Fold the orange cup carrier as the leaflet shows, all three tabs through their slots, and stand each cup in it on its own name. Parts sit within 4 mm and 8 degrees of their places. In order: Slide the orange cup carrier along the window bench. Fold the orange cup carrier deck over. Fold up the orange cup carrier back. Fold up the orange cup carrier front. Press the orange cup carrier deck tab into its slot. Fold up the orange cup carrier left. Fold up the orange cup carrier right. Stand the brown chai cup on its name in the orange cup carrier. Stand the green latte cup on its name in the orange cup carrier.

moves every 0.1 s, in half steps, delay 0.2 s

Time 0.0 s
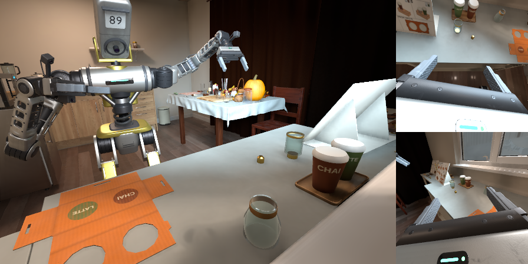C519 R424511397599507488489485402110e328565419 L547502487524573436406499465110e491493571

hold
L499502498
L499506489500502500500
L497512477503506501500
L494520460504510500500e530506484
L489526445506512499500e541510476
L481534431507514501500e549512469
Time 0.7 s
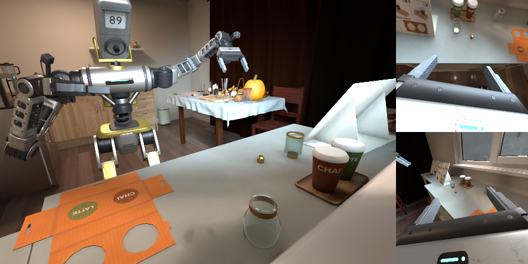C519 R424511397599507488489485402110e328565418 L546503484522574436406499467110e492492570

L474540418507518501500e556514461
L464546408506522499500e560516452
L451548401504524498500e561522445
L441548398504526498500e563524435
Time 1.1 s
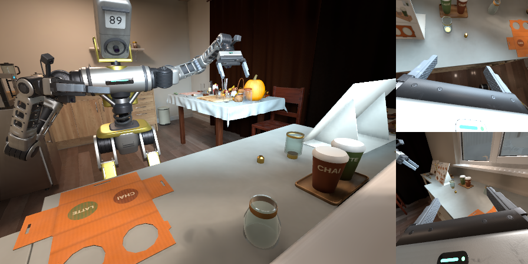C519 R424511397599507488489485402110e328565418 L543510469515577438403501477110e503495563

L427550398502528499500e561528427
L414548399500530500500
L403544404496532500500
L395538411494530501500
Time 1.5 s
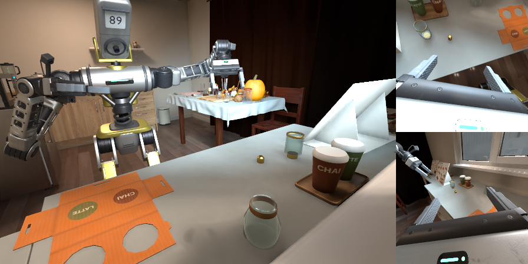C519 R424511397599507488489485402110e328565418 L530521447504579438400502497110e517500549

L389532421492530502500
L384524433490530503500
L386518443488528504500
L391512454488524507500
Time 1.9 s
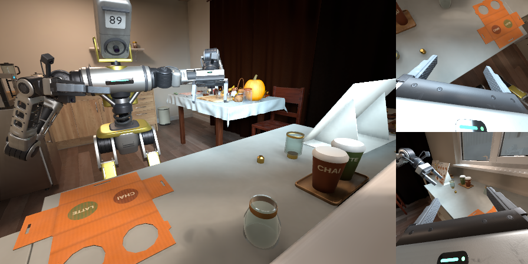C519 R424511397599507488489485402110e328565419 L504531425486576436403502523110e528512525

L398506466488522507500
L410500476489520506500e501536443
L424498482492516506500e498534449
L441498488492512506500e496524463
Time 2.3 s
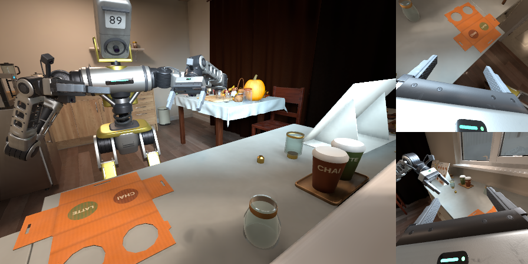C519 R424511397599507488489485402110e328565419 L483533416473570434408501539110e529517514

L460498494493508504500
L478498496496506502500
L490498498
hold
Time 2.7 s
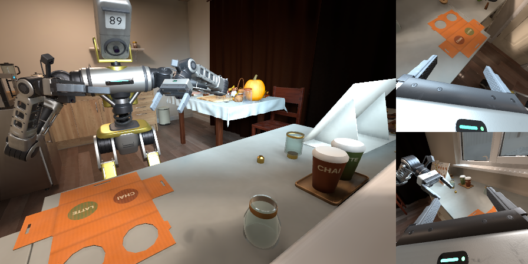C519 R424511397599507488489485402110e329565418 L469532413464564433412501548110e529523504

hold
B503500495
B513500482
B525499464
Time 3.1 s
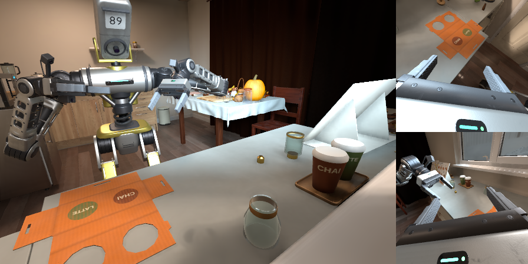C519 R424511397599507488489485402110e329565418 L468532413463564433413500549110e529523504

R500502496 L500502496 B536498450
L498502496 B541498442
B541498442
B535498449
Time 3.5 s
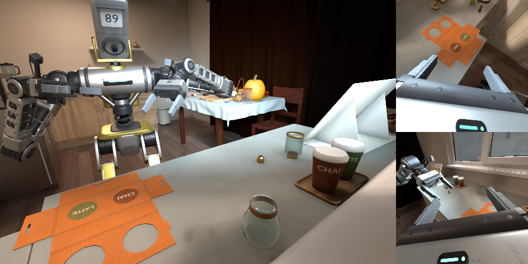C519 R418511387597507478480485403110e325565417 L464532398457564437418500557110e533523483

B525499463
B512500481
L502498504
hold
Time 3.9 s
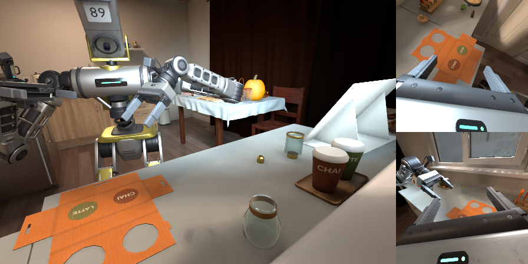C519 R407512370593507464465485407110e320565415 L454533375447564445427500569110e535523448

hold
hold
R502500499
hold
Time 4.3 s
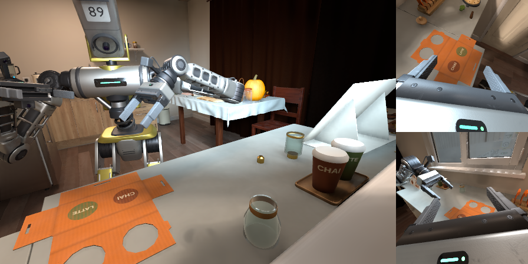C519 R406511370593507463464485408110e320565415 L454532374447564445428500569110e535523447

hold
hold
R528516501500488509500 L507512478500504500500
R557534501503474519496 L511526453500506500492
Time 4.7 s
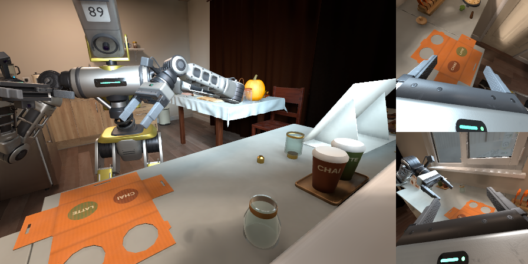C519 R407511370593507463464485408110e320565415 L454532374447564445428500569110e535523447

R581552499505464527500 L519540429502510499500
R596566501505456531493 L522548413501512497484
R598580500505454534500e570480431 L522552406502512499500
R593588500505456534494e578484442 L523554404502514499485
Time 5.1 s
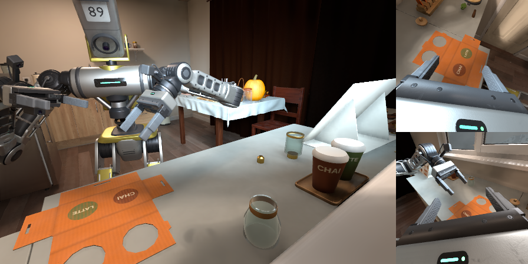C519 R420520370596522484487484402099e324562406 L457539362444565448432500574089e533527443

R585596502504458529500e577486457 L523552404499514498500
R578602501503460528494e573488467 L524552405499512498486
R572606500503464528500e574488474 L523556408501512497500
R564604500504468525496e573488479 L522558413501512497486
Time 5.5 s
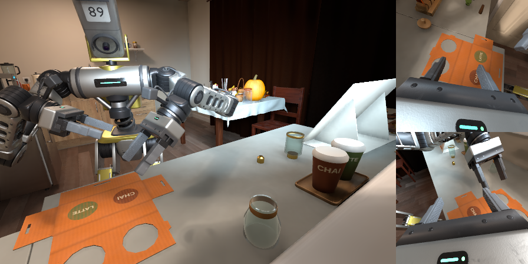C519 R440540371588544516523488403087e340558393 L462551341439566455440500580061e526533431

R544604501502472521500e558494489 L515568440500510500500
R524600503502478517495e542500498 L508576468500506500490
R510584502502484512500e525504505 L503570489499504498500
R501564502500490509500 L501556497
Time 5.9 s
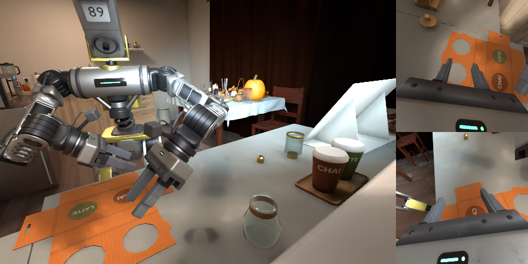C519 R452563371573558537547497412078e355556389 L466565326436567461448499585036e514536418

R498536501 L502530499
L500508500500500500500
R500500500500500500500
L500500500
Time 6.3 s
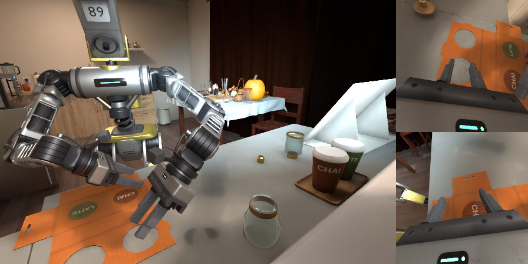C519 R453575371567561542553500415078e359557390 L466575325436567462449500586036e511540418

hold
L500502500
L501512502
L501524502
L500526500
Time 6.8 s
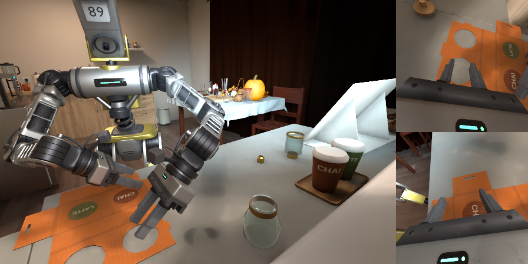C519 R453574371567561542553500415078e359557389 L466575325436567462449500586036e511540418

L500520500500500500504
L500510500
L500504500
hold
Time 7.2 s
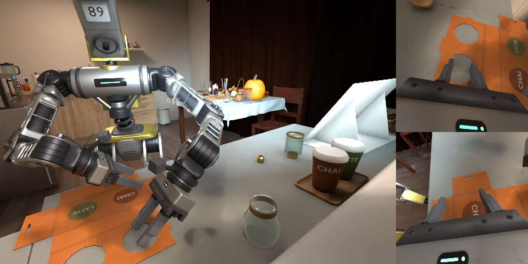C519 R453574371567561542553500415078e359557389 L466580325436567462449500586039e510542418

L504504503500500500515
L520504516
L542504532
R500500500 L555504543
L560504547501498497500
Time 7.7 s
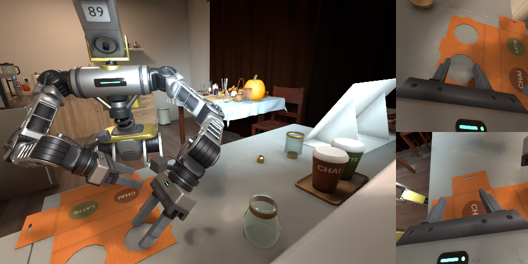C519 R453574371567561542553500415078e359557389 L467580327436566462449500586053e511542419

L561504551
L563504550
L563504550
L563502550
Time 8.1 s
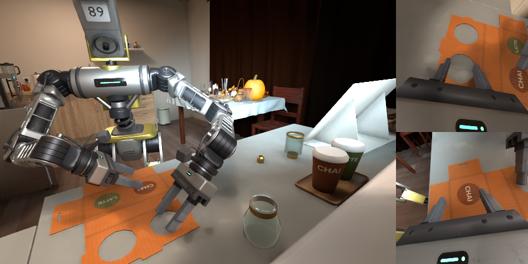C519 R453574371567561542553500415078e359557389 L480580336437567461448500585053e520542430

L564502552502498499500
L560502549
L553502544
L544502535500500500500
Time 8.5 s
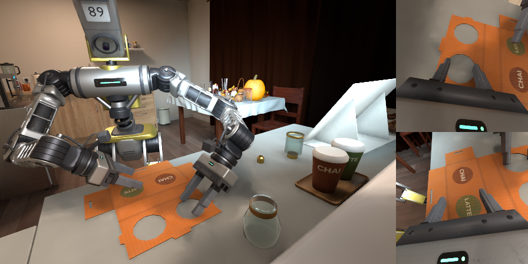C519 R453574371567561542553500415078e359557389 L493580347437567461447500585053e527540441

L526500523
L511496508502500499490
L519482492501500497490
L533472480499500498490
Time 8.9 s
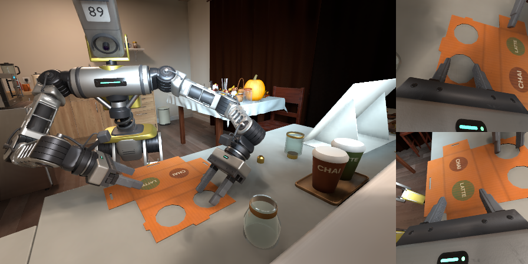C519 R453574371567561542553500415078e359557389 L502580355437566460447500585053e531538448

L552478470497500499472
L569492463496500497462
L566496462496500497500
L553494467
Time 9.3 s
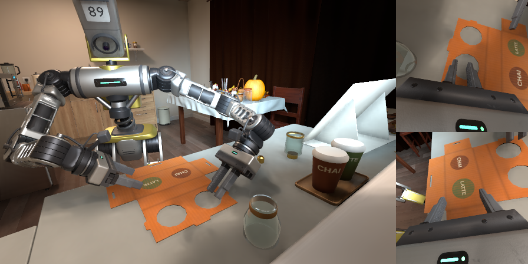C519 R453574371567561542553500415078e359557389 L509575351438567460447501585015e530537444

L529494482499500498500
hold
L502502499
hold
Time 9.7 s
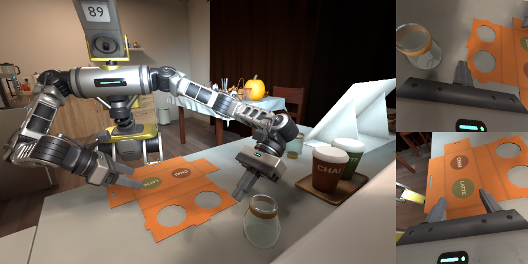C519 R453574371567561542553500415078e359557389 L520574345438567459447503585000e527534434

hold
R504514498500502500500 L496516497500502500500
R508526498500504500500 L495530496500504500500
R508532498 L496528500500504500500
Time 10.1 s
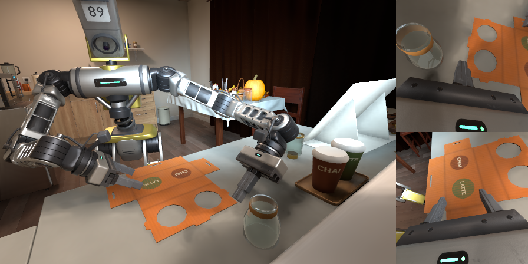C519 R453574371567561542553500415078e359557389 L521574344438567459447504585000e527534434

R502530499 L497516506
R500530500 L498510508
R497538499 L497506506
R496540500 L495504507
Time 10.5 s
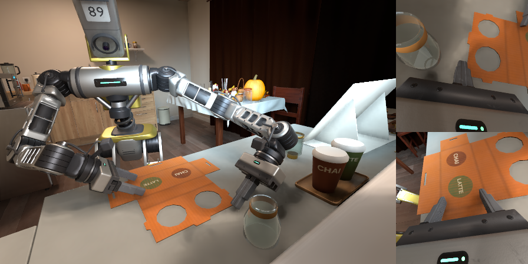C519 R454579371568561541552500414078e360558391 L520580345437567460449504586000e525536432

L493502508
L493494508
L491484505
L491474505
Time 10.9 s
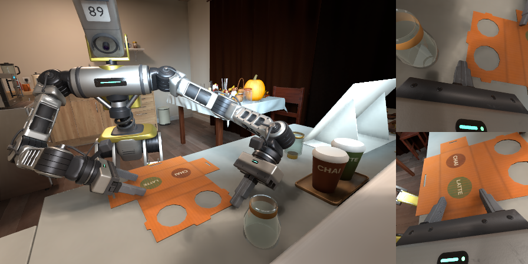C519 R455579371570558542552500414078e360559391 L519580346438567459448505585000e526537435

L490472503
L496488493
L502508483
L505526484
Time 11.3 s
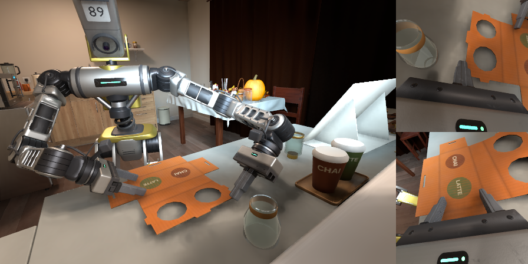C519 R455579371570558542552500414078e360559391 L519575347439567459448505585000e528535437

L503532494504500503500
L499524503506500503500
L497510506
L500504509503498501500
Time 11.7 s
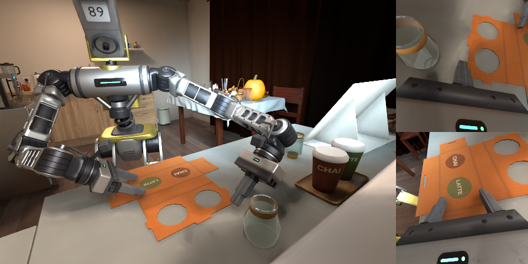C519 R455579371570558542552500414078e360559391 L520579345437567460449503586000e525536432

L503498510504496503500
L502480508514496509500
L498460508524500515500
L492450511529502516500
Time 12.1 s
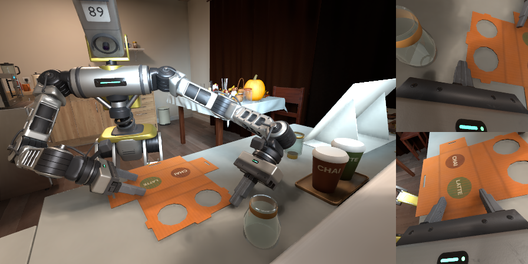C519 R455579371570558542552500414078e360559391 L519579347437567461448500585000e526536434

L490448515529500516500
L485450524524500515500
L482452530517502511500
L479454536
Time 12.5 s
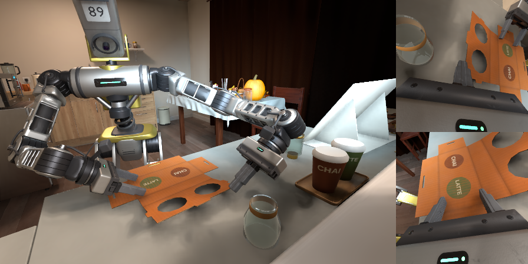C519 R455579371570558542552500414078e360559391 L519569349430566473448478583000e525531429

L478456539504500503500
L477462546
L473472551
L468484554
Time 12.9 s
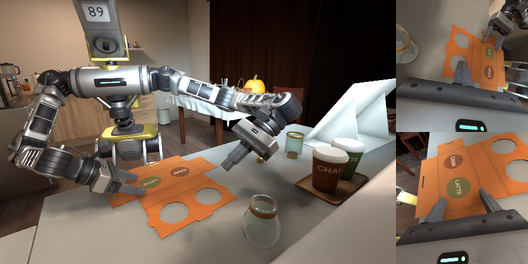C519 R455579371570558542552500414078e360559391 L514558357427564478450470581000e530529437

L467494552
L479500532
hold
L501502497
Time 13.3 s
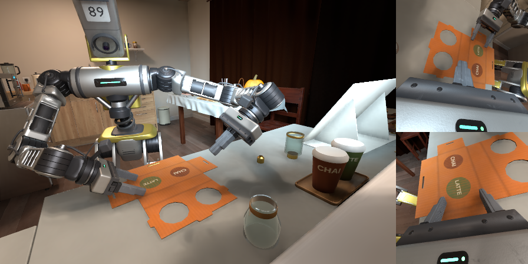C519 R455579371570558542552500414078e360559391 L507554369427564478449470581000e536528452

hold
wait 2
L503504496
L504506495
hold
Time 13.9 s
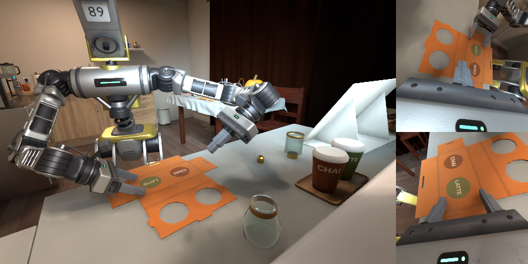C519 R455579371570558542552500414078e360559391 L506554371426564478450469581000e536527453

hold
hold
L515508476493500495500
L531514452484498491500
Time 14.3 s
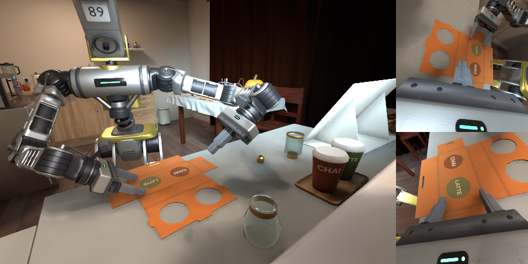C519 R455579371570558542552500414078e360559391 L507554370426564478450469581000e536528453

L543520432477496487500
L551524422473496483500
L552526420472496481500
L548532424474496482500
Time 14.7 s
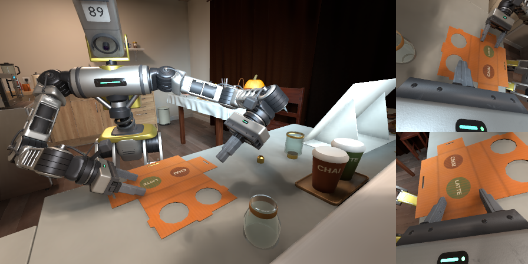C519 R455579371570558542552500414078e360559391 L514557360432566468447485583000e534529447

L531546452483498489500
L514562479493498495500
L504568495
L500566500
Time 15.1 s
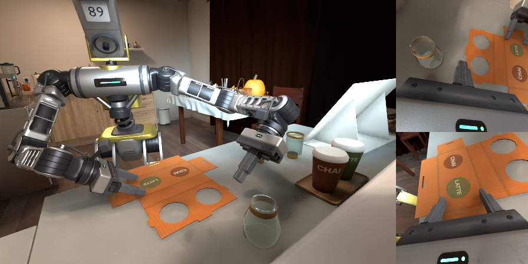C519 R455579371570558542551500414078e360559391 L522565347439567457445503583000e530532438

L500560500
L498552501
L497532504
L497512506
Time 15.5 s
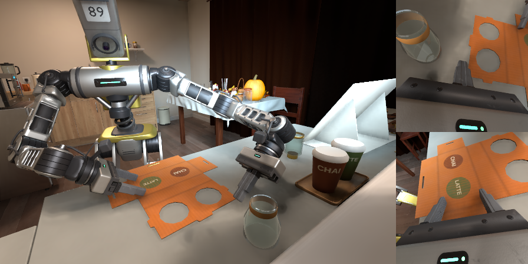C519 R455579371570558542551500414078e360559391 L522578348440567456444504583000e528536438

L494510510
L492510511
L492510511
L492508511
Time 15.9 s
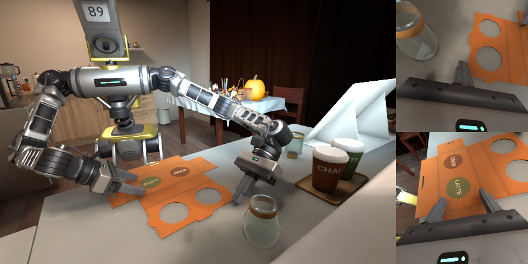C519 R455579371570558542552500414078e360559391 L521580349440566455444505582000e528538440

L493498508
L495488507
L492476506
L491474505
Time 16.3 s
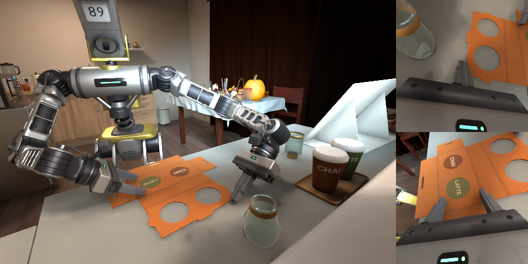C519 R455579371570558542552500414078e360559391 L520579350441567455443505582000e529538442

L497488495
L503508485
L506524486504502503500
L503534494
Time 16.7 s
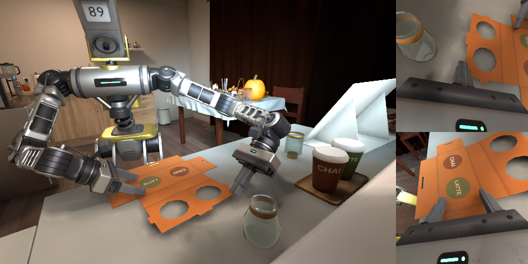C519 R455579371570558542552500414078e360559391 L520575350440567456444504583000e530536443

L498524501504500503500
L497512506504500503500
L498506510504498503500
L500502513505496502500
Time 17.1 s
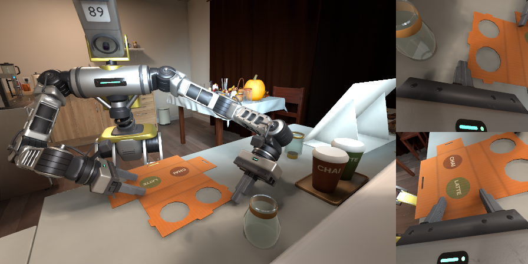C519 R455579371570558542552500414078e360559391 L521580349439567457444502583000e528538439

L501484511514496509500
L498462508522500515500
L492450511528502519500
L490448515528500519500
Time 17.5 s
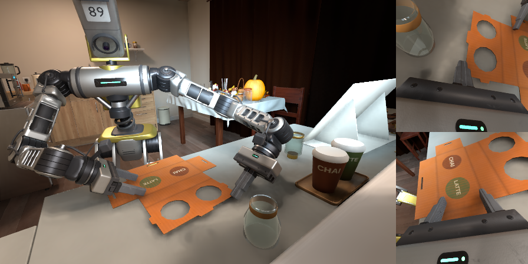C519 R455579371570558542552500414078e360559391 L521577352437566460442493581000e529537441

L485450522522500515500
L481450528517502511500
L476452536510502506500
L472458540
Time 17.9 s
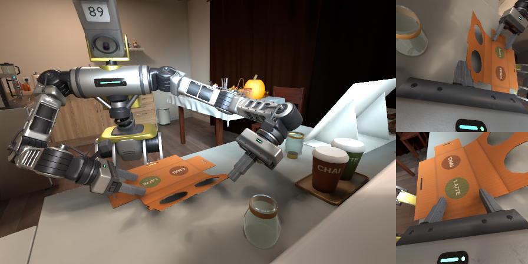C519 R455579371570558542552500414078e360559391 L518564357428564473445471578000e530531438

L468466547
L467474552
L464486556
L465494553
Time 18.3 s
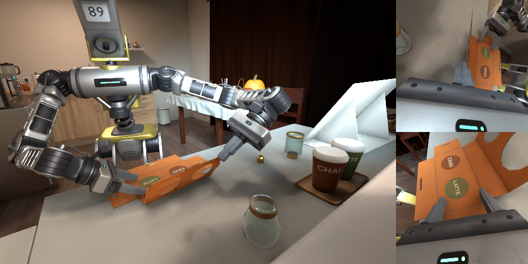C519 R455579371570558542552500414078e360559391 L512556365428564474445470578000e534530447

L476500531
L491502509
hold
hold
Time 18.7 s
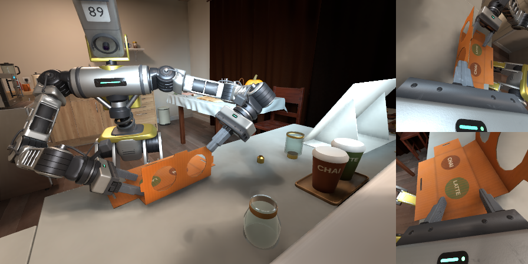C519 R455579371570558542552500414078e360559391 L506554374428564474445470578000e537526459

L498522510501496502500
L495546521501492502500
L497566515
L501578502499498498500
L502582495495500496500
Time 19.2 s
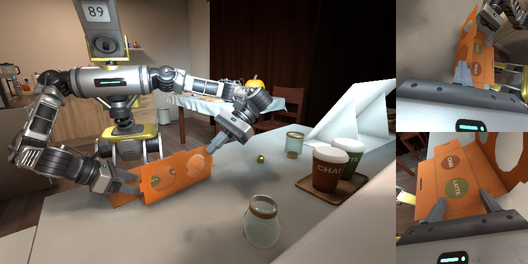C519 R455579371570558542552500414078e360559391 L505559376428563472443469576000e538525463

L503574496492500493500
L503558496490500490500
L501544497490500490500
L498526501494502492500
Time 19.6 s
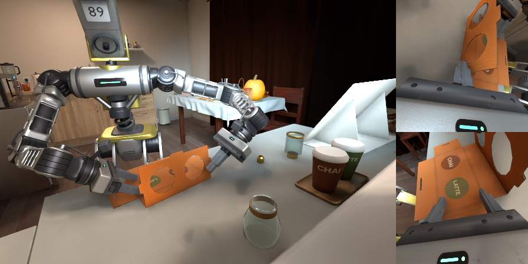C519 R455579371570558542552500414078e360559391 L506574376430564468441474577000e537529465

L496510505
L495492503501500502500
L496484505504500503500
L492478506504502503500
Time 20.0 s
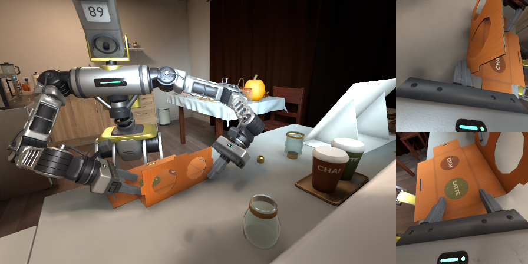C519 R455579371570558542552500414078e360559391 L506579376434566465440482578000e537529466

L490476507
L487474514500498500500
L484474520497496499500
L480478522497498499500
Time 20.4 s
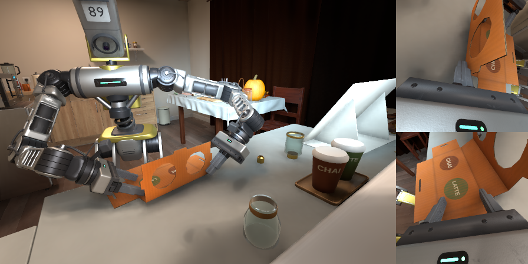C519 R455579371570558542552500414078e360559391 L505575378433566466440480578000e538527468

L479482520497500499500
L478486523497500499500
R495540498496502509500 L477486524497502499500
L481482515498502496500
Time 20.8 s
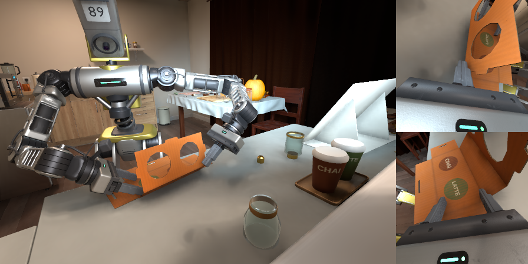C519 R454579371570558542552500414078e360559391 L503570382436566462438484577000e539519473

L488478502499502494535
L483484493499502489500
L470504495501502488540
L458530498501502486531
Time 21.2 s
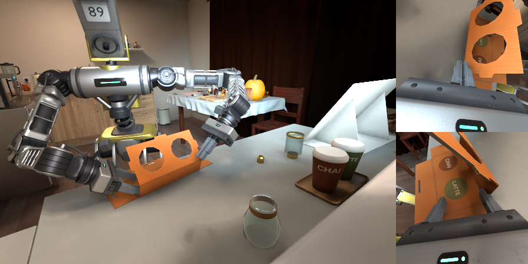C519 R454579371570558542552500414077e360559391 L499566385438568460437488577018e539512477

R497538495 L452552503504502482491
R497528495 L449558507501500481500
R498518496 L454558507499500482500
R499516498 L475530504499500489500
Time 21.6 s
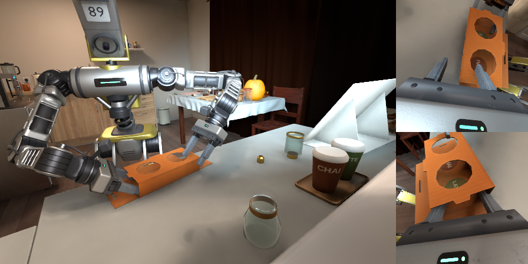C519 R454579371570558542552500414078e360559391 L491570386445575462438494578066e539516475

L494512501
hold
hold
hold
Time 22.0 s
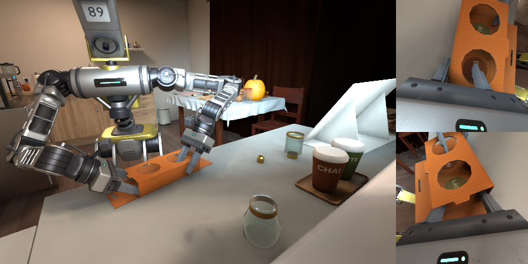C519 R454579371569560541552500414078e359559391 L485577387452579461437500578049e539520473

R499516498
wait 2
L490512498500498496500
R499514498 L479522495500494491500
R497504495 L484524495
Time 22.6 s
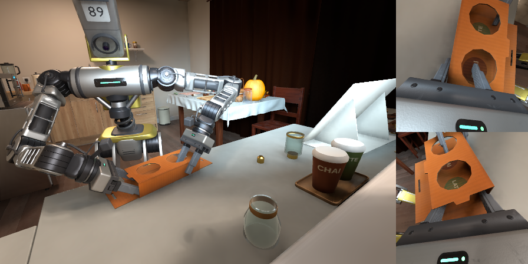C519 R454579371568560541552500414077e359559391 L484578387453580461437501577049e539521472

R492494493497500504500 L494518497
R481492499498490501500 L499518498501500497500
R469494510500480500495
R453500527498478501500
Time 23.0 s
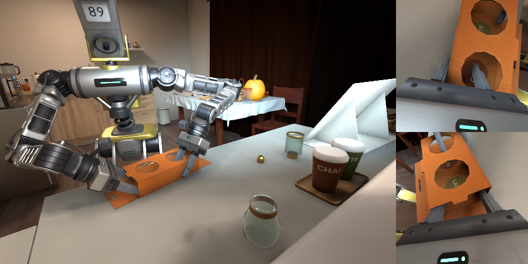C519 R453578371567562541553500415078e359558390 L482580386456580460435502576049e538524471

R446500543495482498478
R450500559491490496500e442528531
R463498570485496492475
R484494568476500490500
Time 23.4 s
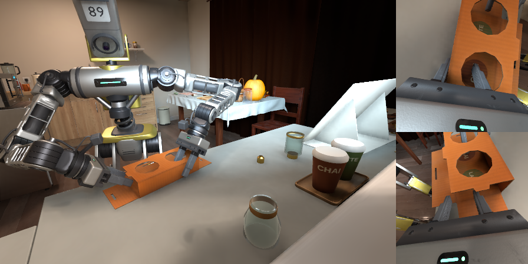C519 R442578378561562548564497423051e352558391 L482580386456581461436502576049e538524471

R504492562473502487500
R516490559470502487500
R520492558469500485500
R529504559473500483500
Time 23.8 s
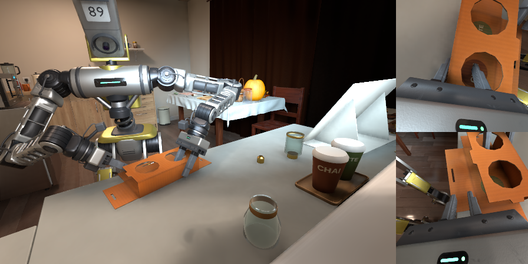C519 R440576393567565536562477425026e341564399 L482580386456581461436502576049e538524471

R539514561475500484500
R545518555480500484500
R546522543483500484500
R536520517
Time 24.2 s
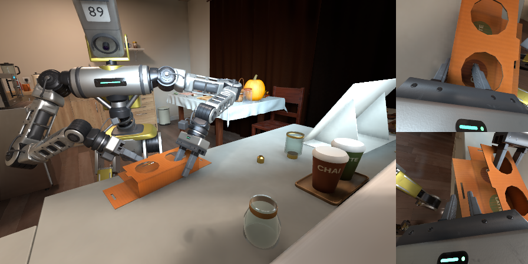C519 R447577406575562522558454432026e340569406 L482580386456581461436502576049e538524471

R523514492496500497500
R513504486
R505494493e509502500
R502480495
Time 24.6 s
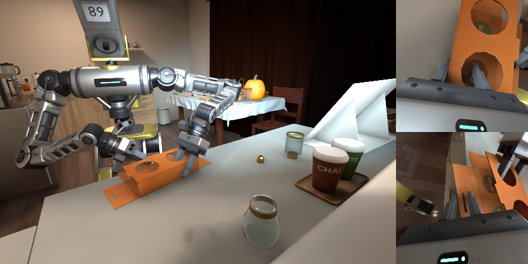C519 R454581409579559518555447436026e343573411 L482580386456581461436502576049e538524471

R503468494
R508464489
R512462484
R516460480502500499500
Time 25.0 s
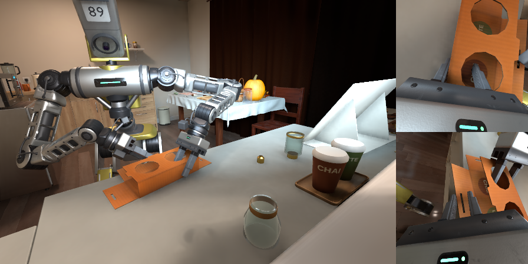C519 R454575408578559519555447436027e346572408 L482580386456581461436502576049e538524471

R519464476504500503500
R519474476513502511500
R516482480521502518500
R515488481525500521500
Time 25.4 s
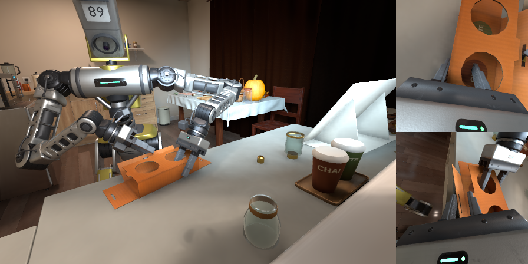C519 R457568404577561520557450435026e351569403 L482580386456581461436502576049e538524471

R513494482527500522500
R512498484528500523500
R511500487528500523500
R509500488528502523500
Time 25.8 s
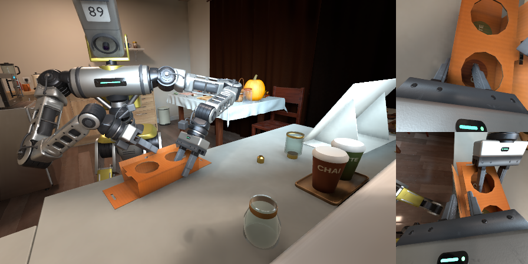C519 R460566401566567533563474427026e361564397 L482580386456581461436502576049e538524471

R508502489526502523500e538484491
R507504492524500519500
R505504493520500516500
R507504492511500512500
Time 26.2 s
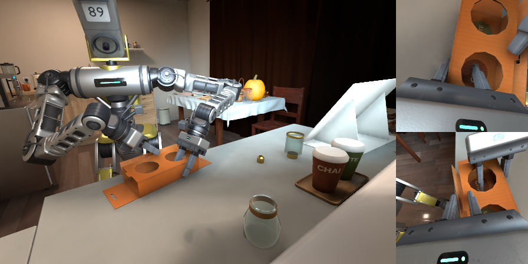C519 R462566399554570547565500424026e370559393 L482580386456581461436502576049e538524471

R508506489
R508506489500500500500
R509506486
R512506484
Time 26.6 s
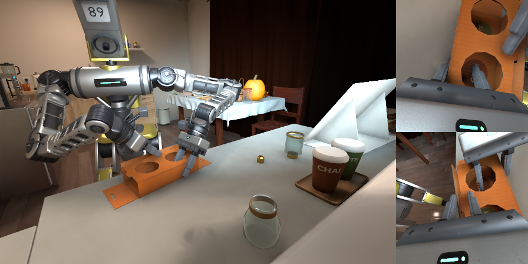C519 R463566397549569553565511425027e374557392 L482580386456581461436502576049e538524471

R510506485
R501502497
R491498509
R491498509
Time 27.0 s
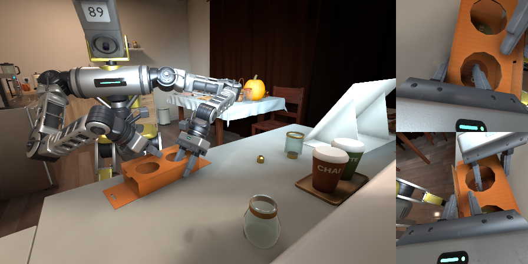C519 R464566396549569553566511425027e375556391 L482580386456581461435501576051e538524471

R496500505
L498518501499500498500
hold
hold
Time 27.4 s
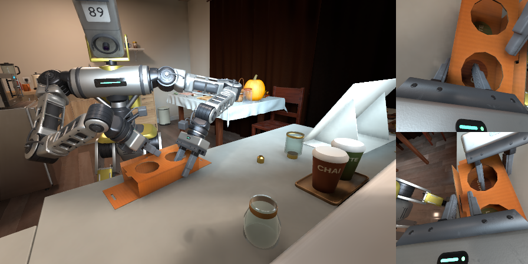C519 R463565398550569552565510424026e373557392 L482580386456581460435502576049e538524471

hold
hold
hold
R501502497
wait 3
R496504497500498500500
R494508497
R496506497500498500500
hold
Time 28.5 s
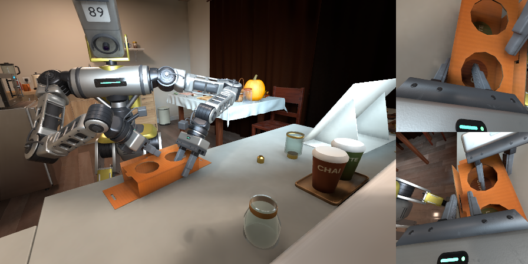C519 R462566398549569553565510425026e373557392 L482580386456581460435502576049e538524471

hold
R504502495
R507500492
R508502489
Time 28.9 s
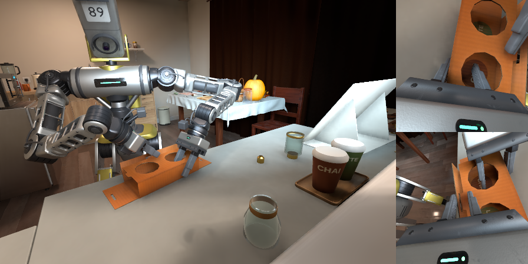C519 R462566398549569553566510425026e373557392 L482580386456580460435502576049e538524471

R508504489
R509504488
R509504488
R509504491
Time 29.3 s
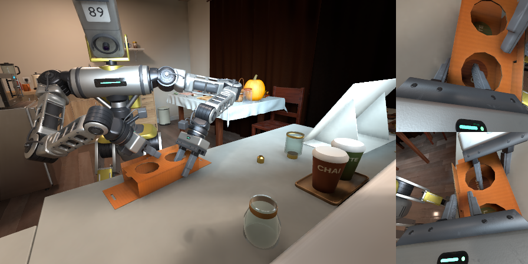C519 R463566396549569553566510425026e374556391 L482580386456580460435503576049e538524471

R507502492
R497498504
R487494514
R487496514
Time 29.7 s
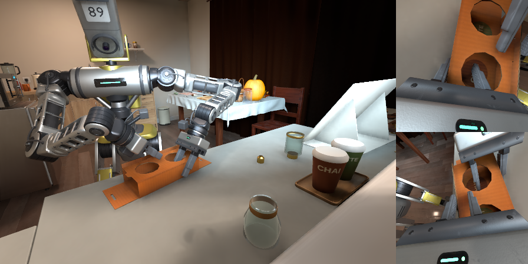C519 R464567395549569553566510426027e375555391 L482580386456580460435503576049e538524471

hold
hold
hold
R489480488499500503500 L498516501494500492500
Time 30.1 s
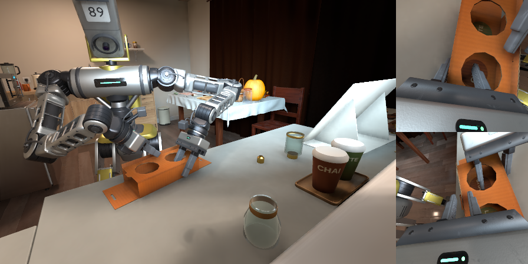C519 R462566397549569553566510425026e373556391 L482580386456580460435502576049e538524471

R476462472494498506500 L498512501490500490500
R461474444480498518500e495456466 L500508500500500496500
R450500420465498532506e491434453 L504498500508500502500
R445510407459498538500e482414446 L514474506511500499500
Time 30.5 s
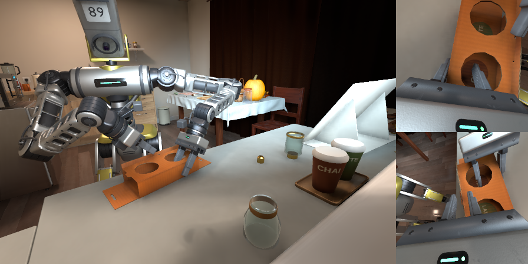C519 R459561393546573550566509425026e373553389 L481579386458580457436507576050e539523472

R442510404457496539510e480404450 L526448518510500493500
R440510405457496539500e484402458 L532438530510500485500
R441514407457498539506e495424473 L537440539516500480500
R445534418462498534500e496462488 L540462558526502472500
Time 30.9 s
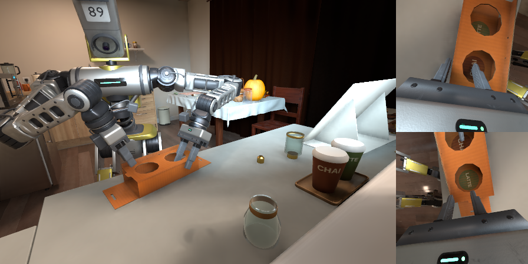C519 R446563373521595524566505425038e369536378 L485572389460584464436502577049e539520472

R449554434469498528500 L542484575534502466500
R459558454479498520500 L545494580536502462500
R471548472486500512500 L547502579536502462497
R487528489492500506500 L548526568532502467500
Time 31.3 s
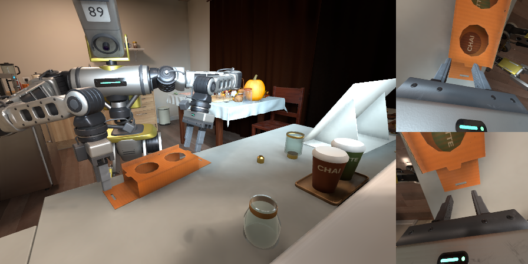C519 R435571356498600499566501425044e367526374 L494565403480597483437500577049e540512475

R496510497496500502503 L544548553525502475500
L534554538517502484500
R501500502 L525546525509502488500
L513526511
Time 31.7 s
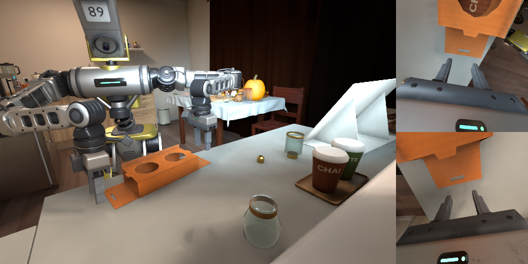C519 R432576353493600494566500425047e366528375 L504571416502600504438498578046e540512475

L504508503
hold
hold
hold
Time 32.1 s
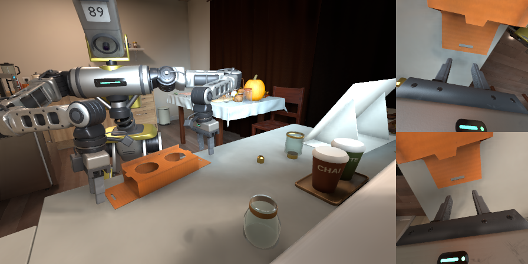C519 R432576353493600494566500425047e366528375 L506576418506600507438498579046e540512476

hold
L498500501
L496498502
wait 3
R504516503 L496516497500498500500
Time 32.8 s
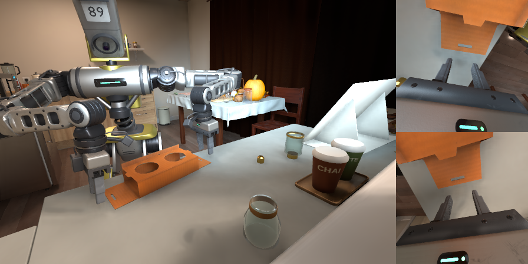C519 R432576354493600494566500425047e366528375 L506576419506600507438498579046e540512476

R508530507502500499500 L493530495
R508530507 L493532495
R506520506 L494522497
R508512507 L492510493
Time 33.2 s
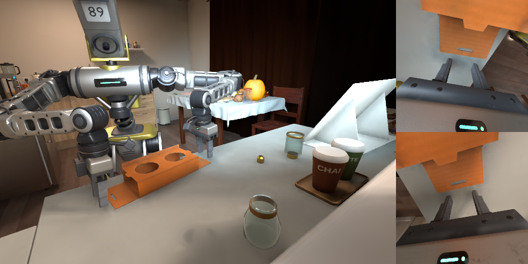C519 R433580355494600495566500425047e367529375 L505580418505600507437498578046e539514475

R512506509 L487504489
R510506510 L488502491489500492500
R506506508 L494498494478500485500
L494496497483492489500
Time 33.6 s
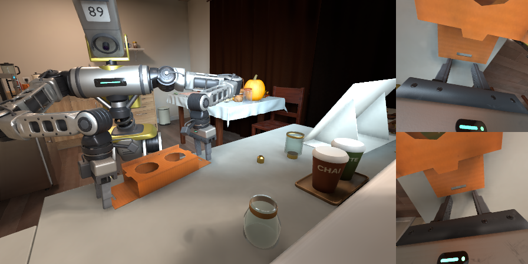C519 R434581355493600494566500425047e368530376 L503581417508600506437500577046e539518473

L492496498495482498500
L490486494504488507500
L487474489507498512500
L484470483507504512500
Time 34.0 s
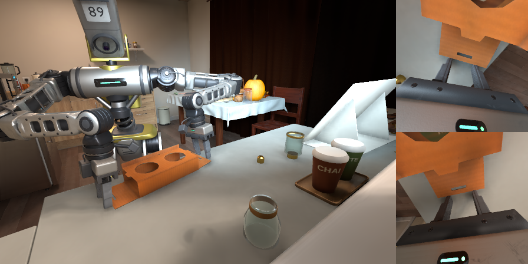C519 R435581356493600494566500425047e368530376 L503580417515599500431510572046e539518474

L481470481507506512500
L477472478
L473476476500500504500e496524463
L472484474500500500500
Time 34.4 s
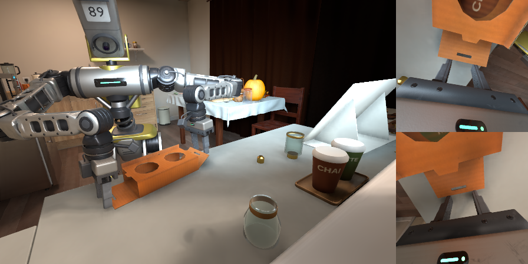C519 R435581356493600494566500425047e368530376 L501573415508599506433501574046e539520470

L472490474502500499500
L476496477504500498500
L478500480503500496500
L483502484
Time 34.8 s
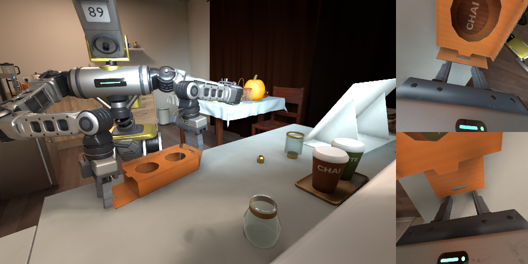C519 R435581356493600494566500425047e368530376 L495570409508599507434500575046e537527460

L487506489498500501500
L494522494491500512500
R504506503502498499500 L496540497480500522500
R504506503503494501500 L495548496477498526500
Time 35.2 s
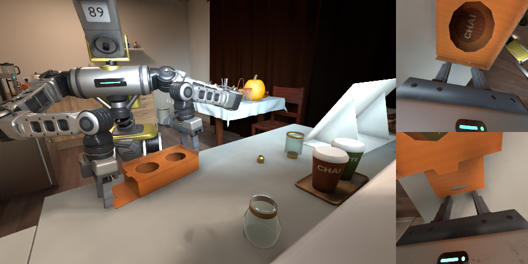C519 R435581356493600494566500425047e368530376 L492571407508599507434500575046e535532454

R503504501503488501500 L494554497481500524500
R503500501494490492500 L497540495488500516500
R504496503483498482500 L495508496
R503494505485508485500
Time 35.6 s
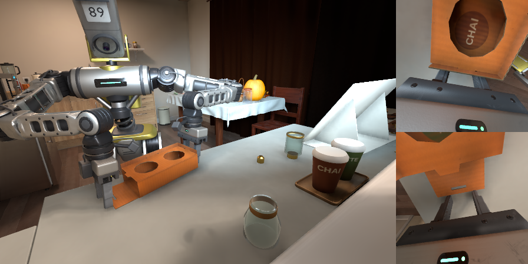C519 R435581355494600494570500428047e369530376 L491580406491599492433500575046e538525468

R504496507495516496500
R507486510505512502500
R510474510512502505500
R517470514514496509500
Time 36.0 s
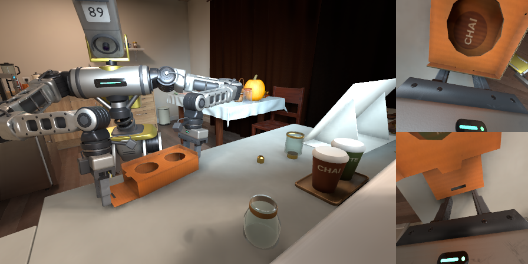C519 R434580356499599486564490424047e364531375 L491580406491599492433500575046e539524469

R520470516513492507500
R525470521508494502500
R527474524
R529484528500500500500
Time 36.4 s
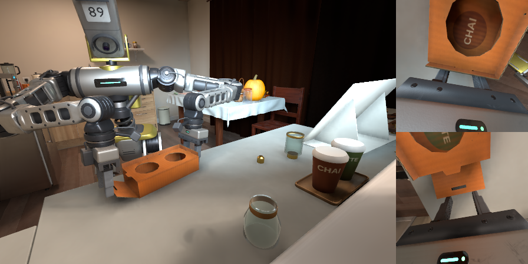C519 R437573358493600493566499425047e369527375 L491580406491599492433500575046e539524469

R528492526499500503500e526478502
R526496523497500504500 L499498498498500501500
R524500519
R520502516498500501500
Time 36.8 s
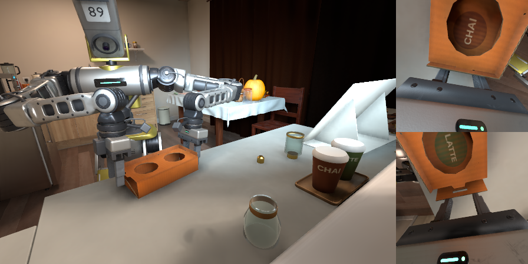C519 R443570363492599492566500425047e376522376 L491580406490599491433500575046e539523469

R512504509502500499500 L501498502
R500504500510500490500 L506494508
R491506491518500479500 L515486515
R480506484521500475500 L522466520
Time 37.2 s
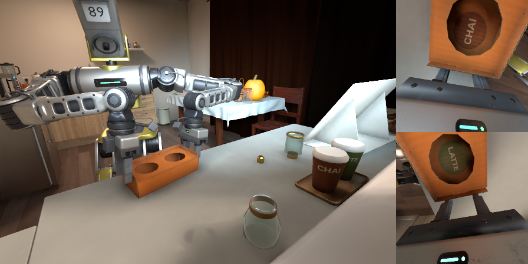C519 R446570366492599493567500425047e379522376 L491580406490599491433500575046e539523470

R476506481521500475500 L524450519
R483502486514500483500 L516464512
L505488504
hold
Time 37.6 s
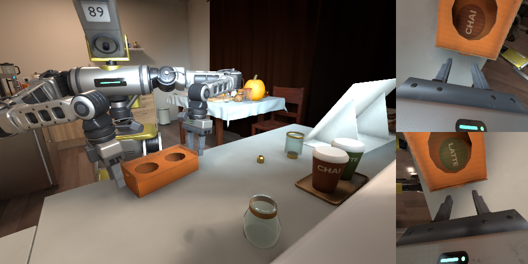C519 R442572362510599508566500425047e368527375 L496572410490599491433500575046e540513475

hold
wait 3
R501500502
hold
hold
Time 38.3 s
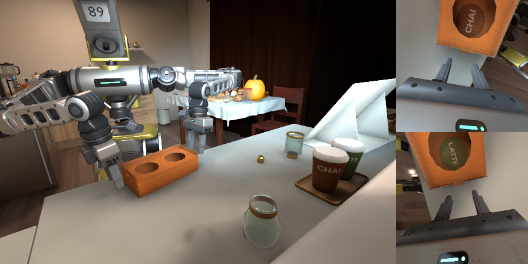C519 R442572362511599509566500425047e367528375 L496572410490599491433500575046e540511476

hold
R496478497505504493500 L505470502489494508500
R493456495511508483506 L515442499479486516509
R488442495519512472500 L537438485475470513500e474404566
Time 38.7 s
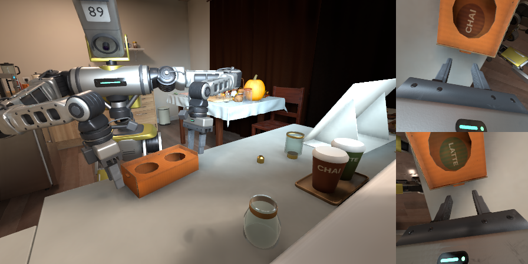C519 R442571362511599510566500425047e367528375 L496571410489599490433500574046e540511476

R484446495524514464510 L561450465476456511515
R478460496528516463500 L579466453480446504500
R472474499527516461507 L585478447482442501504
R472482499527516461500 L586486445483442498500
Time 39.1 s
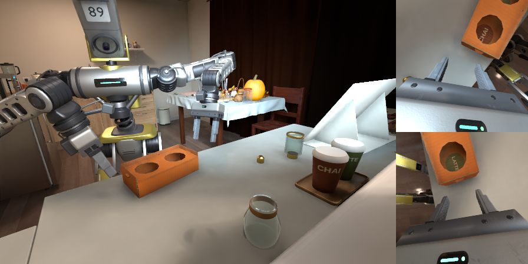C519 R439559361534591522558497419063e357529374 L506559405486594469416506554063e535492489

R475482500524516464507 L587486446485442497504
R479486500519512472500 L588484448485442497500
R486490499515508481503 L588484448485440497504
R493494499508504489500 L588486448485440497500
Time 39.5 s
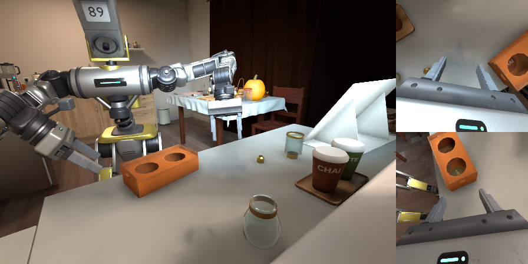C519 R433555361561573532547499412077e343537379 L525555394504589455401511511071e535492489

L589486450485442497504
L587484451485442497500
L587484451485440497505
L587484451485440497500
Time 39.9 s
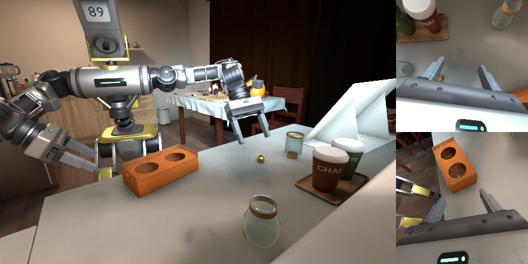C519 R431554361567567533545500411080e338541381 L545552383527584452407511466079e538502482

L588484453485442497504
L587484455485442497500
L581484456485444497506
L564488463489454497500
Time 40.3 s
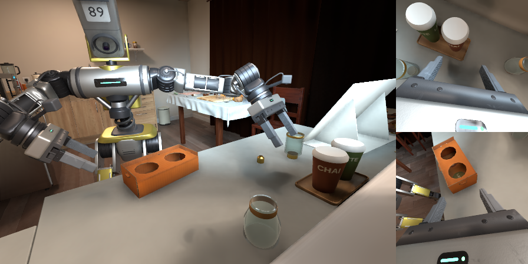C519 R431554361566567533545500411080e338541381 L564548372548578460431505428088e539520467

L546492475494468497500
L523494488496484497500
hold
hold
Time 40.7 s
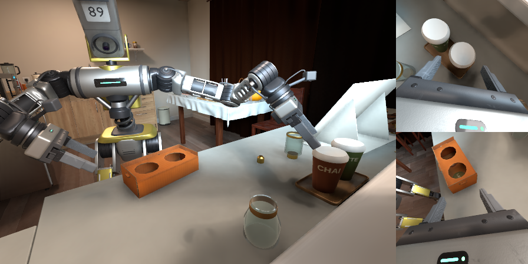C519 R431554361566567533545500411080e338540381 L577546366560575471456500410094e536528451

L500500500500500500500
hold
L501502497
L511516492
L525530487500500500497
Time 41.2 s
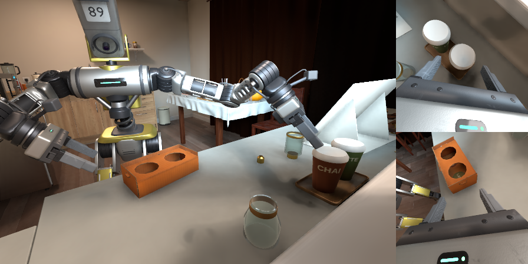C519 R431554361566567533545500411080e339540381 L577546366560574471457500410094e535528450

L531538486
L533540485499500498497
L531538486
L526532486500500500497
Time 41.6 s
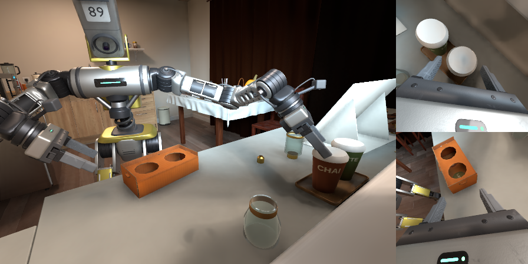C519 R431554361566567533545500411080e339540381 L583553363560575471457500410088e534529447

L516520491
L507508496500500500497
hold
L500500500500500500497
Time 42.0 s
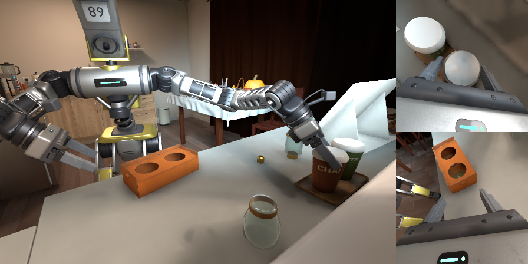C519 R431554361566567533545500411080e339540381 L588558361560574471457500410082e533531444

hold
L500500500500500500497
hold
L500500500500500500497
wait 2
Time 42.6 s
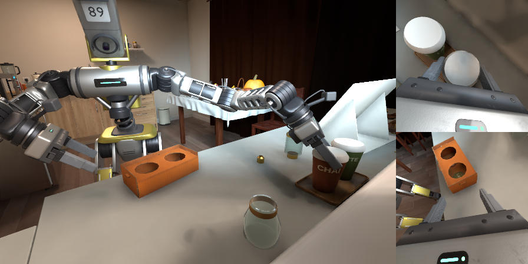C519 R431554361566567533545500411080e339540381 L588559361560574471457500410078e533531444

hold
L494474501500506500500
L488444502500512500500
L476414506497520499500
L460404510497528499500
L433418515500540500500
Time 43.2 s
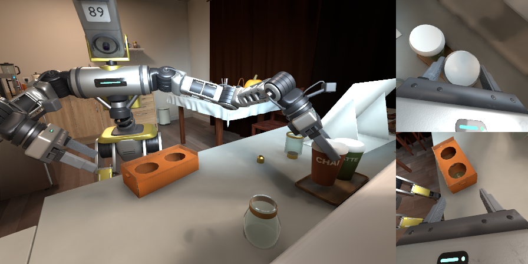C519 R431554361566567533545500411080e339541381 L586551361558574468451500413078e534529445

L409442521500550500500
L393470528500554500500
L385488530500556500500
L380498530500558500500
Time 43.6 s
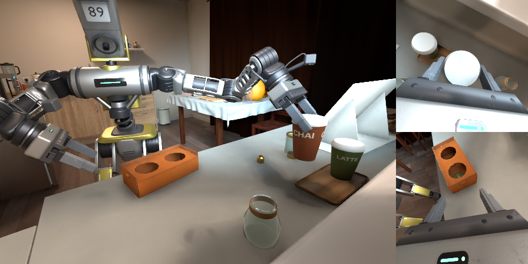C519 R431554361566567534545500411080e339541381 L570535365546574450426500432078e538523456

L378500531501558502500
L378498531501558502500
L379498533500558500500e489424556
L378500536500558500500e487442548
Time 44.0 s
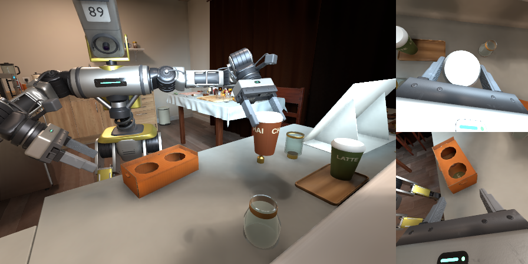C519 R431554361566567534545500411080e339541381 L544535371521574436405500469078e540511475

L378498536501558502500
L379498538501558502500
L379500538498558501500
L380498539498558501500
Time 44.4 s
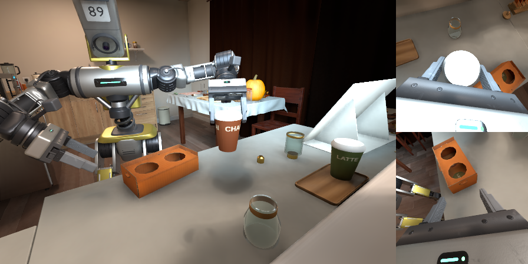C519 R431554361566567534545500411080e339540381 L514535380488575435402500518078e537497486

L380498539500558500500
L384504537500558500500
L392512535499554503500
L421524526499542503500
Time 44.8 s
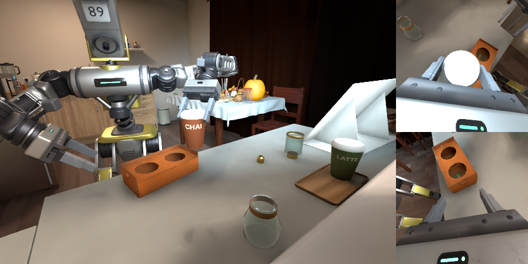C519 R431554361566567533545500411080e339540381 L491535387465575443415501553078e537498486

L452532517500526500500
L480524509500512500500
L495508503
hold
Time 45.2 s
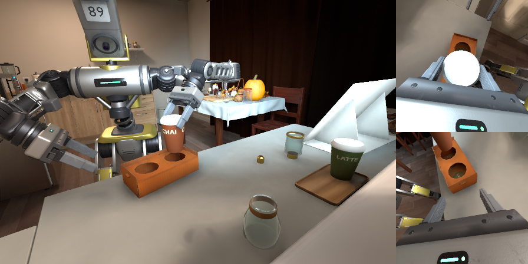C519 R431554361566567533545500411080e338540381 L476541392451574455433500574078e539505480

hold
L500518500
L501538502
L501552502
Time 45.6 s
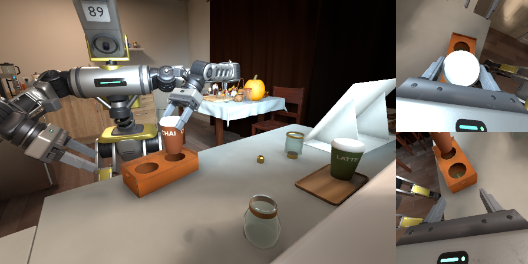C519 R431554361566567533545500411080e338540381 L476542392451574455433501574078e539505480

L500556500
L500550500
L500538500
L501526502
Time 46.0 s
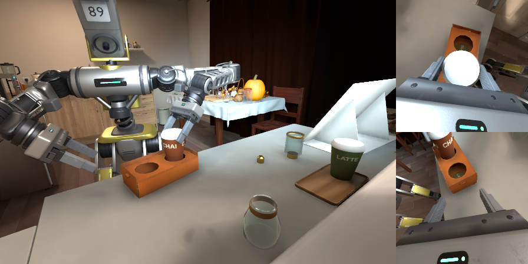C519 R431554361566567533545500411080e338540381 L476554393450574455433500574078e539505480

L501518502
L500510500
L499504498500502500522
hold
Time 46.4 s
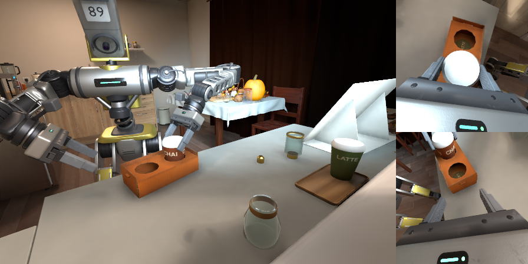C519 R431554361566567533545500411080e338540381 L476559393450574455433500574078e539507479

hold
hold
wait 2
L513478511
L527454522500498500500
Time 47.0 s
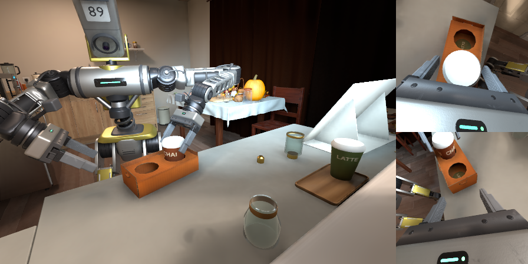C519 R431554361566567533545500411080e338540381 L476560393450574455434500575100e539507479

L545440524
L561440517500496500500
L587456497500488500500
L608474476501482502500
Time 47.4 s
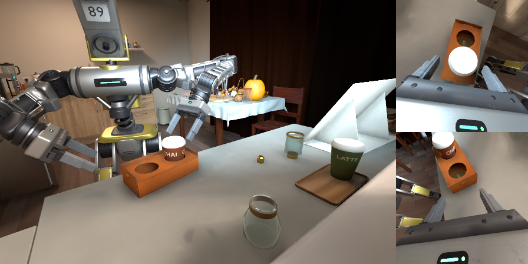C519 R431554361566567533545500411080e338540381 L484550397451574454432501574100e537496486

L617484464501482502500
L619488463500480500500
L620488465499478498500
L620488465499478498497
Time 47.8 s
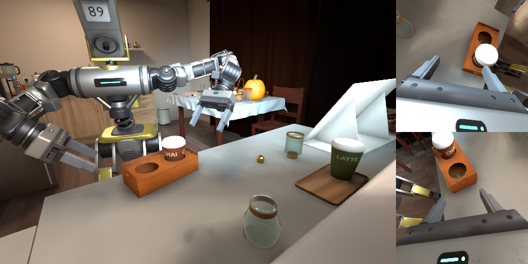C519 R431554361566567533545500411080e338540381 L507544392456574449424500565100e534492491

L621490467502474499500
L623492470502468499500
L625496474500460500500
L628500477500454500500
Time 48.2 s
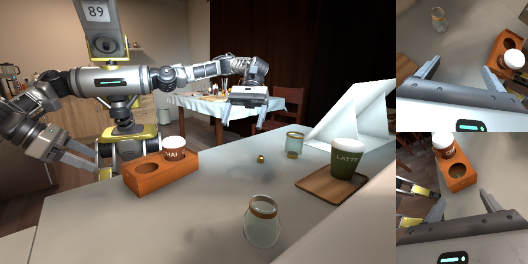C519 R431554361566567533545500411080e338540381 L537541384469574441411500546097e537497486

L626502480499448498500
L619506486499442498500
L610508493499438498500
L599512499502438499500
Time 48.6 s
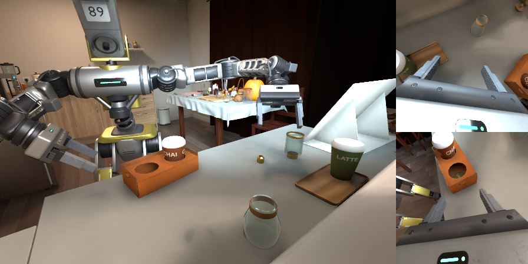C519 R431554361566567533545500411080e338540381 L562541380489574434401500516097e538501483

L592512503500440500500
L590512502499440498497
L587512506499440498500
L582512506499442498500
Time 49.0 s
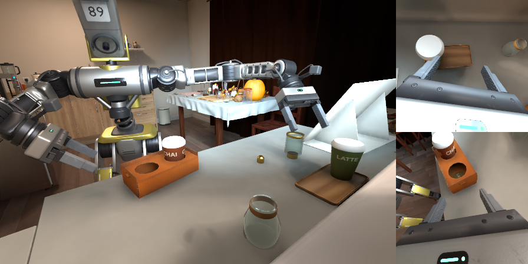C519 R431554361566567533545500411080e338540381 L583543381519574436404499470096e539504480

L566508505499454498500
L545506503502466499500
L523500501502482499500e499510482
Le500498496
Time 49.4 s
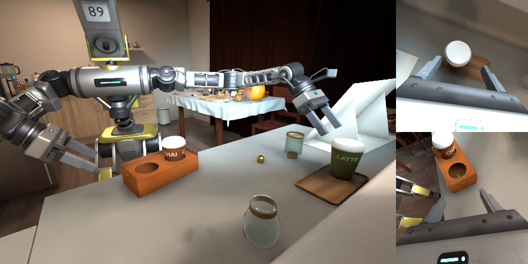C519 R431554361566567533545500411080e338540381 L599546382542574448422499437094e540514473

L501498502
hold
L501502497
L509516488
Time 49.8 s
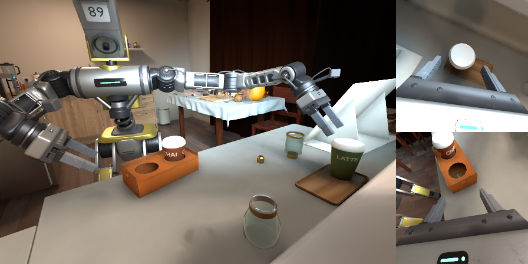C519 R431554361566567533545500411080e338541381 L601546382545574450426500433094e540515471

L518530479500500500497
L522540473
L523540472499500498497
L523538474
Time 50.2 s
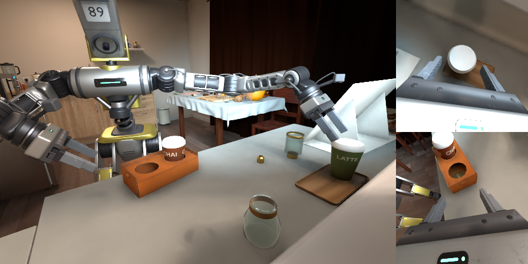C519 R431554361566567533545500411080e338540381 L604550379544575450425500433091e539518467

L520532478500500500497
L511520487
L504508495500500500497
hold
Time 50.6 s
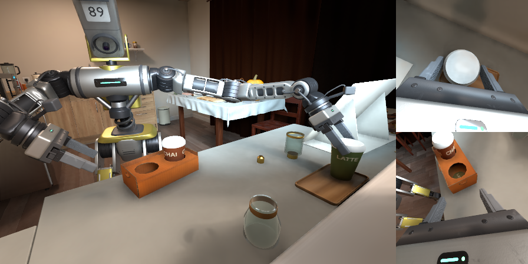C519 R431554361566567533545500411080e339540381 L608558374544574450425500433085e538524457

L500500500499500498497
hold
L500500500500500500497
hold
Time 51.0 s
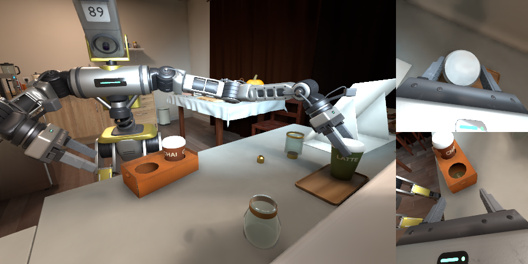C519 R431554361566567533545500411080e338540381 L609559374545574450425500434079e537524456

L499494498
L496472500500502500500
L491442500500506500500
L485414501498508501500
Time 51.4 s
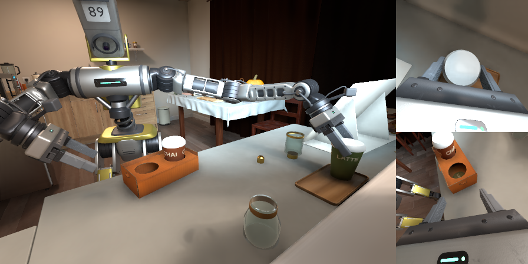C519 R431554361566567533545500411080e338540381 L609558373545574450425500434078e537524456

L477396499498512501500
L462394500500516500500
L443404499500520500500
L419428501500526500500
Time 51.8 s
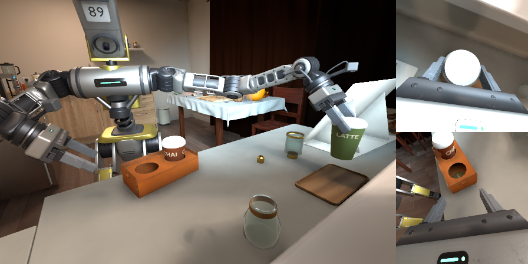C519 R431554361566567533545500411080e339540381 L604539373540574446420500440078e538519457

L397454499500532500500
L384478499500536500500
L376494498500536500500
L373500500500536500500
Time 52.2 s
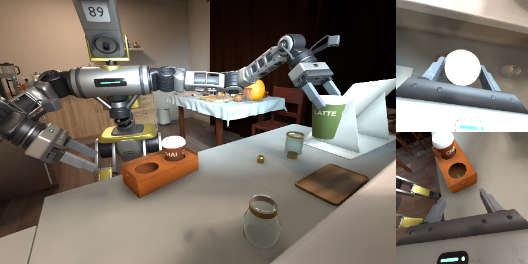C519 R431554361566567533545500411080e339540381 L585525373529574439409500458078e540515463

L373502500498536501500
L373502500499536503500
L373502500501536502500
L373502500500536500500
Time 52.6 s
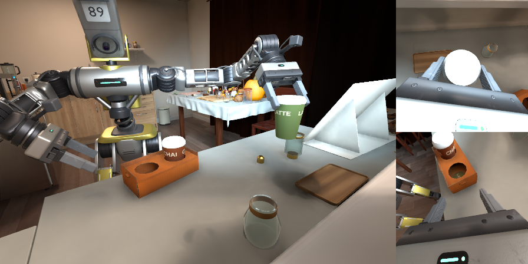C519 R431554361566567534545500411080e339540381 L558525373512574434401501483078e540509476

L374500502500536500500
L374500502499536503500
L374500502499536503500
L374500502500534500500
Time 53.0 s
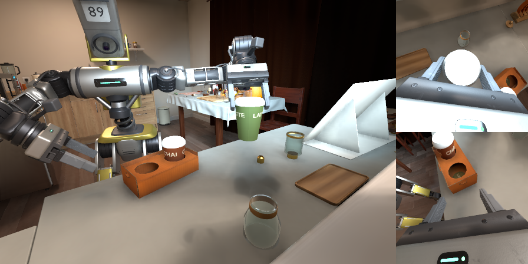C519 R431554361566567533545500411080e339540381 L531525373494574433401501510078e539506479

L374498502500534500500
L375498504501536502500
L376500505501536502500e496536434
L375500504498536501500e490538422
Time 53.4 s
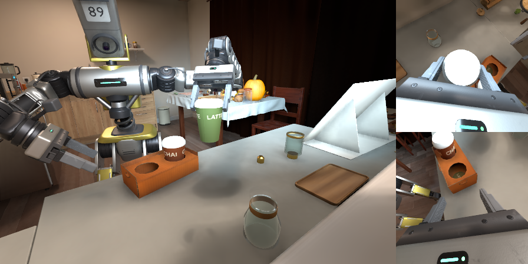C519 R431554361566567533545500411080e339540381 L503525374477574437407501536078e540512471

L378500504498534501500e480538413
L382508504500534500500e477534415
L389516505501532502500
L414542505501526502500
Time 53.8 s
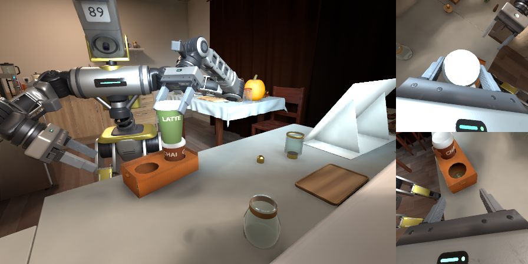C519 R431554361566567533545500411080e339541381 L476525374461574446419501559078e538521454

L443562503500518500500
L465564503500512500500
L478552501498510501500
L489530501
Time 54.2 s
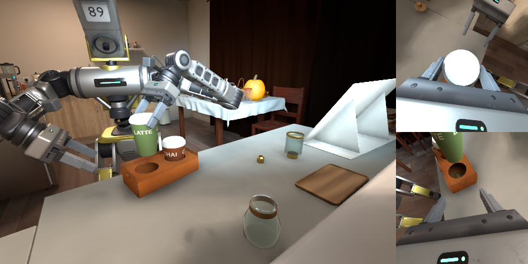C519 R431554361566567533545500411080e339540381 L459536375452575454431500572078e533528443

hold
hold
hold
hold
L502518504
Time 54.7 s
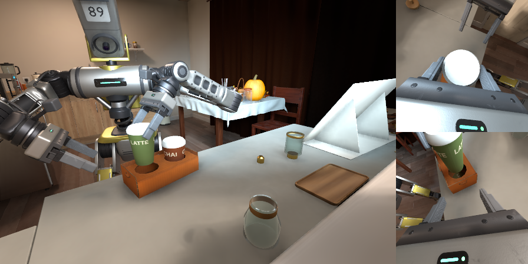C519 R431554361566567533545500411080e339540381 L457542375450574455433501575078e532532444

L502540504
L502552504
L501554502
L500548500
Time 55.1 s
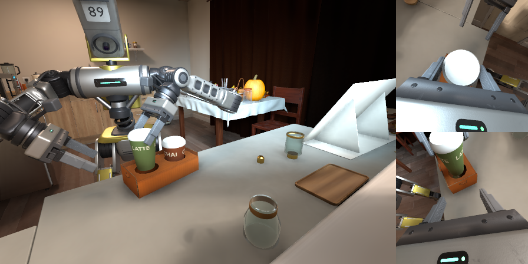C519 R431554361566567533545500411080e338540381 L457547376450574455433501575078e533533446

L500540500
L500528500
L500518500
L501510502
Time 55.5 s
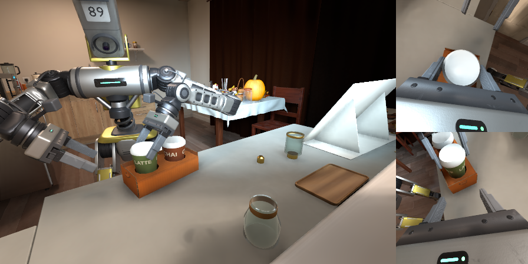C519 R431554361566567533545500411080e338540381 L457558376450574455433501575078e533536450

hold
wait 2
L500502500
L500504500503500501522
hold
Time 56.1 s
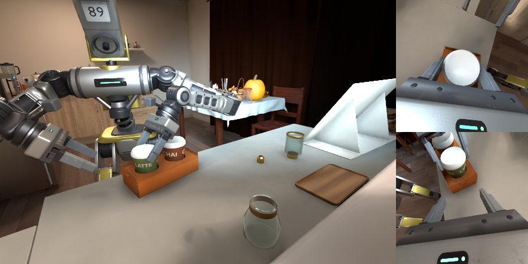C519 R431554361566567533545500411080e338540381 L457559376450574454433501575078e533537451

hold
hold
L501496502
L509482509
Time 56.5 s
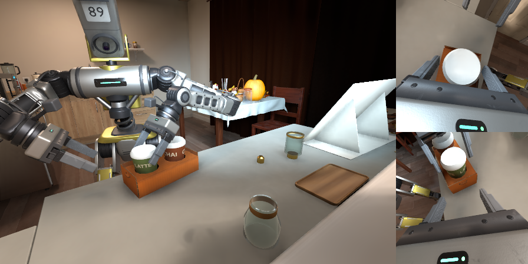C519 R431554361566567533545500411080e338541381 L457560376450574455433500575100e532537451

L517464516
L526450523
L531442529
L535436531
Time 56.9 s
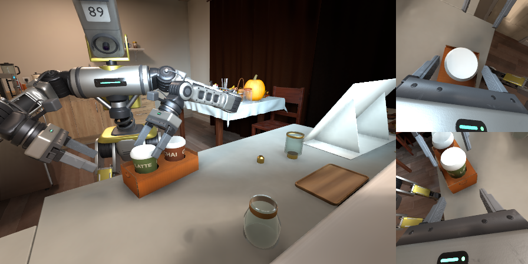C519 R431554361566567533545500411080e339540381 L460554378450574455433500575100e534534453

L535436531
L530448527
L522464520
L512482509
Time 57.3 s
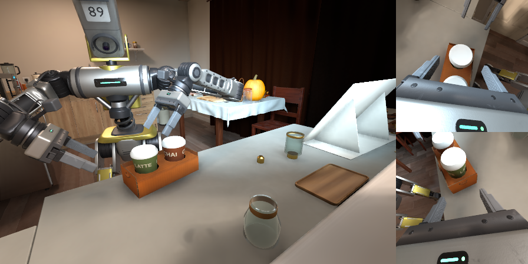C519 R431554361566567533545500411080e338540381 L467541385450574455433500574100e538524461

hold
hold
L500500500
hold
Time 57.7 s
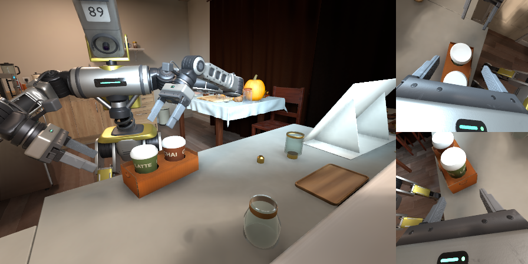C519 R431554361566567533545500411080e338540381 L469537387450574455433500575100e539519465

hold
hold
hold
hold
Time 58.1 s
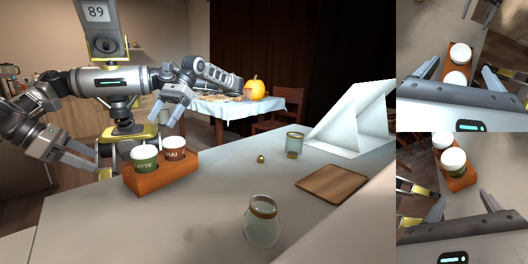C519 R431554361566567533545500411080e338540381 L469537387450574455433500575100e539519465

hold
hold
hold
hold
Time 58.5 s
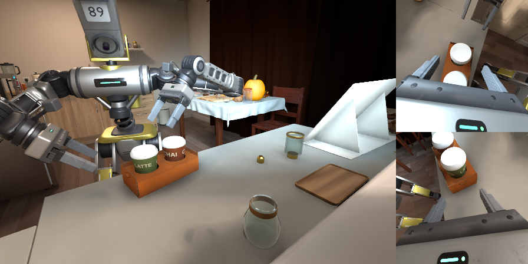C519 R431554361566567533545500411080e339540381 L469537387450574455433500575100e539519465

done
